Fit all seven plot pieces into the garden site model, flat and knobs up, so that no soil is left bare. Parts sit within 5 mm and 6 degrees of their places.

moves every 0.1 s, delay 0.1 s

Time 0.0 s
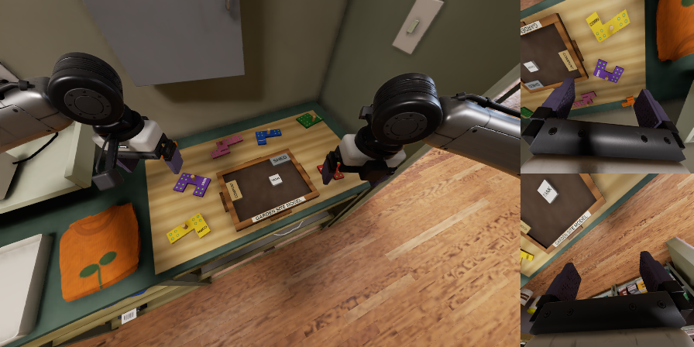C557 R548581302500600500600500495094e620547265 L438578308500600500400500505094e369544266

hold
B502496500
B507486500
B514473500
B520460500
B524451500
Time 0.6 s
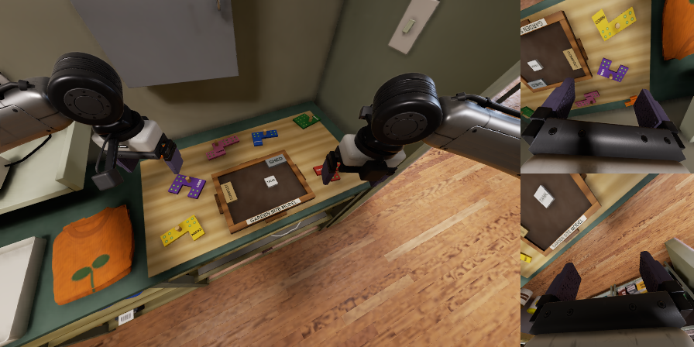C557 R548582302500600500600500495094e618547264 L438577308500600500400500505094e368544265

B526447500
B526447500
B524452500
B520460500
B514472500
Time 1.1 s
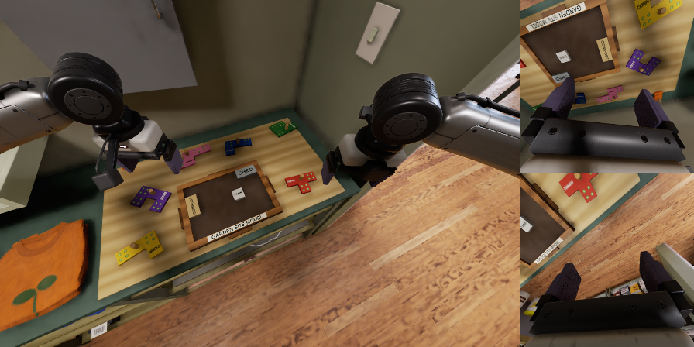C557 R548581302500600500600500495094e617547263 L439578308500600500400500505094e367544265

B507486500
hold
hold
hold
hold
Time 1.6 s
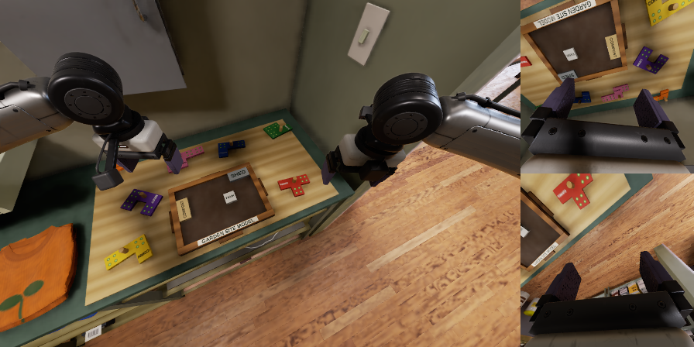C557 R548582302500600500600500495094e620547265 L438577308500600500400500505094e370544266

hold
hold
hold
L494506501500501500460
L487513503500504500460
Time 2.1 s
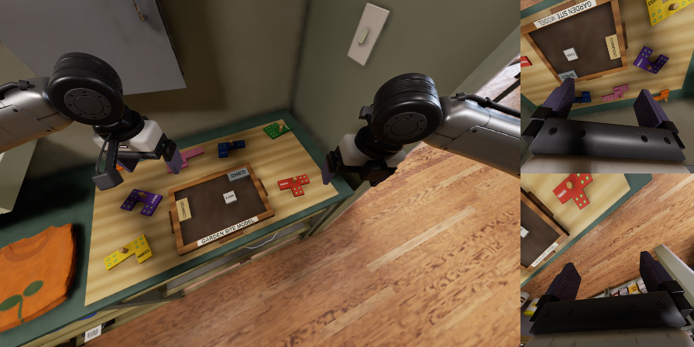C557 R548581302500600500600500495094e620547265 L438578308500600500400500505094e369544266

L477523505500513500460
L469531507500523500500
L466534508500530500460
L465535508500534500460
L465535508500535500465
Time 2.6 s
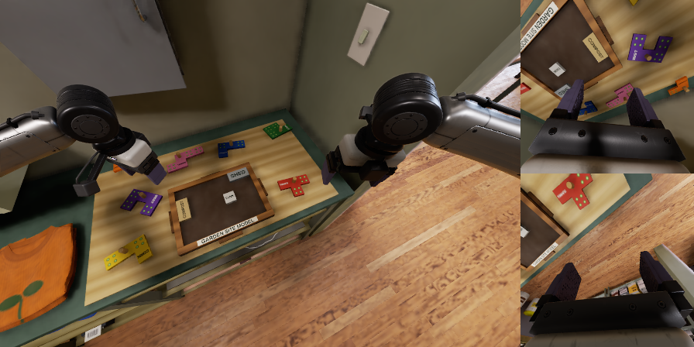C557 R548581302500600500600500495094e620547265 L424592311500600500409500541064e362553260

L465535508500535500500e487513482
L465535508500535500500
L465534508501535500500
L466536508501535500500
L468536507500533500500
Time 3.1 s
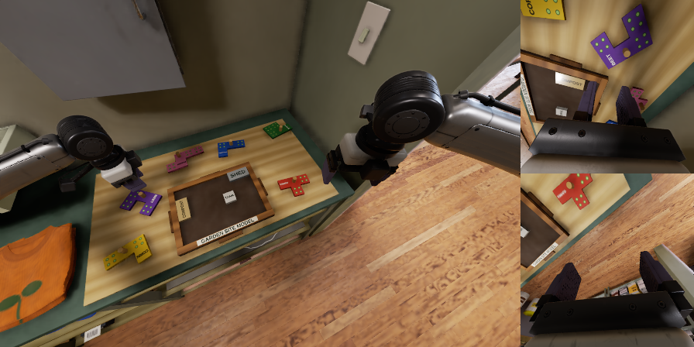C557 R548581302500600500600500495094e620547265 L405610316501600500452500588034e356561251

L473536506500527501500
L479534505501520501500
L489527503501511500500
L495518501500504500500e501502502
L499509500
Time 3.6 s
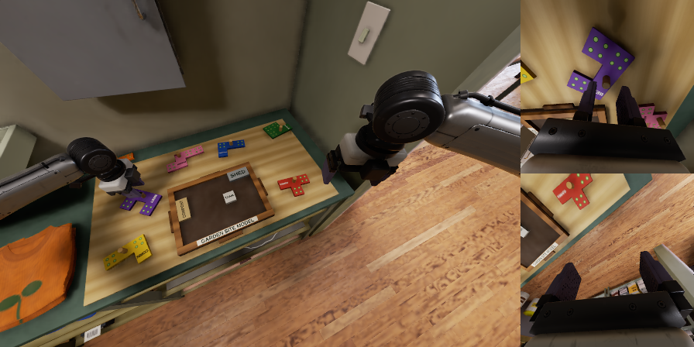C557 R548581302500600500600500495094e620547265 L394628318500600500487500599034e354567248

L500504500
hold
hold
hold
hold
L501508500
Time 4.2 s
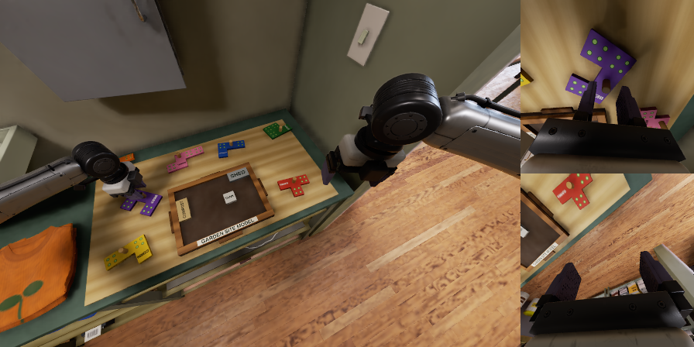C557 R548582302500600500600500495094e620547265 L394630318500600500488500599034e354567249

L501516499
L501517499
L501513500
L500507500
hold
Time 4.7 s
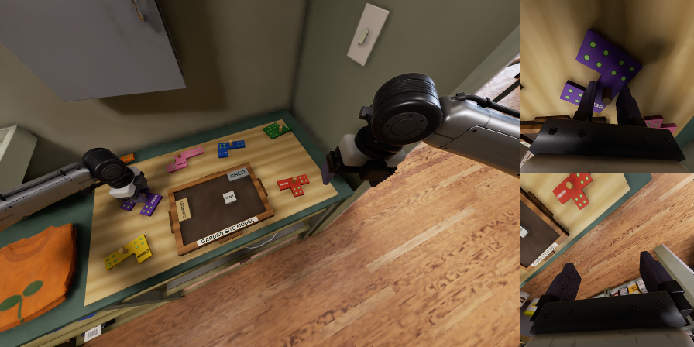C557 R548582302500600500600500495094e620547265 L394637318500600500488500599034e355569250

hold
hold
L500500500500500500466
hold
hold
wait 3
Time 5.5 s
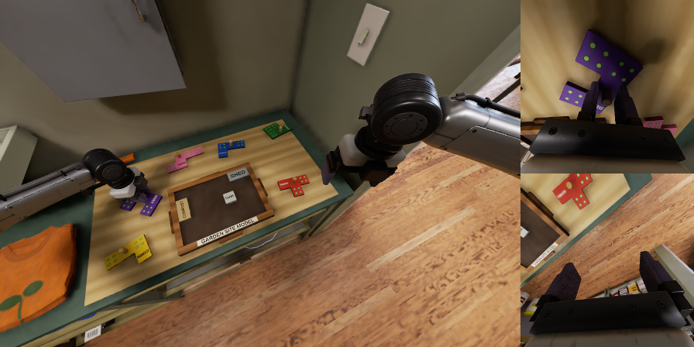C557 R548582302500600500600500495094e620547265 L394637318500600500488500599023e355570250

hold
hold
L500496500
L500488500
L504476499501498500500
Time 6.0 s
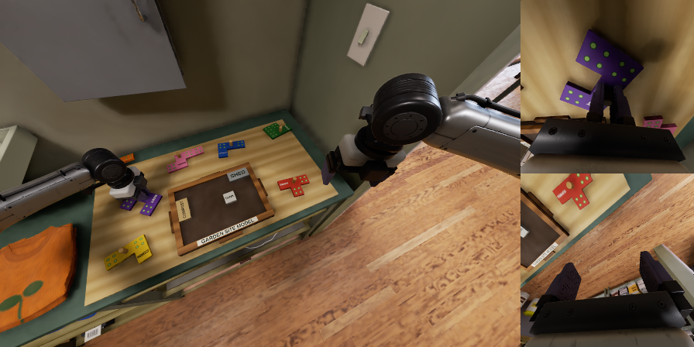C557 R548582302500600500600500495094e620547265 L394636318500600500488500599013e355569249

L511463497500495500500
L520464494500488500500
Re500500500 L527476493500477500500e503491506
L531488491499469500500e505492509
L531495491499466500500
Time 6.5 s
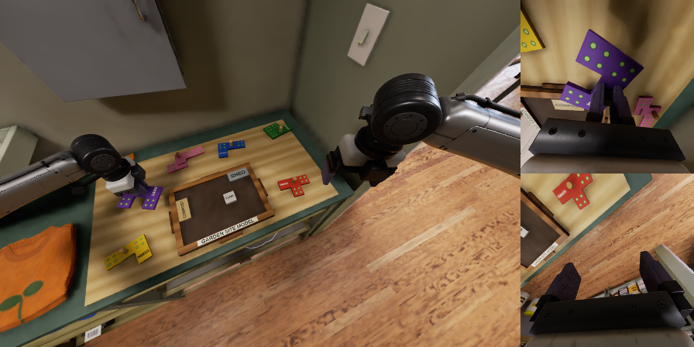C557 R548582302500600500600500495094e620547265 L404621315500600501463499593013e355565249

L530498491500465500500
L529500492500465499500
L529500491500464499500
L530500491500464500500
L530500491500465500500
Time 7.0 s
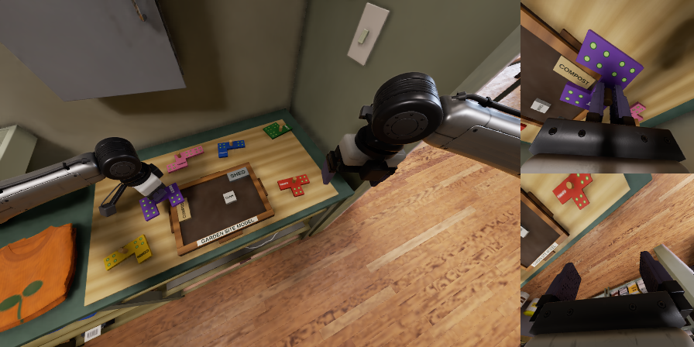C557 R548581302500600500600500495094e620547265 L420620310500600500414500551013e358565256

L530500492500465500500e511499516
L529500492500465499500e512498516
L529500492500465499500e514498517
L529500491500465500500e515499518
L530500491500465500500e515501518
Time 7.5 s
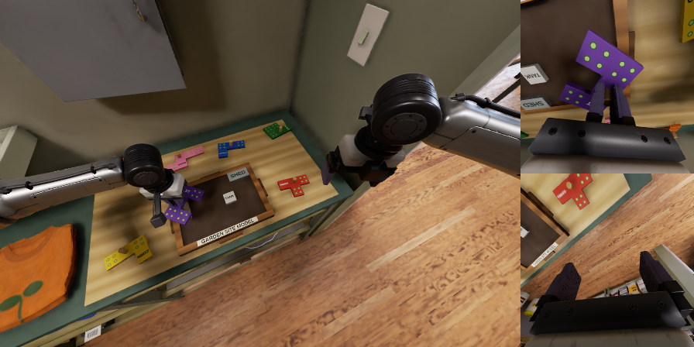C557 R548582302500600500600500495094e620547265 L436620306500600500401500489013e365564264

L530500491500465500500e516501518
L530502491500465500500e518502519
L531506491500469499500e520504519
L532514490500478499500e523507520
L525518492500488500500
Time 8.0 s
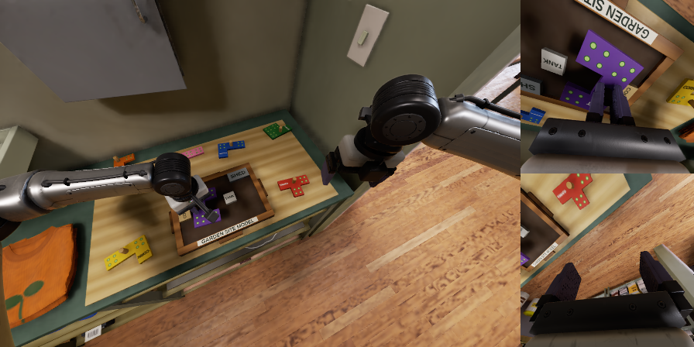C557 R548582302500600500600500495094e620547265 L452622301500600500424500435013e374565274

L514517496500495500500
L505512499
L500506500
hold
hold
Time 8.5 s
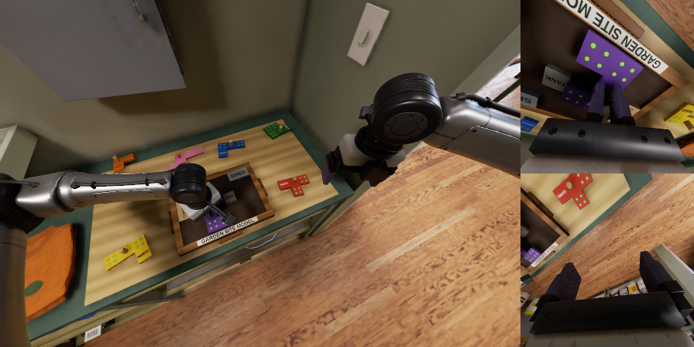C557 R548581302500600500600500495094e620547265 L458629299500600500429500429013e380569279

L500500500
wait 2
L500504500
L500509500500500499500
L500510500
L499509500
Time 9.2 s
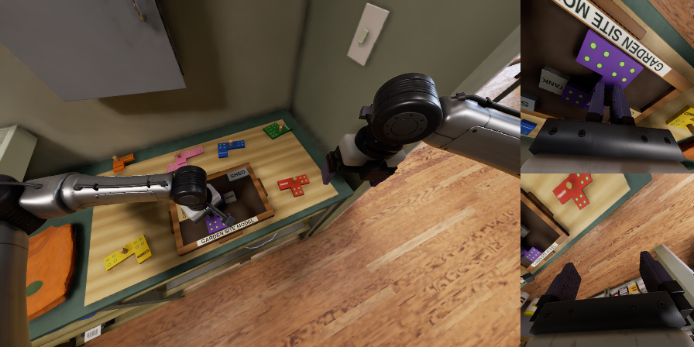C557 R548581302500600500600500495094e620547265 L458631299501600500429501429013e379570279

L499510500
L500511500
hold
hold
hold
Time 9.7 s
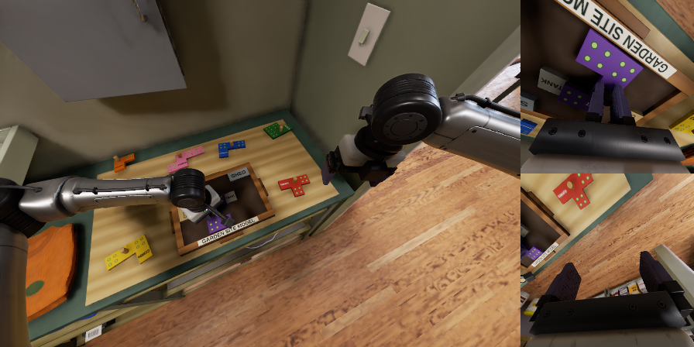C557 R548582302500600500600500495094e620547265 L457632299503600503429504430014e379572278

L501503499
L501498499
L501495499
L500493499
L500494500
L500496500
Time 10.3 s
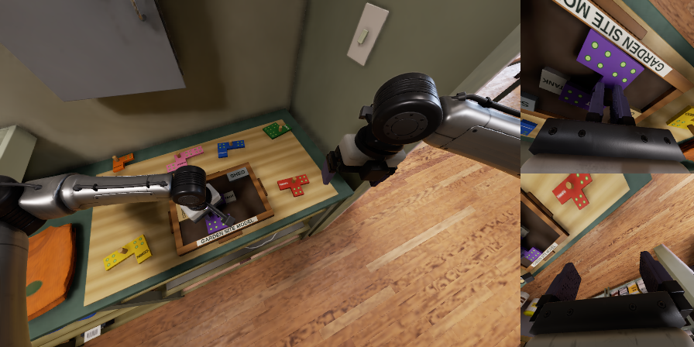C557 R548581302500600500600500495094e620547265 L457630299501600500429500429013e379570279

hold
hold
hold
L499501501500498501500
L499503501500497501500
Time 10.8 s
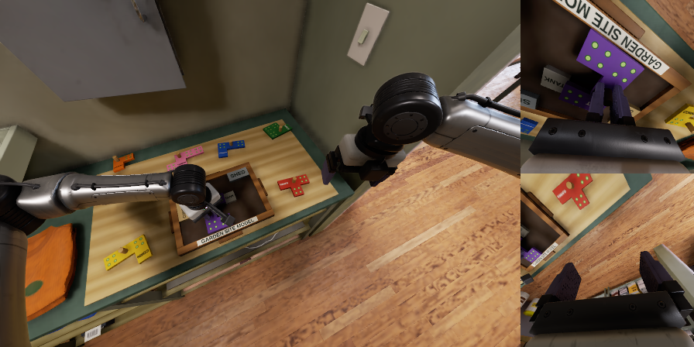C557 R548581302500600500600500495094e620547265 L457629299500600500429500429013e379570279

L499506500
L500507500
L500507500
L500507500
L500506500
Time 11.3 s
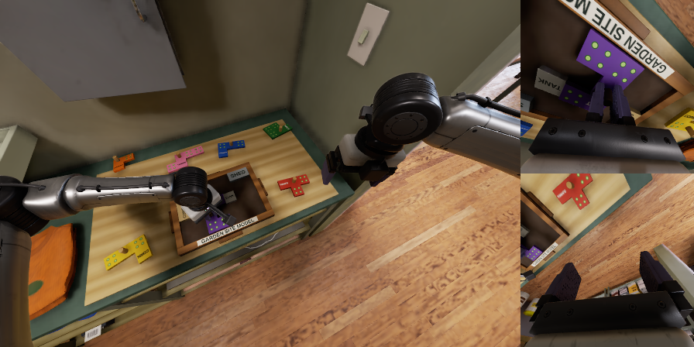C557 R548581302500600500600500495094e620547265 L457633299500600500431500428013e380572279

L500504500
L500502500
hold
hold
L500502500500500500521
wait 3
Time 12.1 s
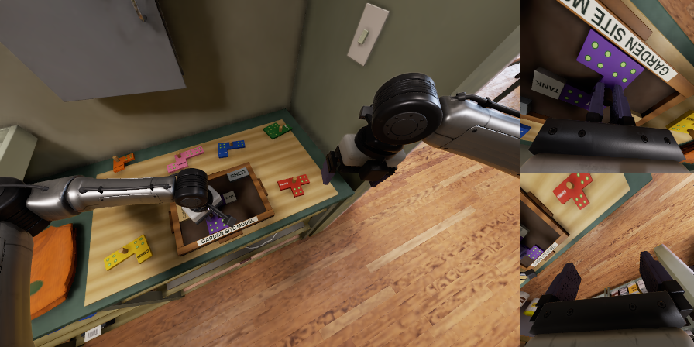C557 R548581302500600500600500495094e620547265 L457634299500600500431500428013e380573279

hold
hold
hold
hold
L500495500e501493501
L500487500
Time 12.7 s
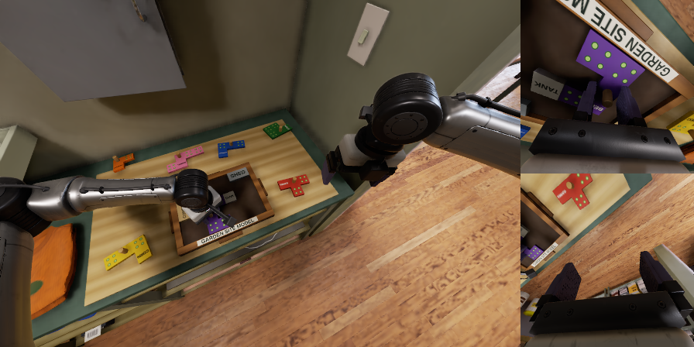C557 R548581302500600500600500495094e620547265 L457634299500600500431500428034e380573279

L494477504
L482470510500500501500
L469473517501501501500
L459485523502503502500
L454495526503504503500
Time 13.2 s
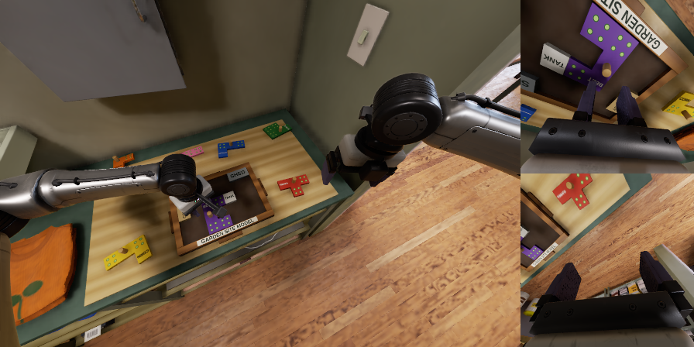C557 R548582302500600500600500495094e620547265 L450623303499600501431500428034e375566275

L453499527504505503500
L453500527504505503500e481497479
L452500527503505503500e485497482
L452500527504505503500e488497484
L453501527504505503500
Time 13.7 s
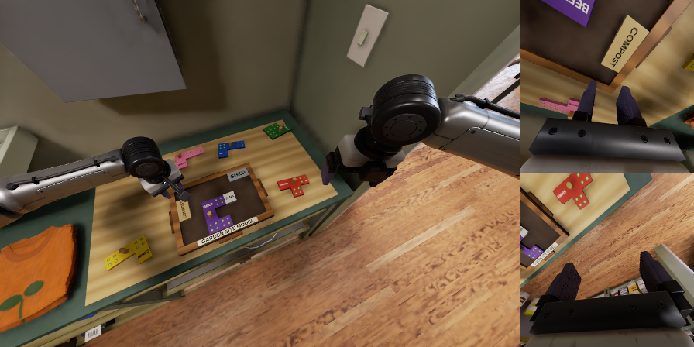C557 R548582302500600500600500495094e620547265 L425622318494600507425500434034e364565264

L453500527504504503500
L453499528504504503500
L452500528504505503500
L453500527504505503500
L453500527505505503500e498500497
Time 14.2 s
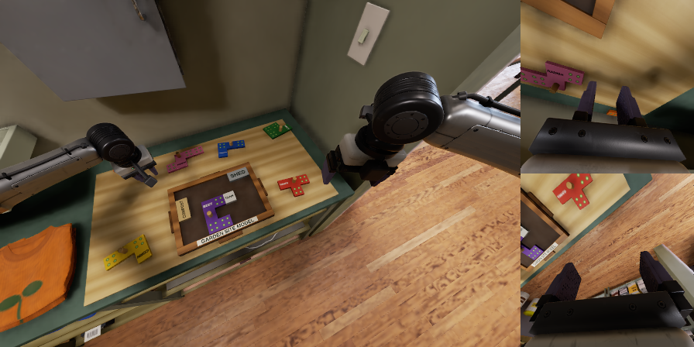C557 R548581302500600500600500495094e620547265 L399621332490599514419501441034e360565258

L453500527505505503500e499500499
L453501528505505502500e502500502
L454504528504505502500
L454504528504505502500
L454505528504504502500
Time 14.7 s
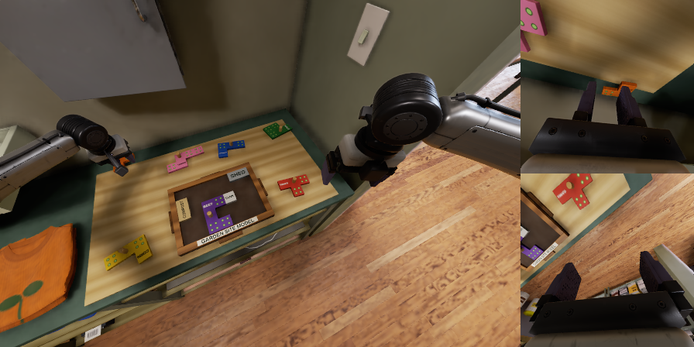C557 R548582302500600500600500495094e620547265 L374622347488597523414501449034e360566258

L457506527504503502500
L461508524503502502500
L471510518502502501500
L484512511
L494511505
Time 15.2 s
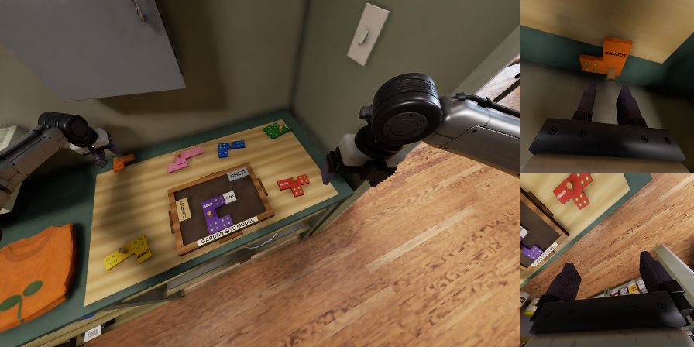C557 R548581302500600500600500495094e620547265 L352626360487595528411501454034e366570266

L499506502
hold
hold
hold
L501510500
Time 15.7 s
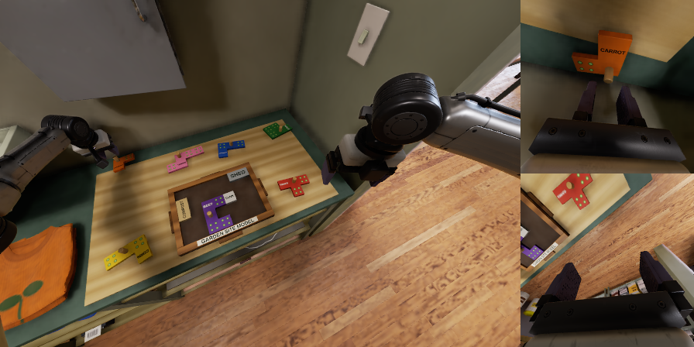C557 R548581302500600500600500495094e620547265 L350629361487595529411501454034e368572268

L502518499
L502518499e502505501
L500513499e502502503
L499507501
L500503500
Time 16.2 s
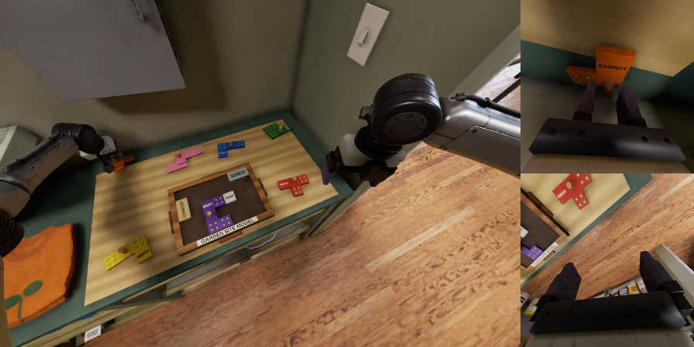C557 R548582302500600500600500495094e620547265 L350636361487595529411501454034e369574269

hold
hold
L500500500500500500466
hold
hold
hold
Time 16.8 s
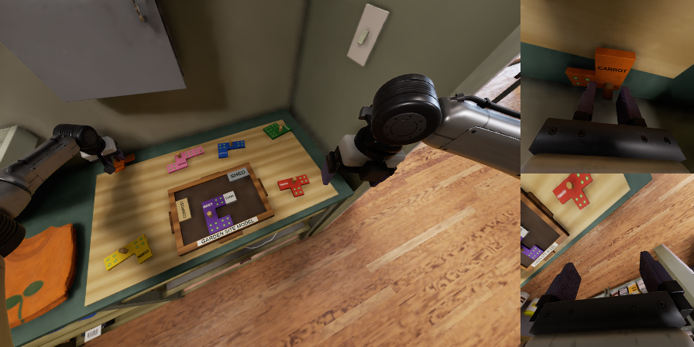C557 R548582302500600500600500495094e620547265 L351637361487595529411501454030e369575269

hold
hold
L500498500
L500491500
L502481500
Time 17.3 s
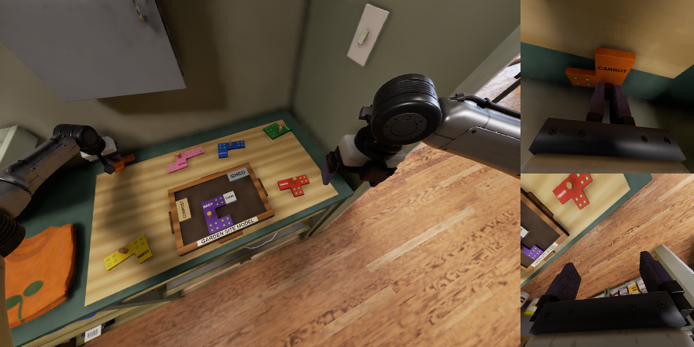C557 R548582302500600500600500495094e620547265 L351636361487595529411501454013e369575269

L513472496500501500500
L526468492500505500500
L537474488500516500500
L543483486501526500500
L542489486501533500500
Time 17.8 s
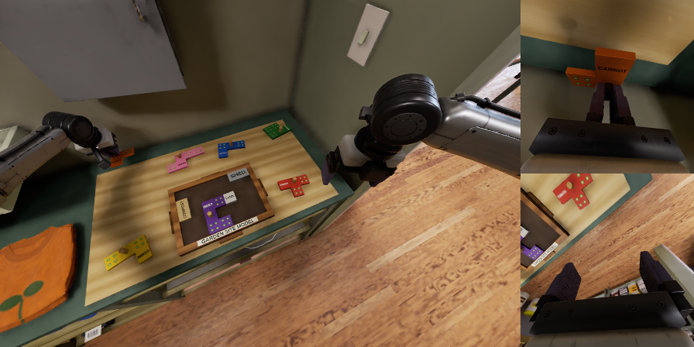C557 R548582302500600500600500495094e620547265 L360623358490595530407501464013e363568263

L539492488501536500500e491496487
L536494489502537500500e493495491
L536496489502536499500
L536499487501536499500
L537500487501536499500
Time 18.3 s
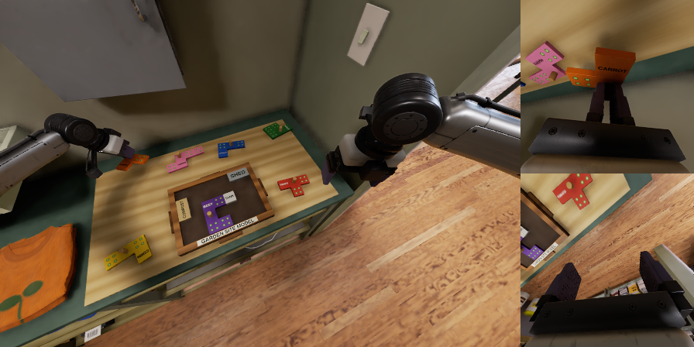C557 R548581302500600500600500495094e620547265 L381618351510594534404501527013e359566256

L537500488502536499500
L536500488502536499500
L536500487501537499500
L536500486501537498500e506500510
L535499486501536498500
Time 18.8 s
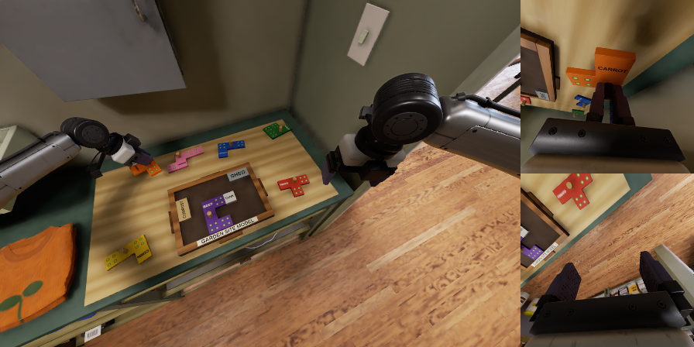C557 R548581302500600500600500495094e620547265 L401618344531593522442500581013e359569257

L534499486501536498500
L535500486500536498500
L535500486500536498500
L534500486500536498500
L533500485500536498500e517501520
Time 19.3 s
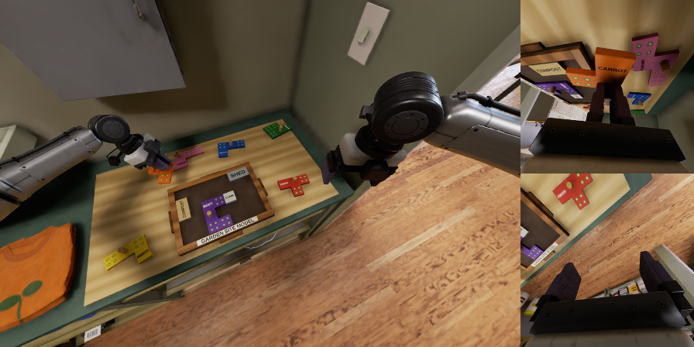C557 R548581302500600500600500495094e620547265 L420618336541591498505500600013e365570264

L533500485499535498500e519499521
L532499486499535498500
L532499487499536499500
L533500486499536499500
L536501485499535499500
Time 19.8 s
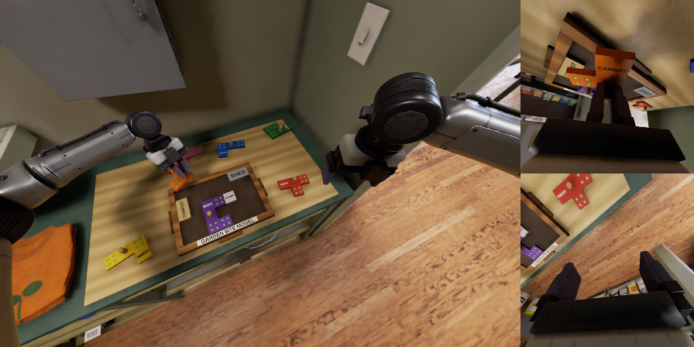C557 R548581302500600500600500495094e620547265 L437618329533590471566500575013e375571275

L538503484499533499500e529501522
L537510485499523499500e527502519
L533516488499513499500
L521518492
L509516496500501500500
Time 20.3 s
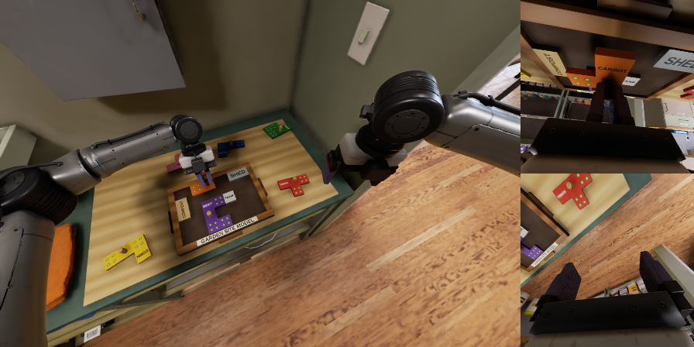C557 R548581302500600500600500495094e620547265 L456622321516589456594500535013e389573285

L502509499
L500504501
hold
hold
hold
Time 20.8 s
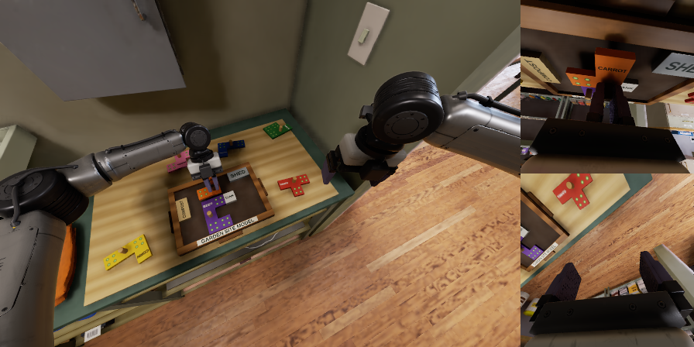C557 R548581302500600500600500495094e620547265 L459626320516588456594500534013e391575286

L500504500
L500508500
L500510500
L500509500
L499507500
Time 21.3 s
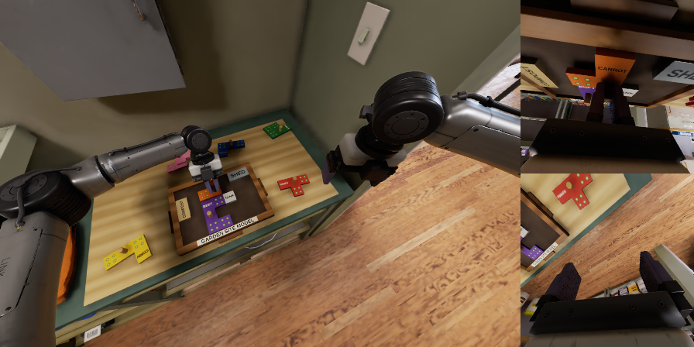C557 R548581302500600500600500495094e620547265 L459629320516588456594500534013e391577286

L499506501
L499503502
hold
hold
L499497502
L499493502
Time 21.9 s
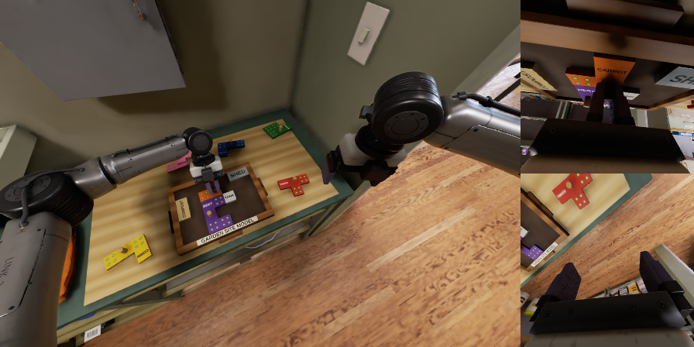C557 R548581302500600500600500495094e620547265 L459631320516588455594500534013e391578286

L500489501
L499489501
L500493500
L500497500
hold
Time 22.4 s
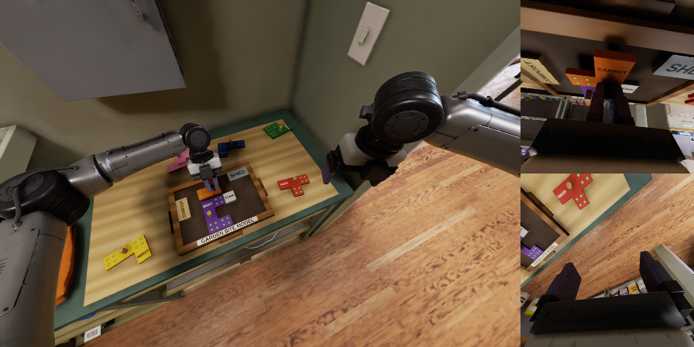C557 R548581302500600500600500495094e620547265 L459627320516589456594500534013e391576286

hold
hold
L501501500496501499500
L501502499494502498500
L501504499495501498500
L500507500
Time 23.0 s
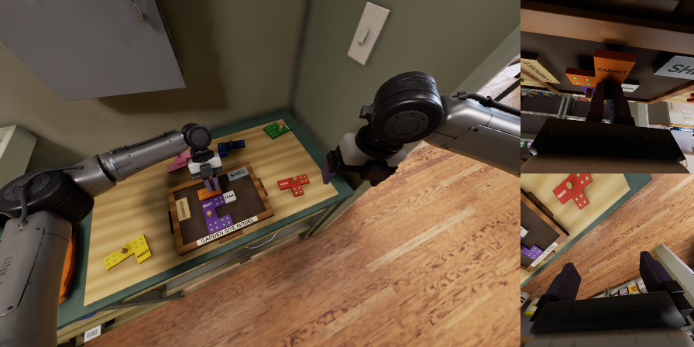C557 R548581302500600500600500495094e620547265 L459627320517586451595500532013e392577287

L499508500e501501500
L500507500
L500506500
L500505500
L500502500
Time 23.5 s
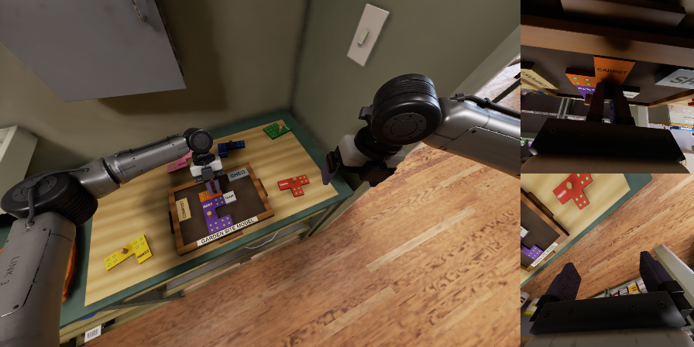C557 R548582302500600500600500495094e620547265 L459632320517585450595500533013e393579287

hold
hold
L500501500500500500521
hold
hold
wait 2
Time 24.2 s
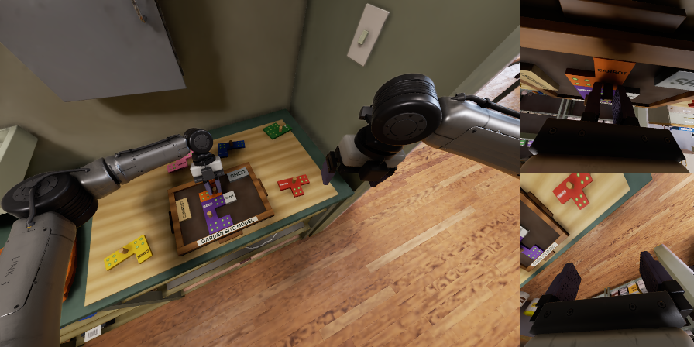C557 R548582302500600500600500495094e620547265 L459632320517585451594500533025e393580287

hold
L500495500
L500486500
L500474500
L500464500
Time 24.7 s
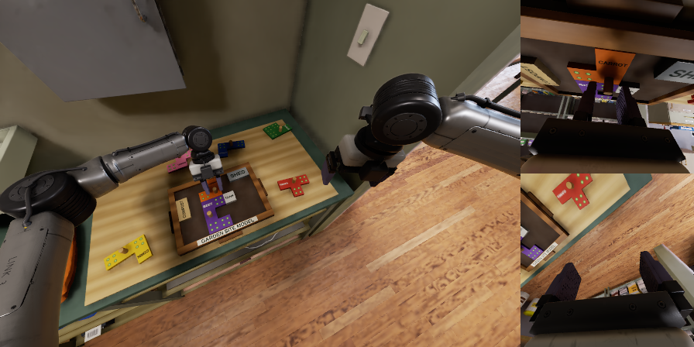C557 R548582302500600500600500495094e620547265 L459628320517585451595500533034e392579287

L500464500e498482501
L499474500e499485501
L500486500
L500495500
hold
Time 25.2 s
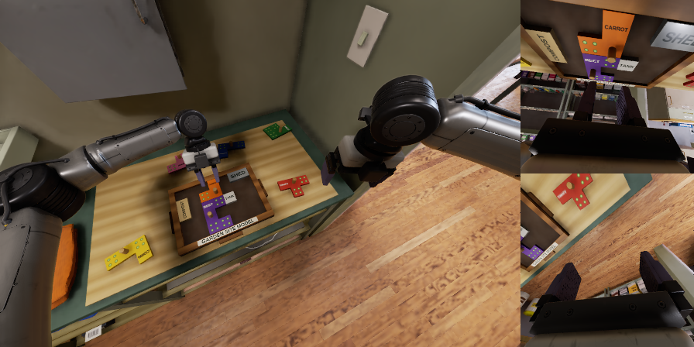C557 R548582302500600500600500495094e620547265 L459615320517585451594500533034e391572287

hold
hold
B499501507
B499502519
B499503533
B498503546
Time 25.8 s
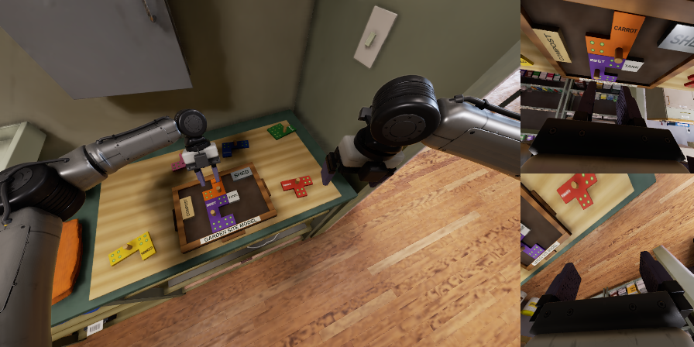C557 R548582302500600500600500495094e621547263 L459615320517585451595500533034e392572288

B498504557
B498505565
B498506571
B498506575
B499506576
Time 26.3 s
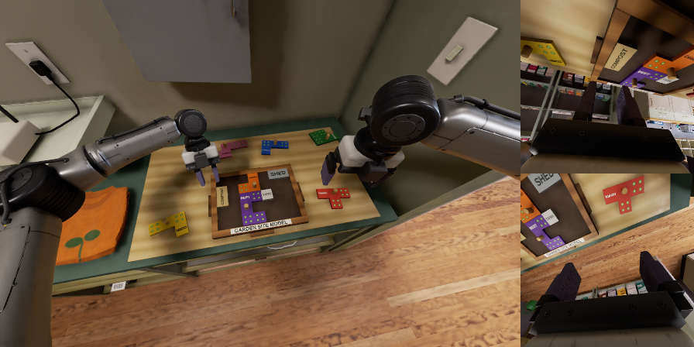C557 R548582302500600500600500495094e622547261 L459615320517585451594500533034e394572290

B499506574
B499506570
B500506563
B500505554
B500503542
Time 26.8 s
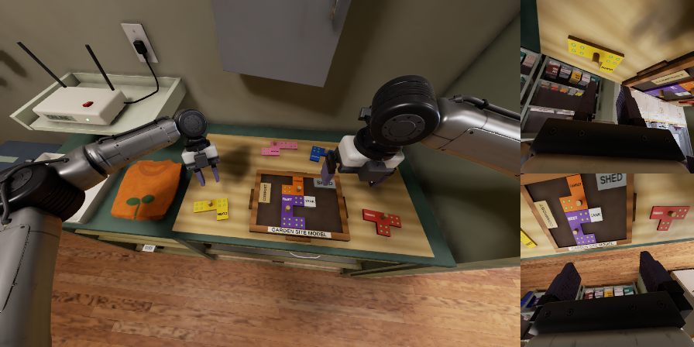C557 R548582302500600500600500495094e622547262 L459615320517585451594500533034e394572289

B500502529
B500501516
hold
hold
hold
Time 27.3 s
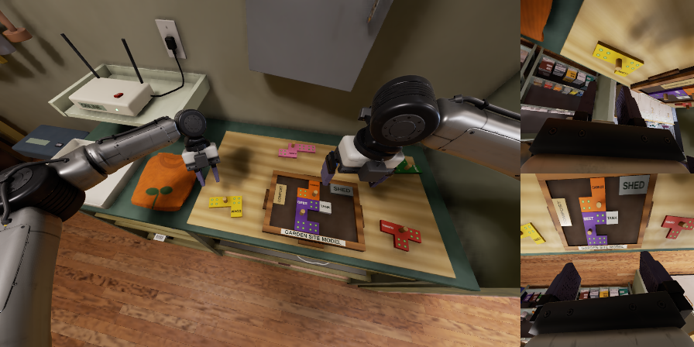C557 R548582302500600500600500495094e620547265 L459615320517585451594500533034e391572287

hold
hold
hold
hold
hold
R508503504500500500460 L499491500501500500500
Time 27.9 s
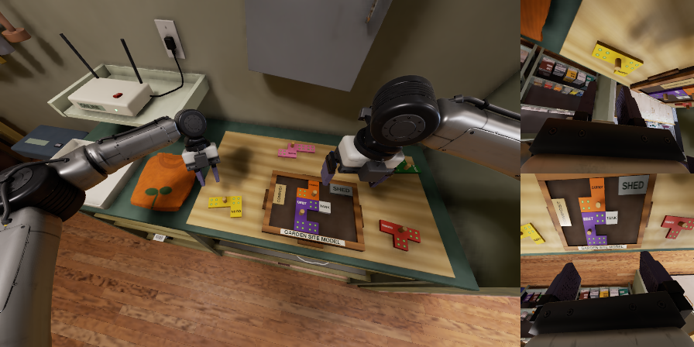C557 R548582302500600500600500495094e620547265 L459615320517585451594500533034e391572287

R518508509500502500460 L497480499503500501500
R532514516501506500460 L489469494508500503500
R542517521501510500500 L478464488514500505500
R547519523501514500460 L466471481517500506500e461476472
R547520524502517499460 L458482476518500507500
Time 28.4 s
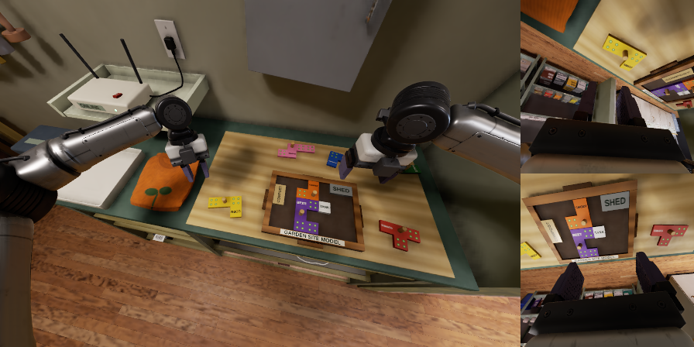C557 R563589309500600501599500484079e626552259 L452602316513593465595499533034e385565283

R548521524503519499460 L454490473518500507500
R548521524502519499500 L454493473518500506500
R549520524502519499500 L458494475515500505500
R549519525503519499500 L463495478512500505500
R549519525502519498500 L474497485507500503500
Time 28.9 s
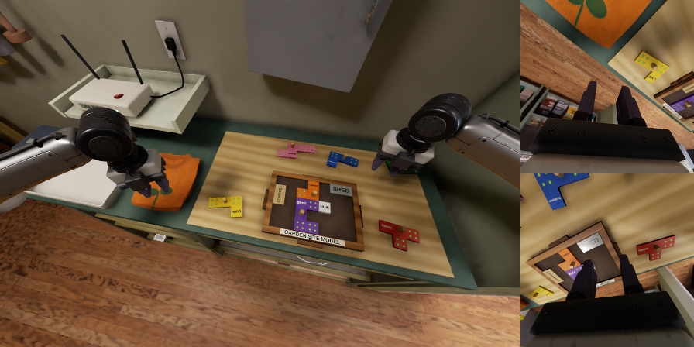C557 R589600322502600504588500452035e632559252 L429598303502600495594499533034e362561261

R548520525502519498500e500505500 L484498491503500501500
R548520525502519498500e498504503 L493499496e495498491
R549519526502519498500e496505505
R548519525502519498500
R548520525502519498500
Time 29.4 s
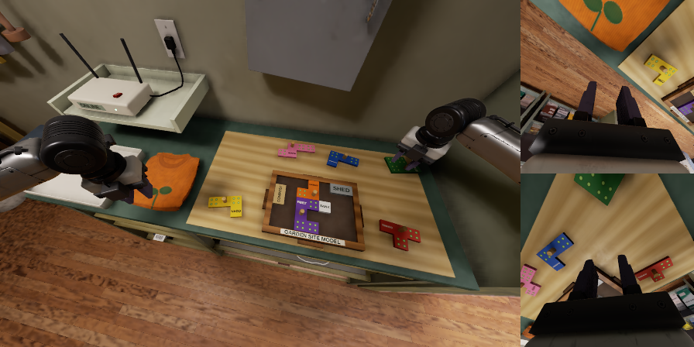C557 R615610335506600505566499425035e632561253 L423596299500600500594500533034e356559252

R548520525502519498500
R546521524502517498500
R541524522502513498500
R533527518501509498500
R519525512
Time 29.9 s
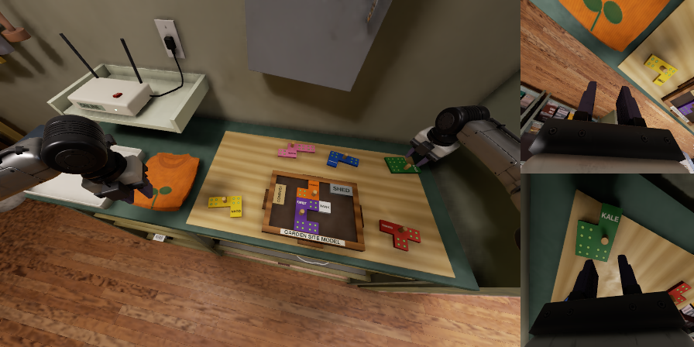C557 R639622346511599504541500409035e624568262 L423596299500600500594500533034e356560252

R508519506
R502511503501500500500
hold
R499501501 L500500500
hold
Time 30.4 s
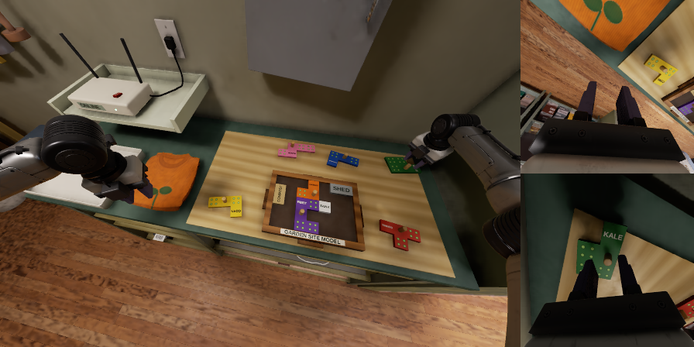C557 R643629349511599505539500408035e619573268 L423596299500600500594500533034e356560252

hold
hold
R500509500
R500517500
R499518499
R499514499
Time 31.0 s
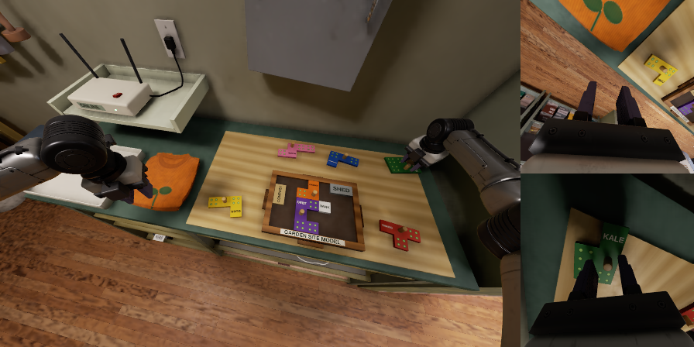C557 R643634349511599505539500408035e618575268 L422596299500600500594500533034e356560252

R500508500
hold
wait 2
R500500500500500500466
hold
hold
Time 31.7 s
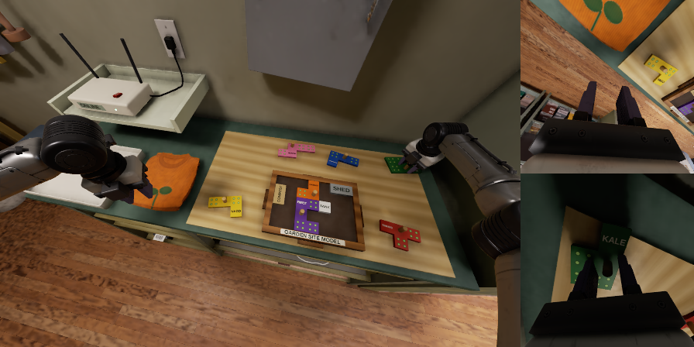C557 R643637349511599505539500408035e618577268 L422596299500600500594500533034e356560252

hold
hold
hold
hold
hold
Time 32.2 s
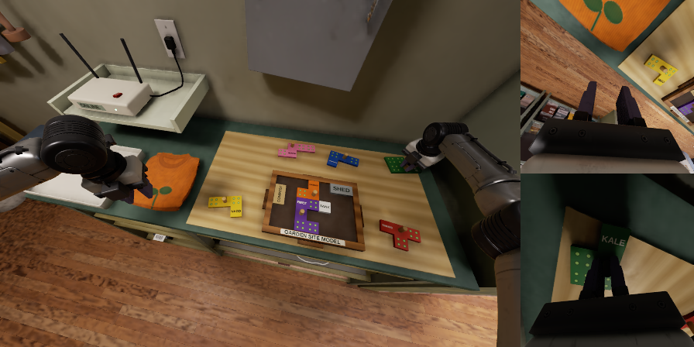C557 R643637349511599505539500408013e618577269 L422596299500600500594500533034e356560252

R500498500
R500491500
R499481499e506486496
R492469497
R483462493499499500500
R469470488500494500500
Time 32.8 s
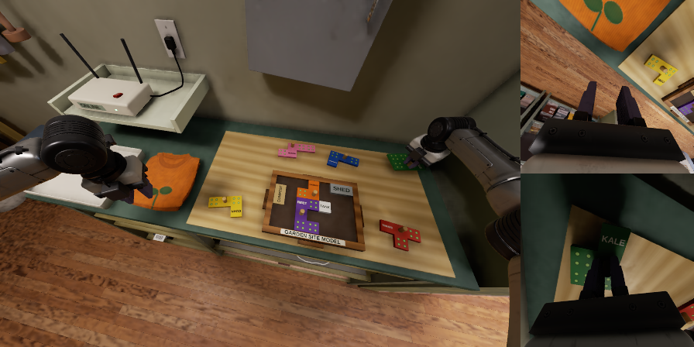C557 R642629348511599505539500408013e620572266 L422596299500600500594500533034e356560252

R456483483500490500500
R450494480499486500500
R449498480499482501500e512495486
R449501481500480501500e509496489
R448501481500480501500e504498493
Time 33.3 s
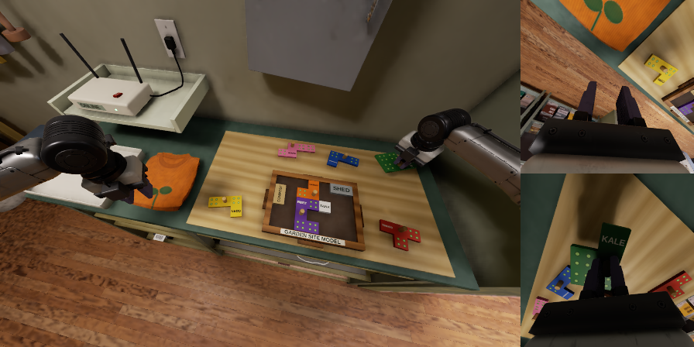C557 R620620340511599507557499418013e629566257 L422596299500600500594500533034e356560252

R448501481499480501500e502500497
R448500481499480500500e500500500
R449500481500480500500e498498502
R449500481500480501500e496497505
R448501481499480501500
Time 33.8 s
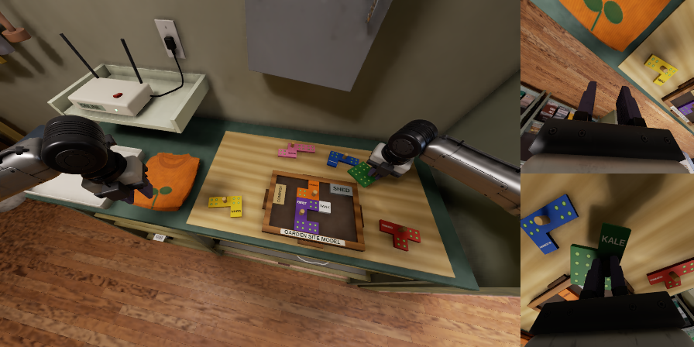C557 R592620329508599510582499443013e631565255 L422596299500600500594500533034e356560252

R448501481499481500500
R448500481500481500500
R448500481500480501500
R450501481499480501500
R450501481499481500500e481499520
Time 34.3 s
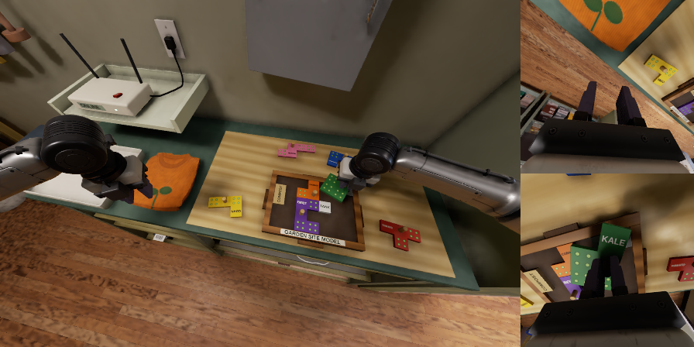C557 R565620319503599512597499477013e625565261 L422596299500600500594500533034e356560252

R449500481500481500500e479496521
R449499481500481501500
R450501480500483501500
R451503480500486500500
R456510483500491500500
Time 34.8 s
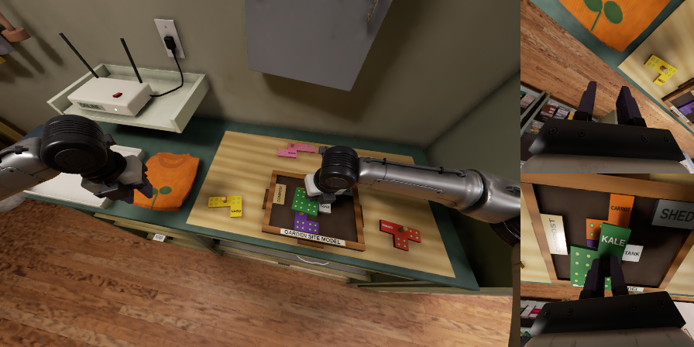C557 R538620309499599512599500511013e613565273 L423596299500600500594500533034e356560252

R465516487500496500500
R480518492e484509510
R492516496e493507504
R498510499e499504501
hold
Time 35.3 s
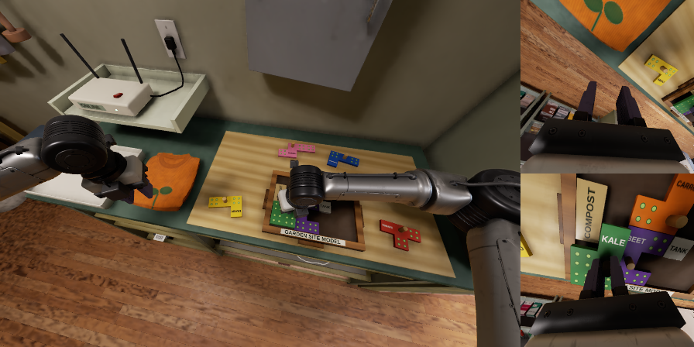C557 R522628303498599512598499520013e602570280 L422596299500600500594500533034e356560252

R500500501500499500500
hold
hold
hold
R500502501
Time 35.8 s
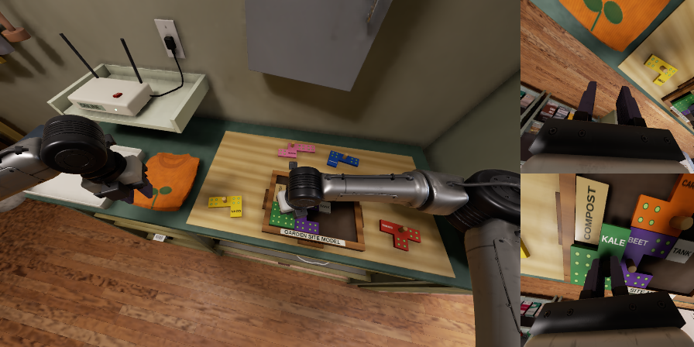C557 R522629303498599512598499520013e602570281 L422596299500600500594500533034e356560252

R500504501499501501500
R500505501
R500506500
R500508500
R500508500
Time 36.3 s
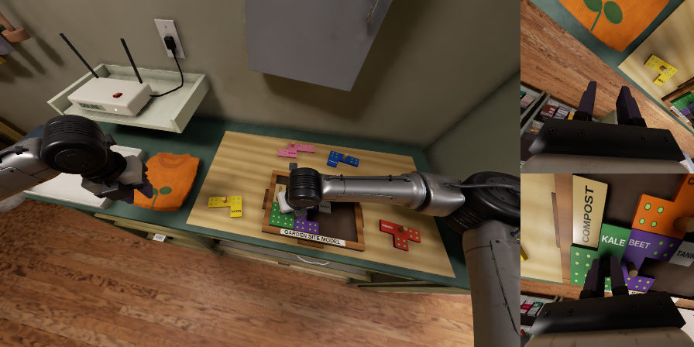C557 R522631303497599511598500520013e602571280 L422596299500600500594500533034e356560252

R500506500
R500504500
hold
hold
R500501500500500500512
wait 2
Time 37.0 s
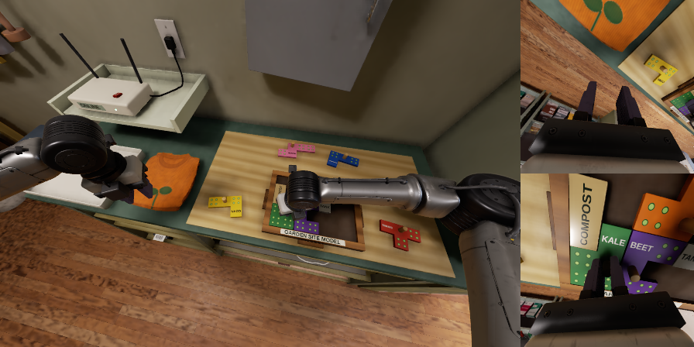C557 R522634303498599512598500520013e602573280 L422596299500600500594500533034e356560252

hold
hold
hold
R500498500
R500490500
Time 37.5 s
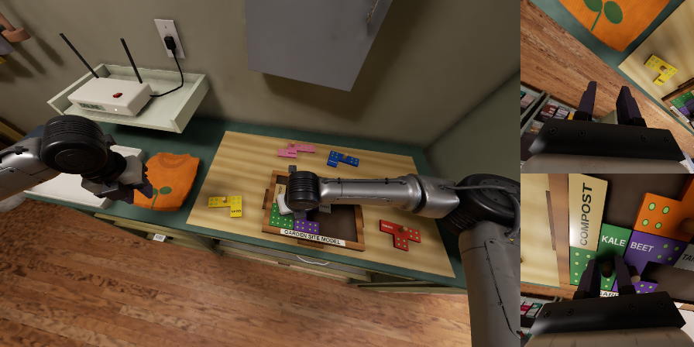C557 R522634303497599511598500520025e602573280 L422596299500600500594500533034e356560252

R498482501500501500500
R486475503499507500500
R472473505498514500500
R461480508498524500500e461488519
R456492508497532500500
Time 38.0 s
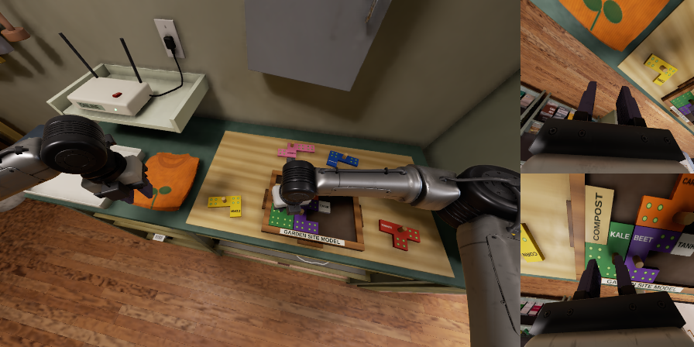C557 R516624304499599510600500509025e596569284 L423596299500600500594500533034e356560252

R455498508497535500500
R455500508497536501500
R454500508498536501500
R454500508498536502500
R454501508498536502500e454503505
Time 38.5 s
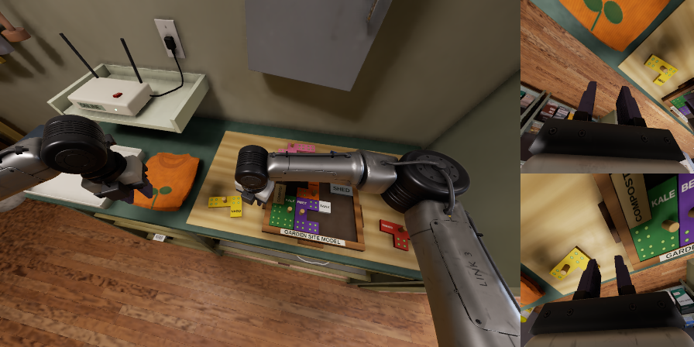C557 R492622309503600504586500448025e571569292 L423596299500600500594500533034e356560252

R455503509498535502500
R458508508499531502500
R464514507499524502500
R477517504500514502500
R490516502
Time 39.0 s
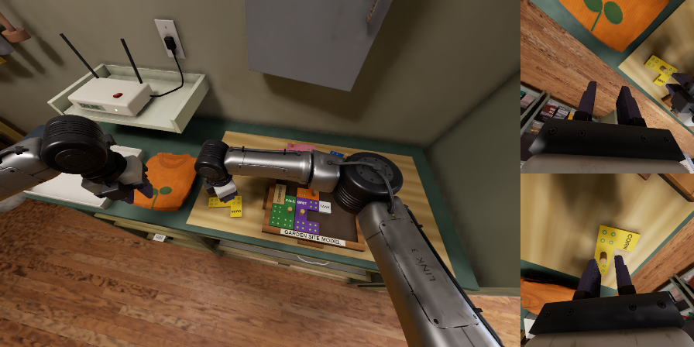C557 R469625313501600499543499410025e548573293 L422596299500600500594500533034e356560252

R499510501
R501504501500500500500
hold
hold
hold
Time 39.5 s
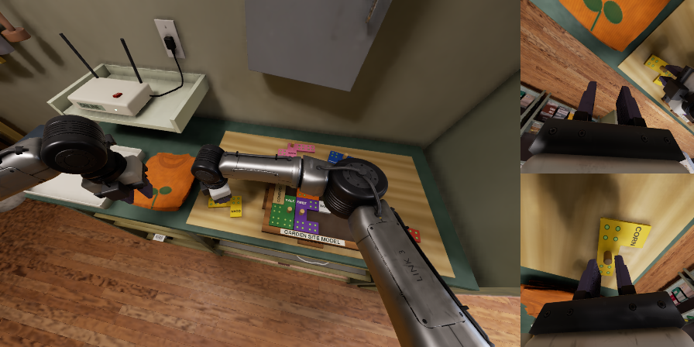C557 R467630314500600499538499407025e545576292 L422596299500600500594500533034e356560252

hold
R500509500
R500518499
R500519499
R500514500
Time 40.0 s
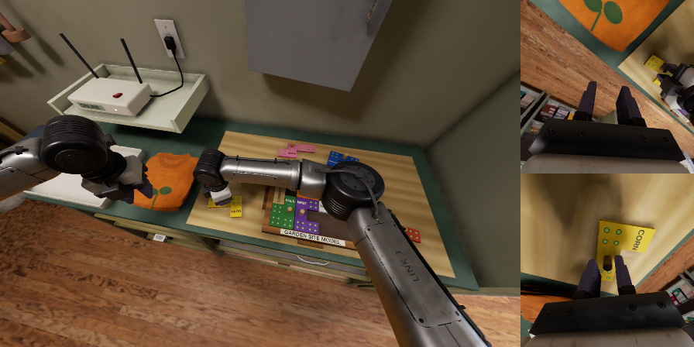C557 R467634313500600499538499408025e545579292 L422596299500600500594500533034e356560252

R500507500
R500503500
hold
hold
R500500500500500500475
hold
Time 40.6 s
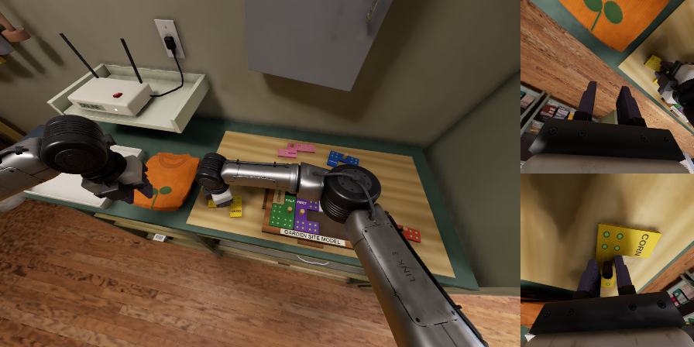C557 R467637313500600500538499408025e545581292 L422596299500600500594500533034e356560252

hold
hold
hold
hold
R500498500
R500490500e502491501
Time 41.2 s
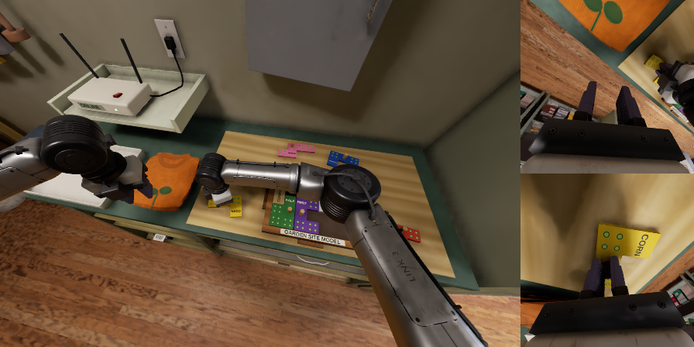C557 R467637314500600500538500408013e545581292 L422596299500600500594500533034e356560252

R502480500
R511468501500497500500
R522462501500492500500
R534471500500481500500
R541485500500471500500
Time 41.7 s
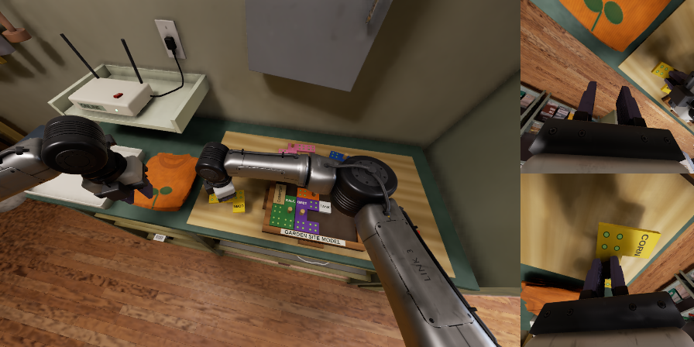C557 R471625314500600500543500410013e551574293 L422596299500600500594500533034e356560252

R542495500500465500500e539491499
R539499501500463500500
R537500501500463499500
R536500501500463499500
R536500501500463500500
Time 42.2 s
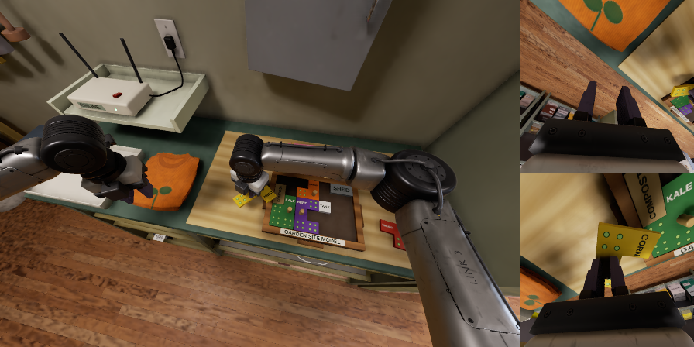C557 R492621314500600500588500452013e571570292 L422596299500600500594500533034e356560252

R537500500499463500500
R537500500500462499500
R537500501500462499500e531496489
R537500501500463500500e533494487
R537499501500463500500
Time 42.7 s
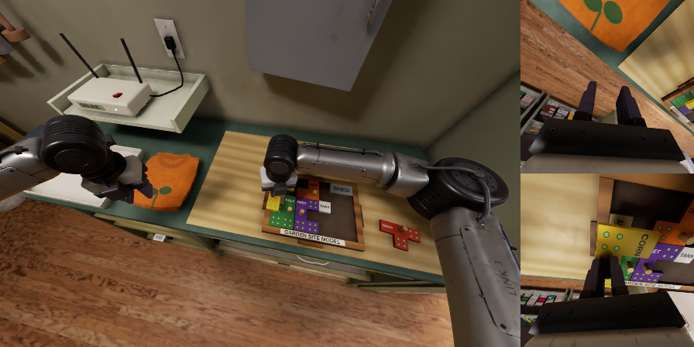C557 R512621314500600500598500519013e589570287 L422596299500600500594500533034e356560252

R537500500500463500500
R536500500500463500500
R536500501500463499500
R537500501500463499500
R537500501500463500500
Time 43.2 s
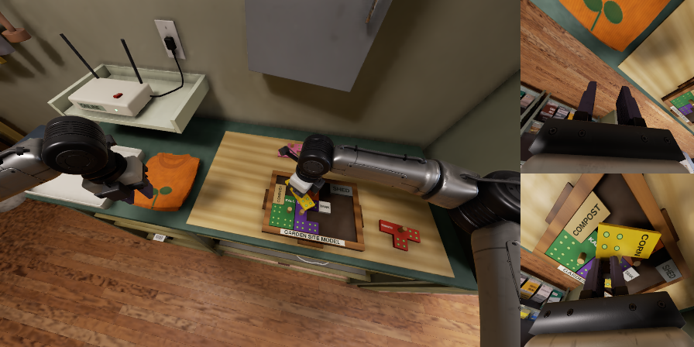C557 R532621314500600500564500577013e605569278 L422596299500600500594500533034e356560252

R538500500500463500500e525497481
R539500500500462499500e526495479
R541502501500464500500e525497478
R541509501500474500500
R538516500500484500500
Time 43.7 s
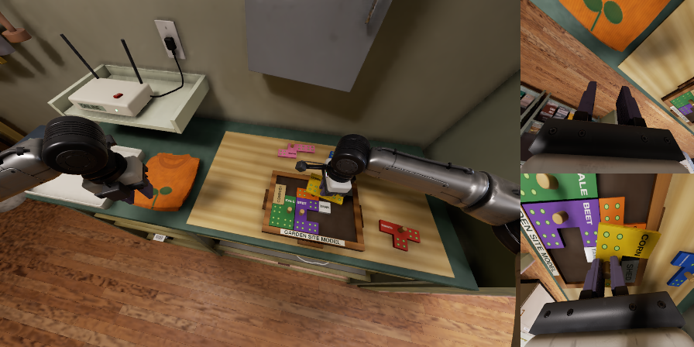C557 R553622314500600500501500600013e620567267 L422596299500600500594500533034e356560252

R525518500
R511517500500498500500
R502510501
R500504501
hold
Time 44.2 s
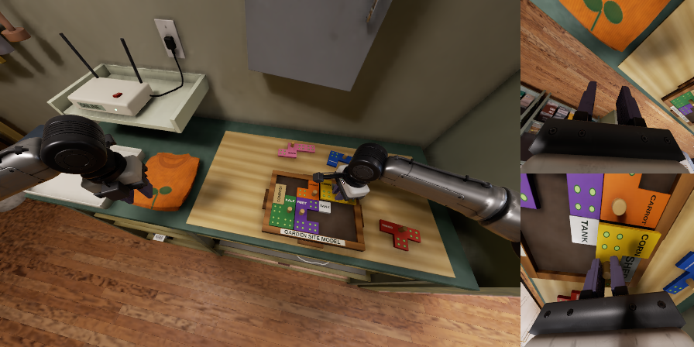C557 R564629314500600500486500599013e625571261 L422596299500600500594500533034e356560252

hold
hold
hold
R500504500500499500500
R501508500
R501510500
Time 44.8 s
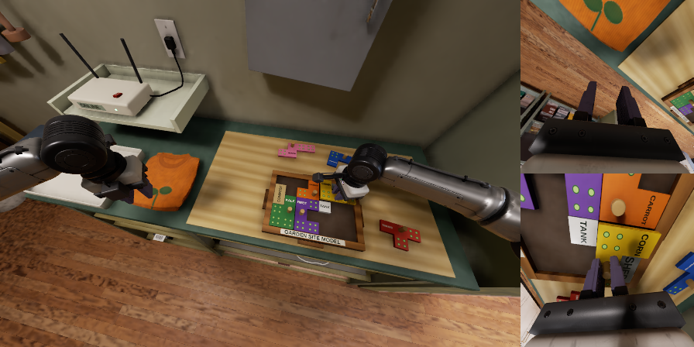C557 R564630314500600500486500599013e625571261 L422596299500600500594500533034e356560252

R500508500
R500506500
R500505500
hold
hold
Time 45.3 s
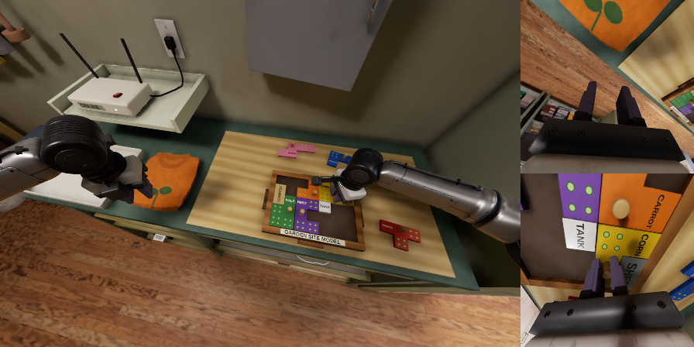C557 R565634315500600500485500599013e625573261 L422596299500600500594500533034e356560252

hold
R500501500500500500521
hold
hold
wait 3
R500499500
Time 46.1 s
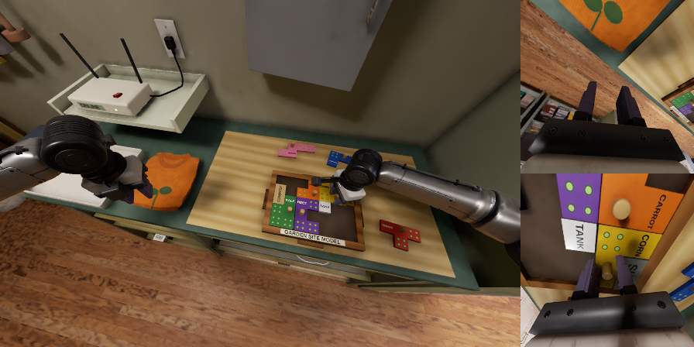C557 R565635315500600500485500599033e625573261 L422596299500600500594500533034e356560252

hold
R500495500
R500487500
R503478507500501500500
R509471520500503500500e497485504
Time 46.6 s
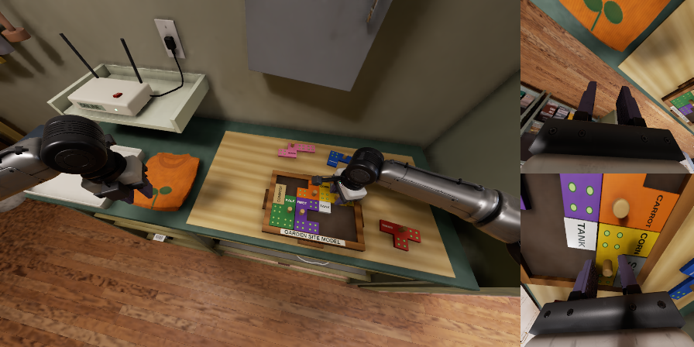C557 R565632314500600500485500599034e625572261 L422596299500600500594500533034e356560252

R514474533500505500500e492485509 Le500501500
R518485544500507500500
R521496548500508500500
R522498549500509500500
R522501550500509499500
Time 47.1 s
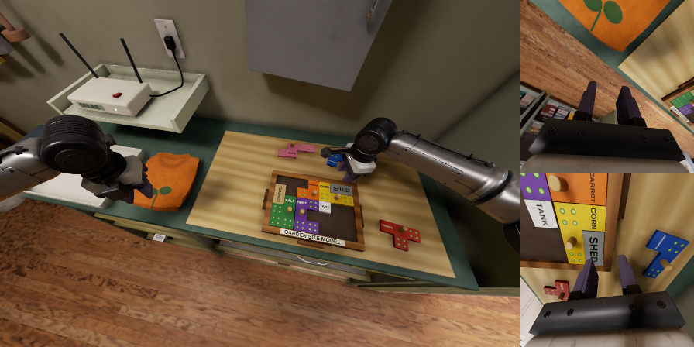C557 R572622332500600500495500600034e620568267 L423596299500600500594500533034e356560252

R522501551501509499500
R520505547501509500500e468503524
R518512541501507500500e466504523
R513516530501505499500e470509519
R507517516e481511511
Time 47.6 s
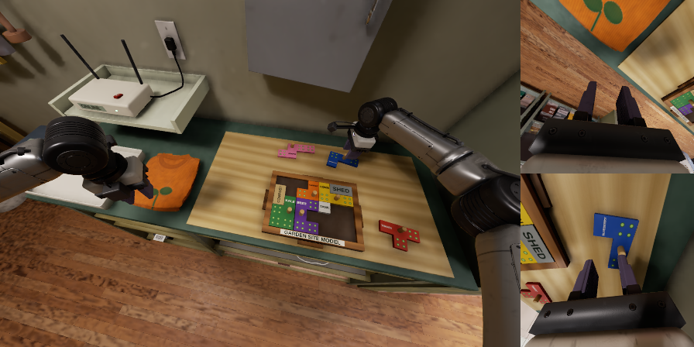C557 R583625357499600500511501599034e604570279 L422597299500600500594500533034e356560252

R503513506
R501508501
R500503500
hold
hold
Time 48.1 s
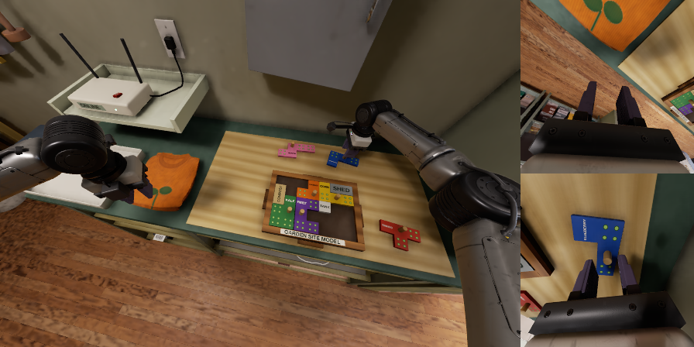C557 R585630362500600500513500599034e599573282 L422596299500600500594500533034e356560252

hold
R500509501
R500518501
R500519500
R500514499
R500507500
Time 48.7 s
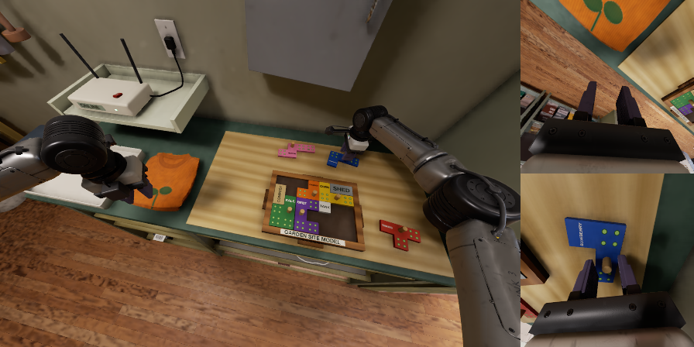C557 R585635362500600500513500599034e598576282 L422596299500600500594500533034e356560252

hold
hold
R500501500
R500501500500500500466
hold
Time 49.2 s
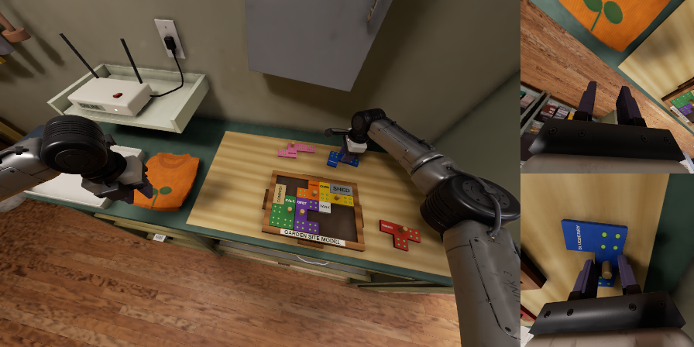C557 R585637362500600500513500599034e598577282 L422596299500600500594500533034e356560252

hold
hold
hold
hold
R500498500
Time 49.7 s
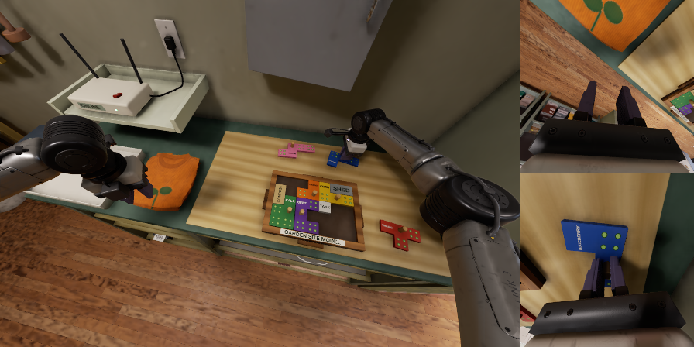C557 R585637362500600500513500599013e598577282 L422596299500600500594500533034e356560252

R500490500
R500480498500501500500
R498468491500504500500
R494462482500509501500e526477486
R491470473500520501500
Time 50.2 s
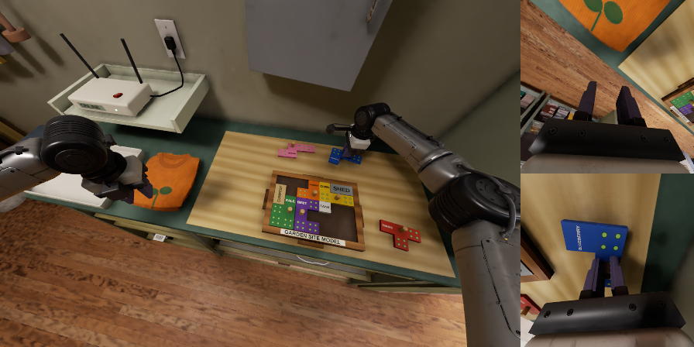C557 R585629360500600500516500599013e601573281 L422596299500600500594500533034e356560252

R490484468499531500500
R489495468499536500500
R489499470499537501500
R490500471499537501500e518497485
R490500471500537500500e516496486
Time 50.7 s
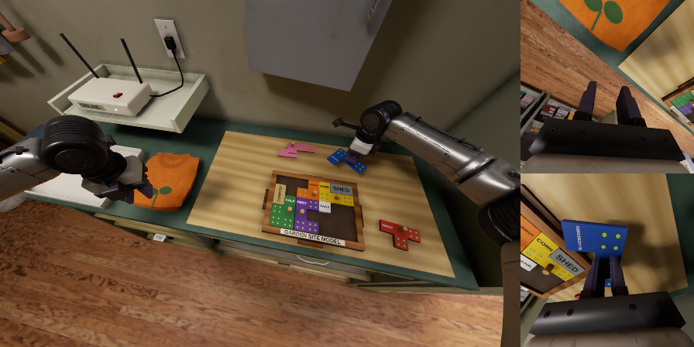C557 R580621345500600500563500577013e615568272 L422596299500600500594500533034e356560252

R490500471500537500500e516497485
R490501471500537501500e513499488
R490501472499537501500
R490500472499537500500
R490500471499537500500
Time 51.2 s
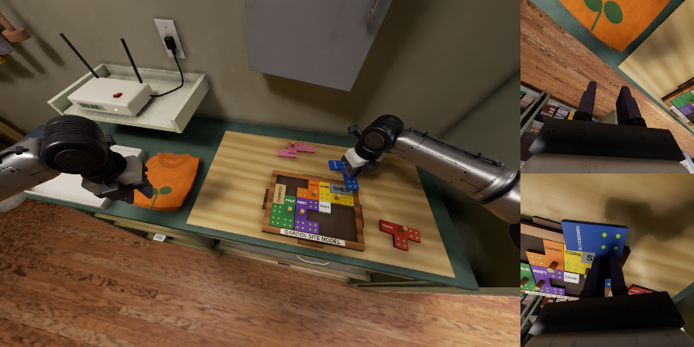C557 R574621330500600500598500520013e623567264 L422596299500600500594500533034e356560252

R490500471500537500500
R491500472500537500500e509497490
R490500472500537501500
R490499472500537501500
R490500471499537500500
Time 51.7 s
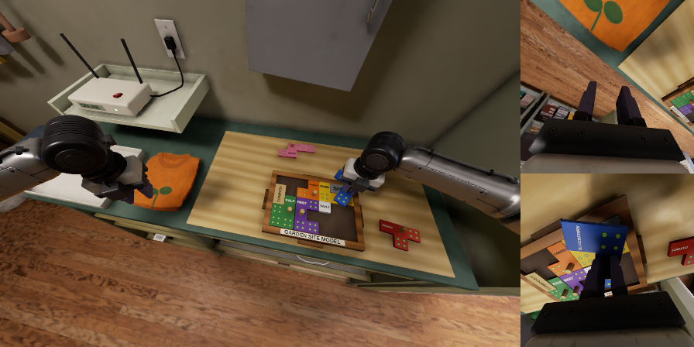C557 R569621314500600500588500453013e628566258 L422596299500600500594500533034e356560252

R490500471499537500500
R490500472500537500500
R490501471500537500500e507498492
R490503469500536500500
R489509467500528500500
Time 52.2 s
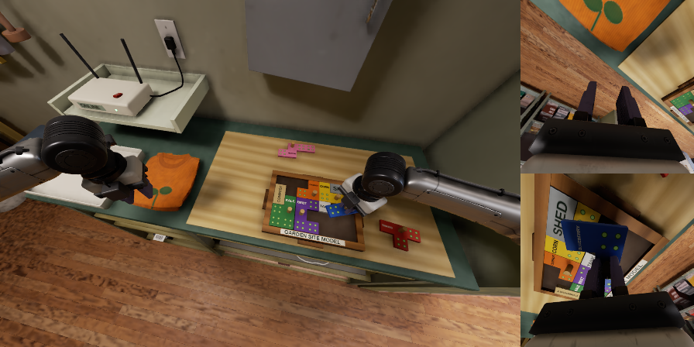C557 R563621299500600500539500408013e631567254 L422596299500600500594500533034e356560252

R489516468500518501500
R492518478500509501500
R496516490
R499510498499501500500
R500505500
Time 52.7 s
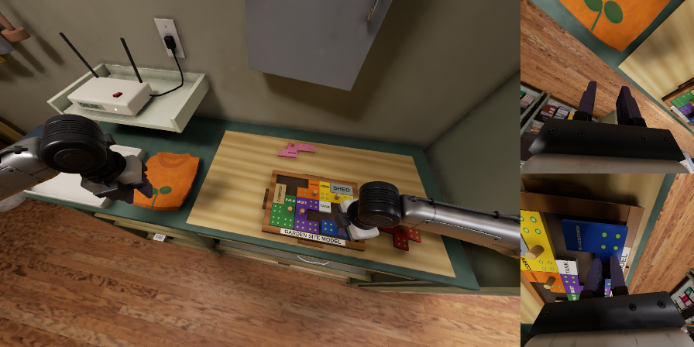C557 R559628286500600500510500400013e633571252 L422596299500600500594500533034e356560252

hold
hold
hold
hold
R500503500
R500508499
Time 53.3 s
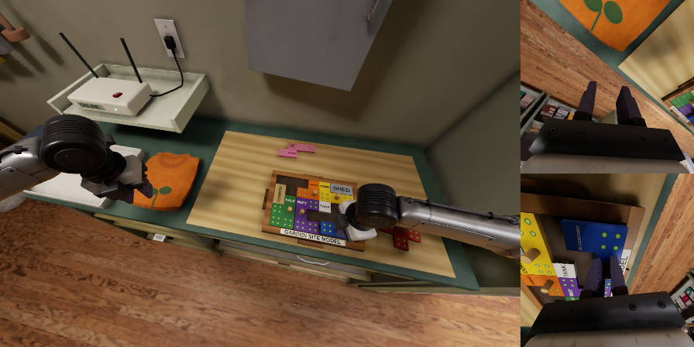C557 R559629286500600500509500400013e633571252 L422596299500600500594500533034e356560252

R500510499
R500509500
R500507501
R500504500
R499502500
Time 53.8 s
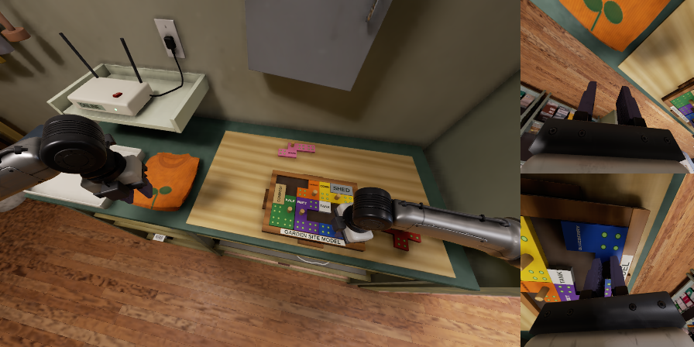C557 R559633286500600499509499400013e632573252 L422596299500600500594500533034e356560252

hold
R500500500
hold
R500500500500500500521
hold
hold
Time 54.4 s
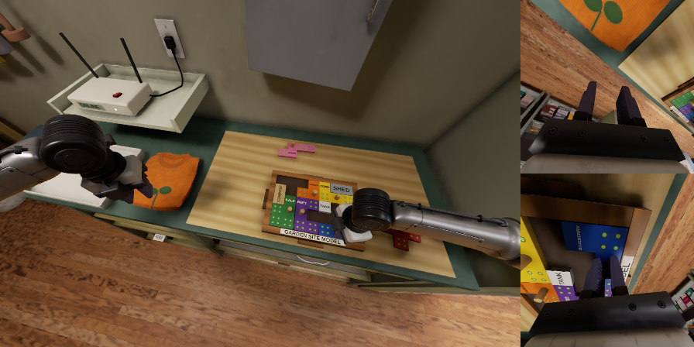C557 R559634285500600500510500400013e632574252 L422596299500600500594500533034e356560252

hold
hold
hold
R500499500
R500491500
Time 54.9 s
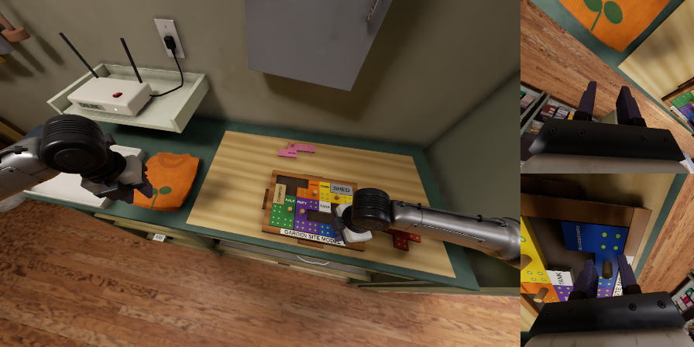C557 R559634285500600500510500400034e632574252 L422596299500600500594500533034e356560252

R503482500500499500500
R515474501500494500500
R529472501500487500500
R543480502500478500500e521486464
R551491502500471500500e520492459
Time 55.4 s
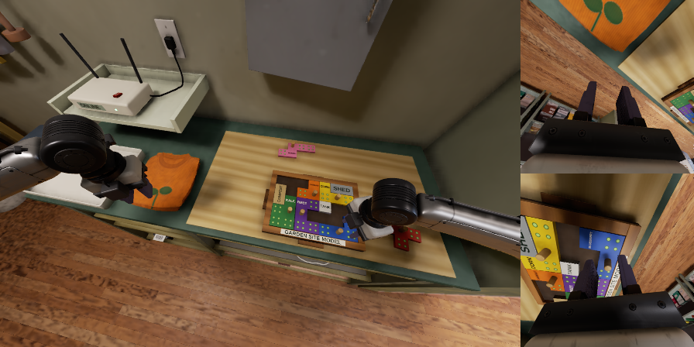C557 R567623286499600500523500403034e636569246 L422596299500600500594500533034e356560252

R554498502500468500500e519497457
R554500502500467499500e516497460
R554501502500467499500
R553502503500468499500
R548508502500472500500
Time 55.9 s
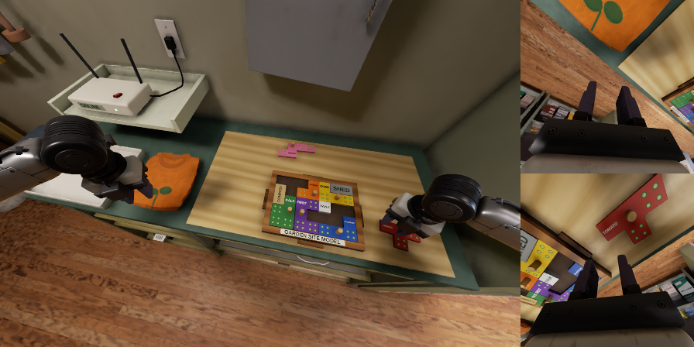C557 R596622287500600500573500432034e645567225 L422596299500600500594500533034e356560252

R540514501500478500500
R525516501500487499500
R510515501
R502509501501499500500
R500504500
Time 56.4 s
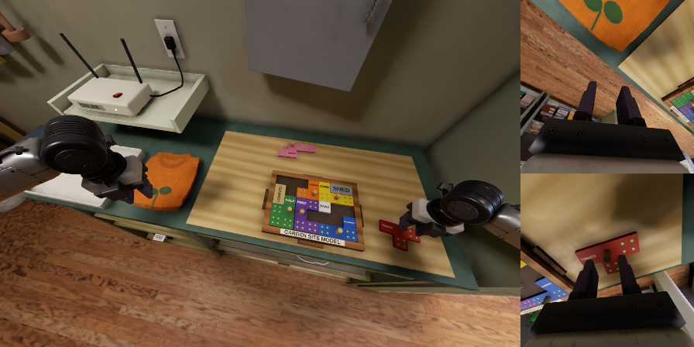C557 R611629288500600500589500454034e647568216 L422596299500600500594500533034e356560252

hold
hold
hold
R500509500
R500518500
R500519499
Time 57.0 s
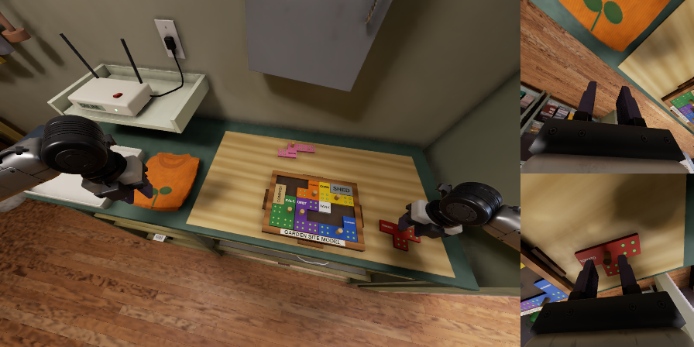C557 R611631287500600500589500454034e647569216 L422596299500600500594500533034e356560252

R500514500
R500507500
R500502500
hold
hold
R500500500499500500466
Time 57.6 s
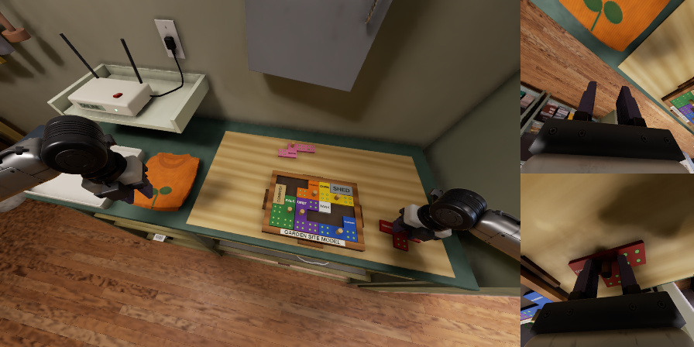C557 R611637287500600500589500454034e647570217 L422596299500600500594500533034e356560252

hold
hold
hold
hold
hold
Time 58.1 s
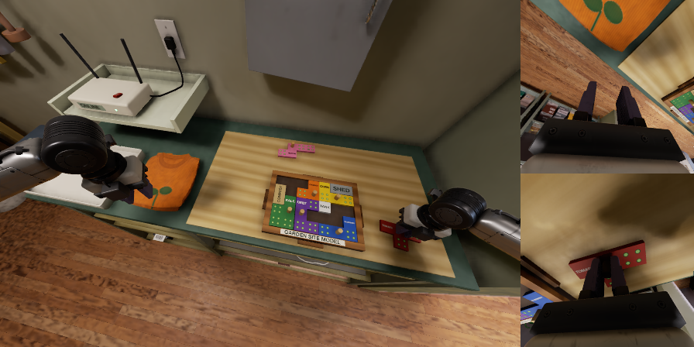C557 R611637287500600499589500454014e647570217 L422596299500600500594500533034e356560252

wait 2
R500496500
R500487500
R496475502
R488464507
R476465513
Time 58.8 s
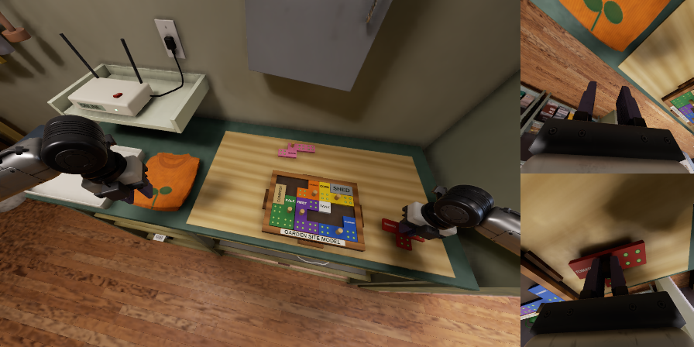C557 R610632288500600499589500454013e647569217 L422596299500600500594500533034e356560252

R464476520500499500500e492493534
R455488524500498500500e488494544
R452496526500497500500e483497548
R452500525500497500500e481499547
R453500525501497500500
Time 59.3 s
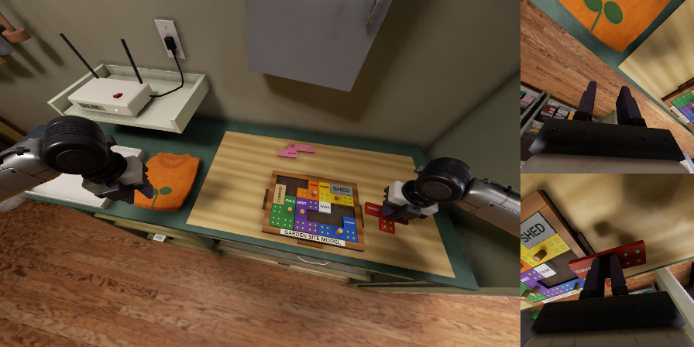C557 R591621298501600499590499456013e642566235 L422596299500600500594500533034e356560252

R453500526501497500500
R452500526500497501500
R452500525500498501500
R453500525500498500500e467498540
R453500525500497500500
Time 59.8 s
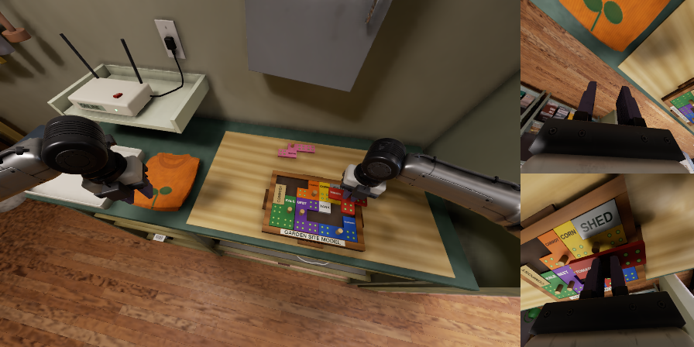C557 R566621312500600499592500461013e627567259 L422596299500600500594500533034e356560252

R452499526500497500500
R452500525501497500500
R453502525501497500500
R457507523
R463513520e463505521
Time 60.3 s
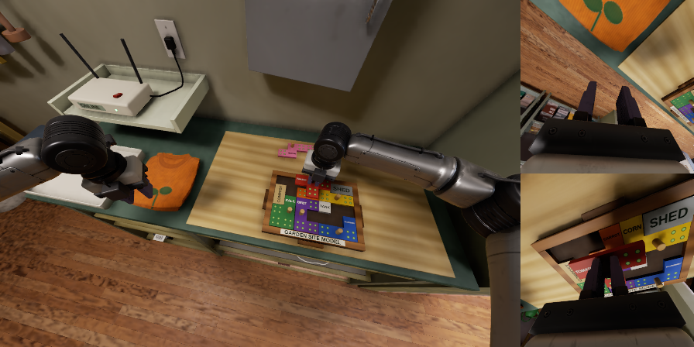C557 R540621325501600500594499466013e606567278 L422596299500600500594500533034e356560252

R474517514
R487517507
R497513502
R500507500
hold
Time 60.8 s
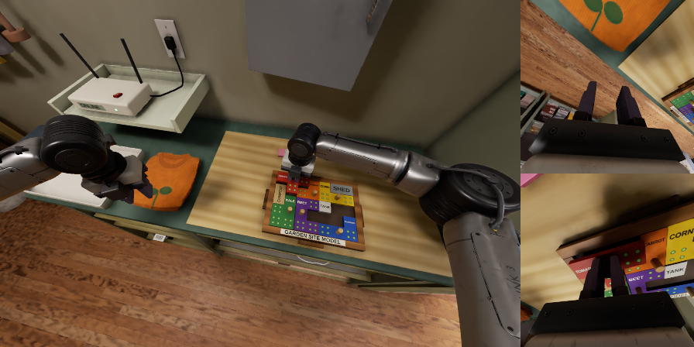C557 R528629332501600500594499466013e594571285 L422596299500600500594500533034e356560252

hold
hold
hold
hold
hold
R500504500500499500500
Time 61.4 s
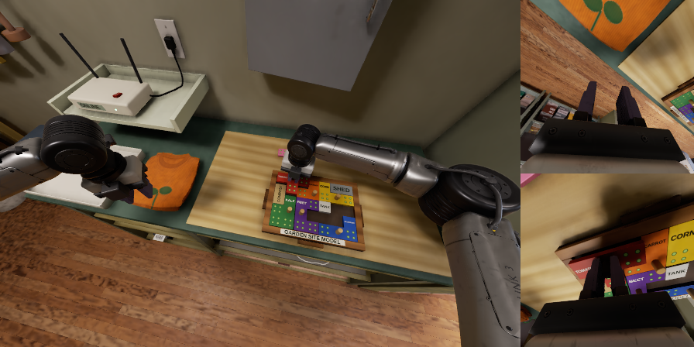C557 R528629332500600500594500466013e594572285 L422596299500600500594500533034e356560252

R500508500499499501500
R500509499
R500508499
R500507500
R500505501
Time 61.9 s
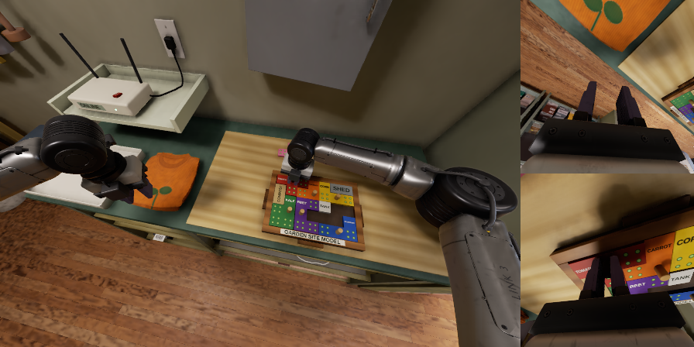C557 R528633331500600499594500467013e594574285 L422596299500600500594500533034e356560252

hold
hold
R500501500500500500521
hold
hold
hold
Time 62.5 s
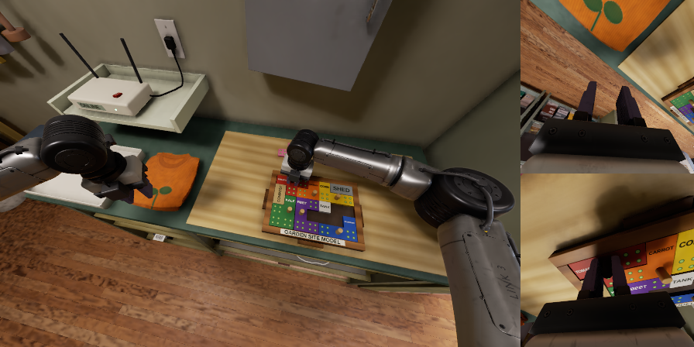C557 R528634332500600499594500467021e593574285 L422596299500600500594500533034e356560252

hold
hold
R500498500
R500490500
R500480502501499500500
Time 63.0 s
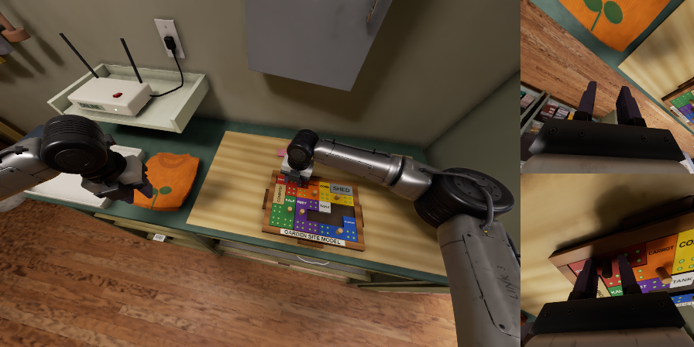C557 R528634332500600499594500467034e593574285 L422596299500600500594500533034e356560252

R502471516503497499500
R504469533505496498500e487481507
R505479548507494498500e481486508
R505491556509492498500e475494510
R506502558511491497500e471502510 Le500502500
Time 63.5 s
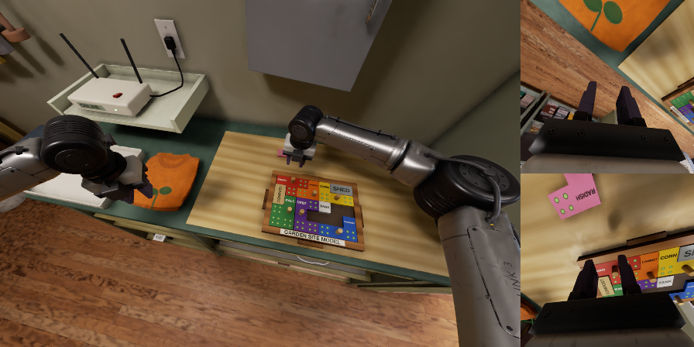C557 R530621347502600507597500474034e589567287 L422596299500600500594500533034e356560252

R506508557511492497500e467507510
R506513553509493498500
R505516547507494499500
R504515534505497499500
R502510521
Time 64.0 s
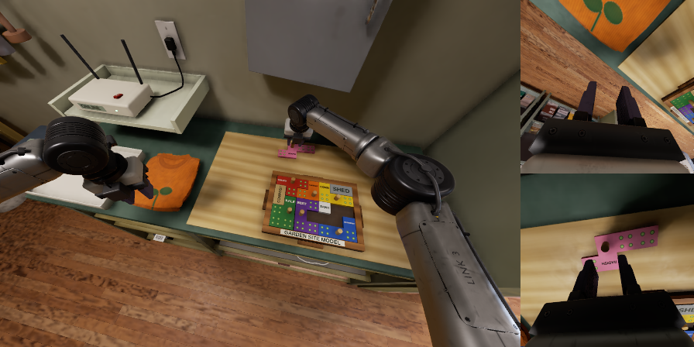C557 R533627375503597522599500487034e571572292 L422597299500600500594500533034e356560252

R501506511501500500500
R500503504
hold
hold
hold
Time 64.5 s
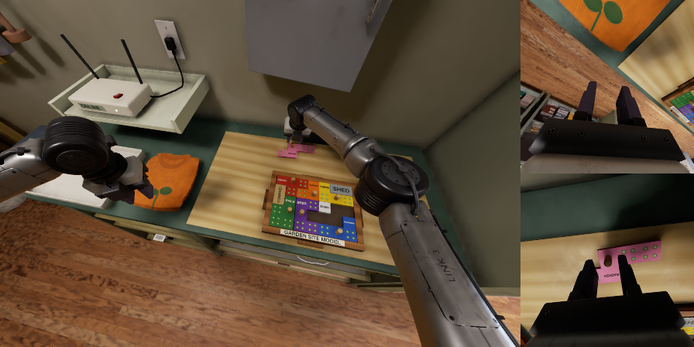C557 R533629379503597524599500487034e563575293 L422596299500600500594500533034e356560252

hold
R500509500
R500518500
R500519499
R500514500
R500508500
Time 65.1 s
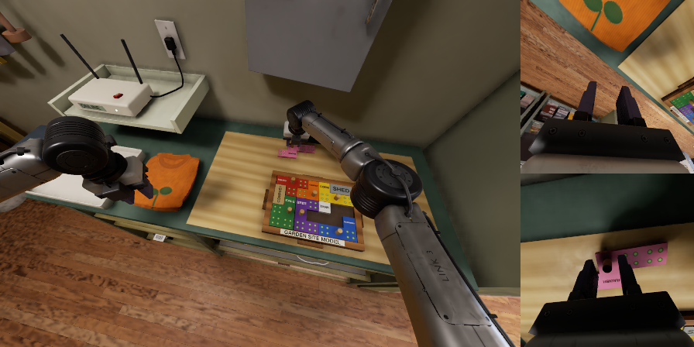C557 R533635378503597524599500487034e562578292 L422596299500600500594500533034e356560252

hold
hold
hold
R500500500500500500466
hold
hold
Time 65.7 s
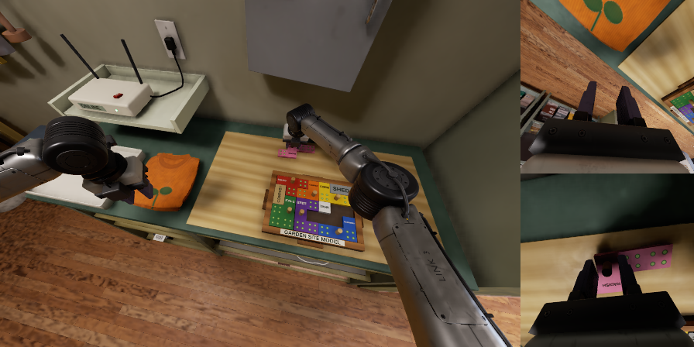C557 R533637378503597524599500487034e561579292 L422596299500600500594500533034e356560252

hold
hold
hold
hold
hold
R500495500
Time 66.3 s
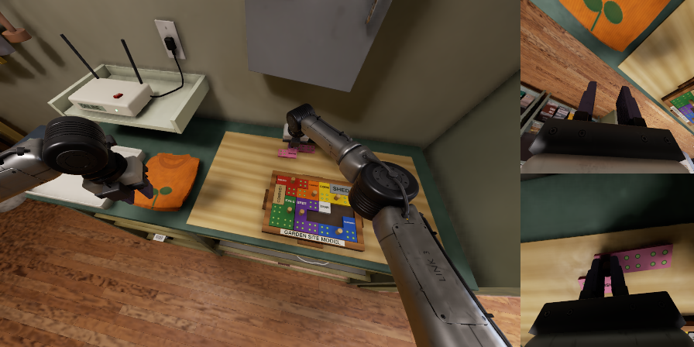C557 R533637378503597524599500487013e561579292 L422596299500600500594500533034e356560252

R500486501
R503478494
R507476481500499500500e542481497
R512477470500496500500
R513481465500485500500
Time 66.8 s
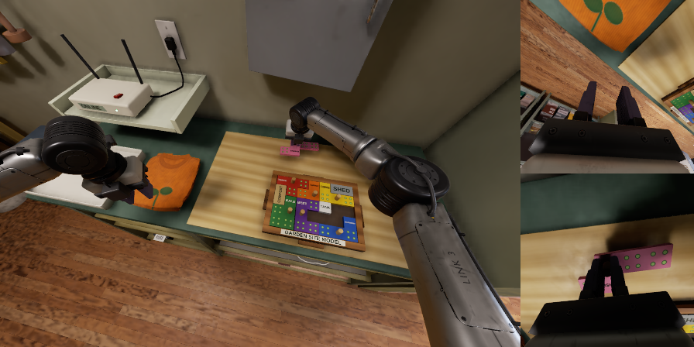C557 R535627373503597524599500488013e570574292 L422596299500600500594500533034e356560252

R511485464499473500500
R508489467499467500500
R507492471499464500500e535495485
R507495473499463500500e529498486
R508497474500463500500e527501486
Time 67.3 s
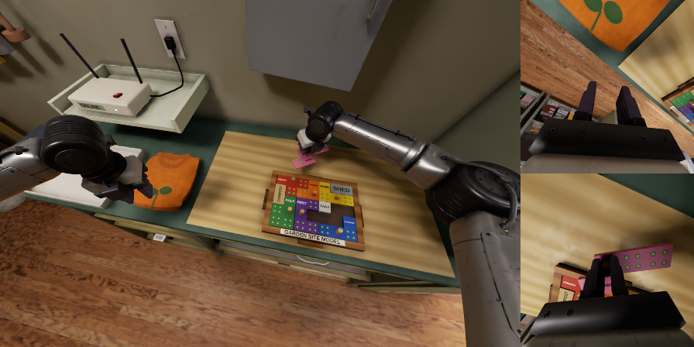C557 R540621356491597522592499540013e595569284 L422596299500600500594500533034e356560252

R508499473500463501500e525502486
R508499472499463500500e523501486
R508498473499464500500e520500487
R508500473500464500500e518504487
R508499472500463500500e517503487
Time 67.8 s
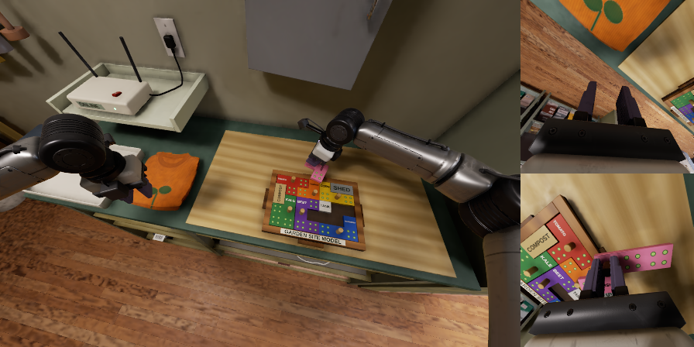C557 R544619342479597511547500589013e608568277 L423595299500600500594500533034e356560252

R509501472500463500500e515500489
R509502472499464500500 Le501504501
R509498472500464500500
R509498473500464500500
R510501473500464499500
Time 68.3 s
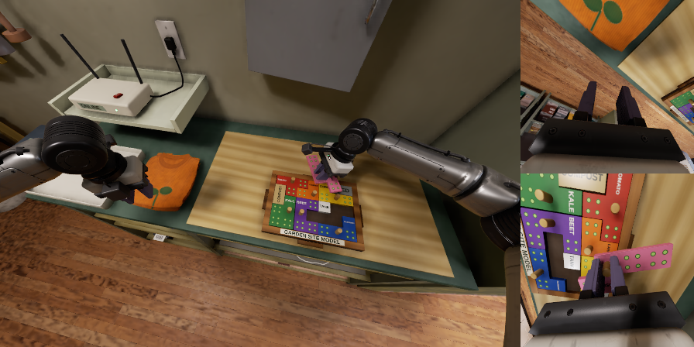C557 R549620327476597496481500598013e616569271 L423597299500600500594500533034e356560252

R509500473500463500500
R510500473500463500500
R510500473500464500500
R510500473500464500500
R511501472499464500500
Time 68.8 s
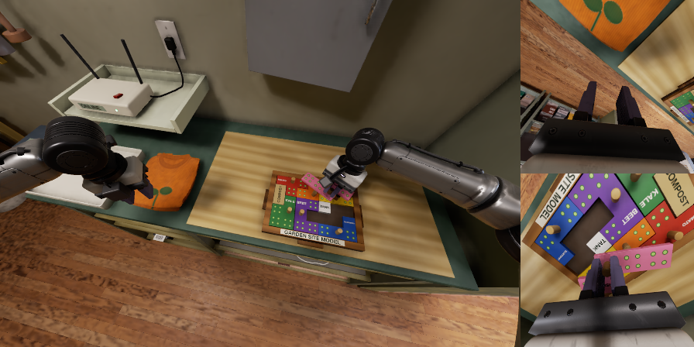C557 R554621312484597482423500564013e621571266 L422596299500600500594500533034e356560252

R512503471500465499500
R512509469500472500500e513500486
R512516469500481500500
R508517478500491500500
R503515490
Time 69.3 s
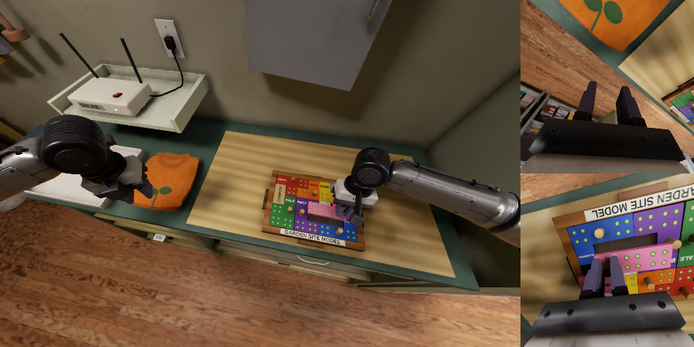C557 R560625296496597477402500519013e627571259 L422596299500600500594500533034e356560252

R500510498
R500505501
R500501501500500500500
hold
hold
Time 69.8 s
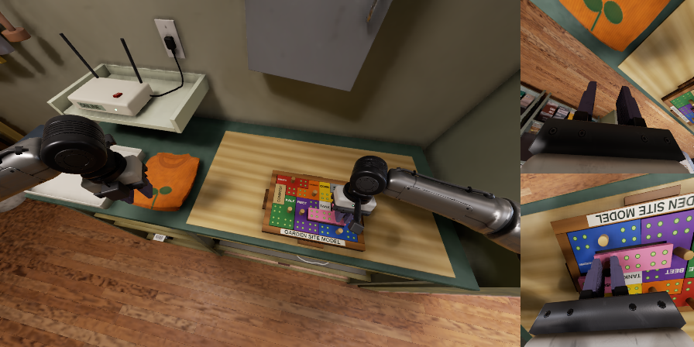C557 R561629295496597476402500519013e628573258 L422596299500600500594500533034e356560252

hold
R500503500
R500507500
R500509500
R500509500
R501507500
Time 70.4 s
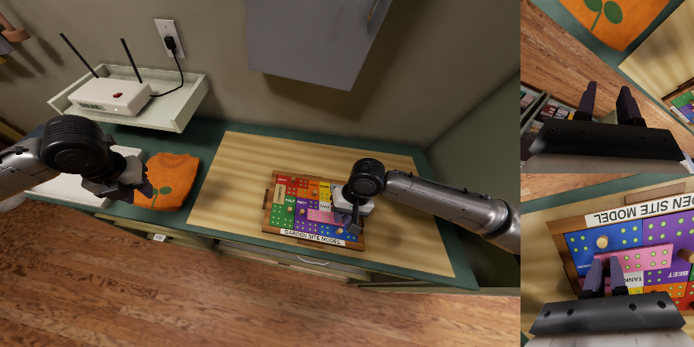C557 R561631295496597476402500519013e628574258 L422596299500600500594500533034e356560252

R501505500
hold
hold
R500500500500500500521
hold
hold
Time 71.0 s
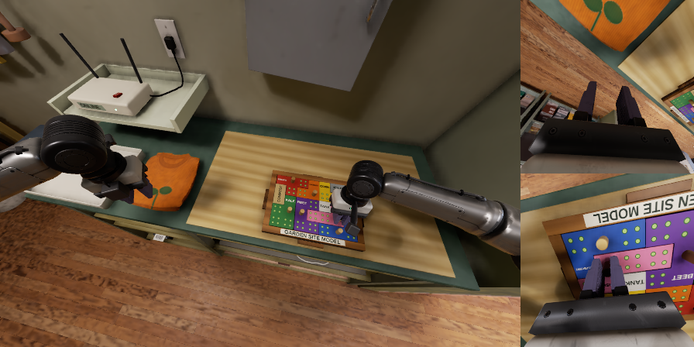C557 R561633295496597476402500519013e628575258 L422596299500600500594500533034e356560252

hold
hold
hold
R500499500
R500491500
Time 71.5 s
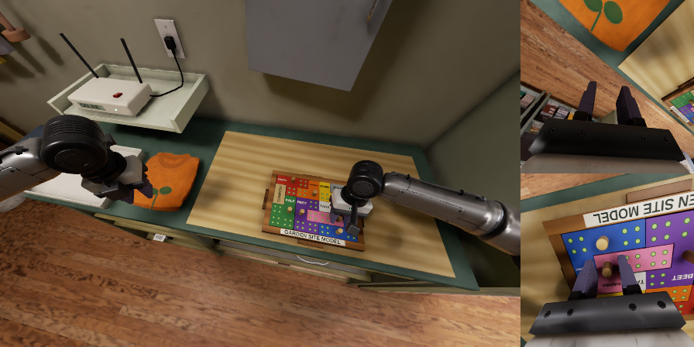C557 R561633295496597476402500519034e628576258 L422596299500600500594500533034e356560252

R500480500501500500500
R500465502506500499500
R501454502511500498500e506477494
R501451503514500497500e507474494
R501457503514500497500e504476494
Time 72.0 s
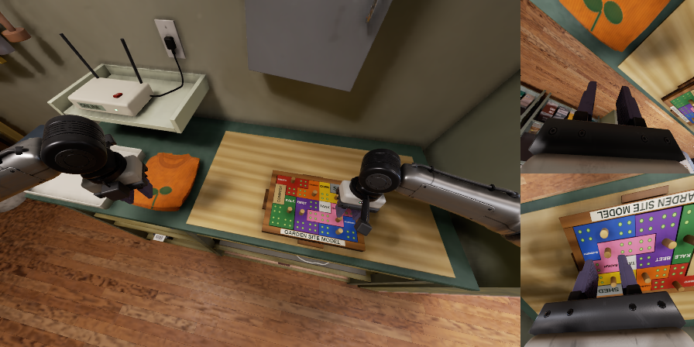C557 R561617295498599487402500519034e630569256 L422596299500600500594500533034e356560252

R500469502510500498500e504485495
R500481500505500499500
R499492500
R500498501
hold
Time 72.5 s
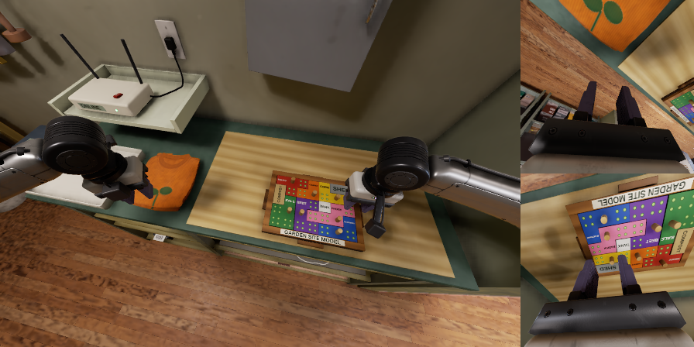C557 R561605296500600500402500519034e631562254 L422596299500600500594500533034e356560252

R500500500
hold
hold
hold
hold
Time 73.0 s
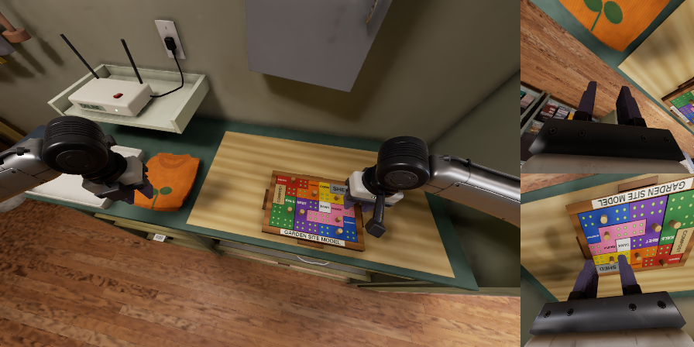C557 R561605296500600500402500519034e631562254 L422596299500600500594500533034e356560252

hold
hold
hold
hold
hold
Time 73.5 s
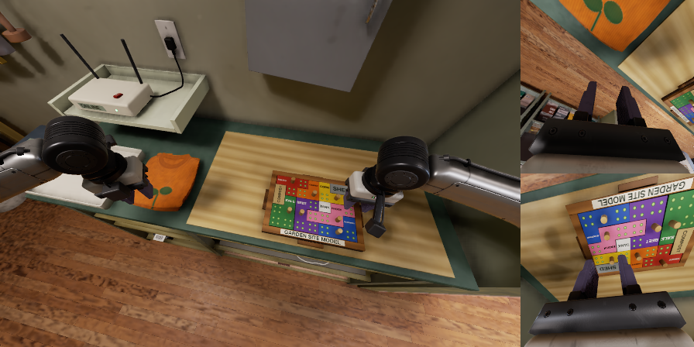C557 R561605296500600500402500519034e631562254 L422596299500600500594500533034e356560252

done
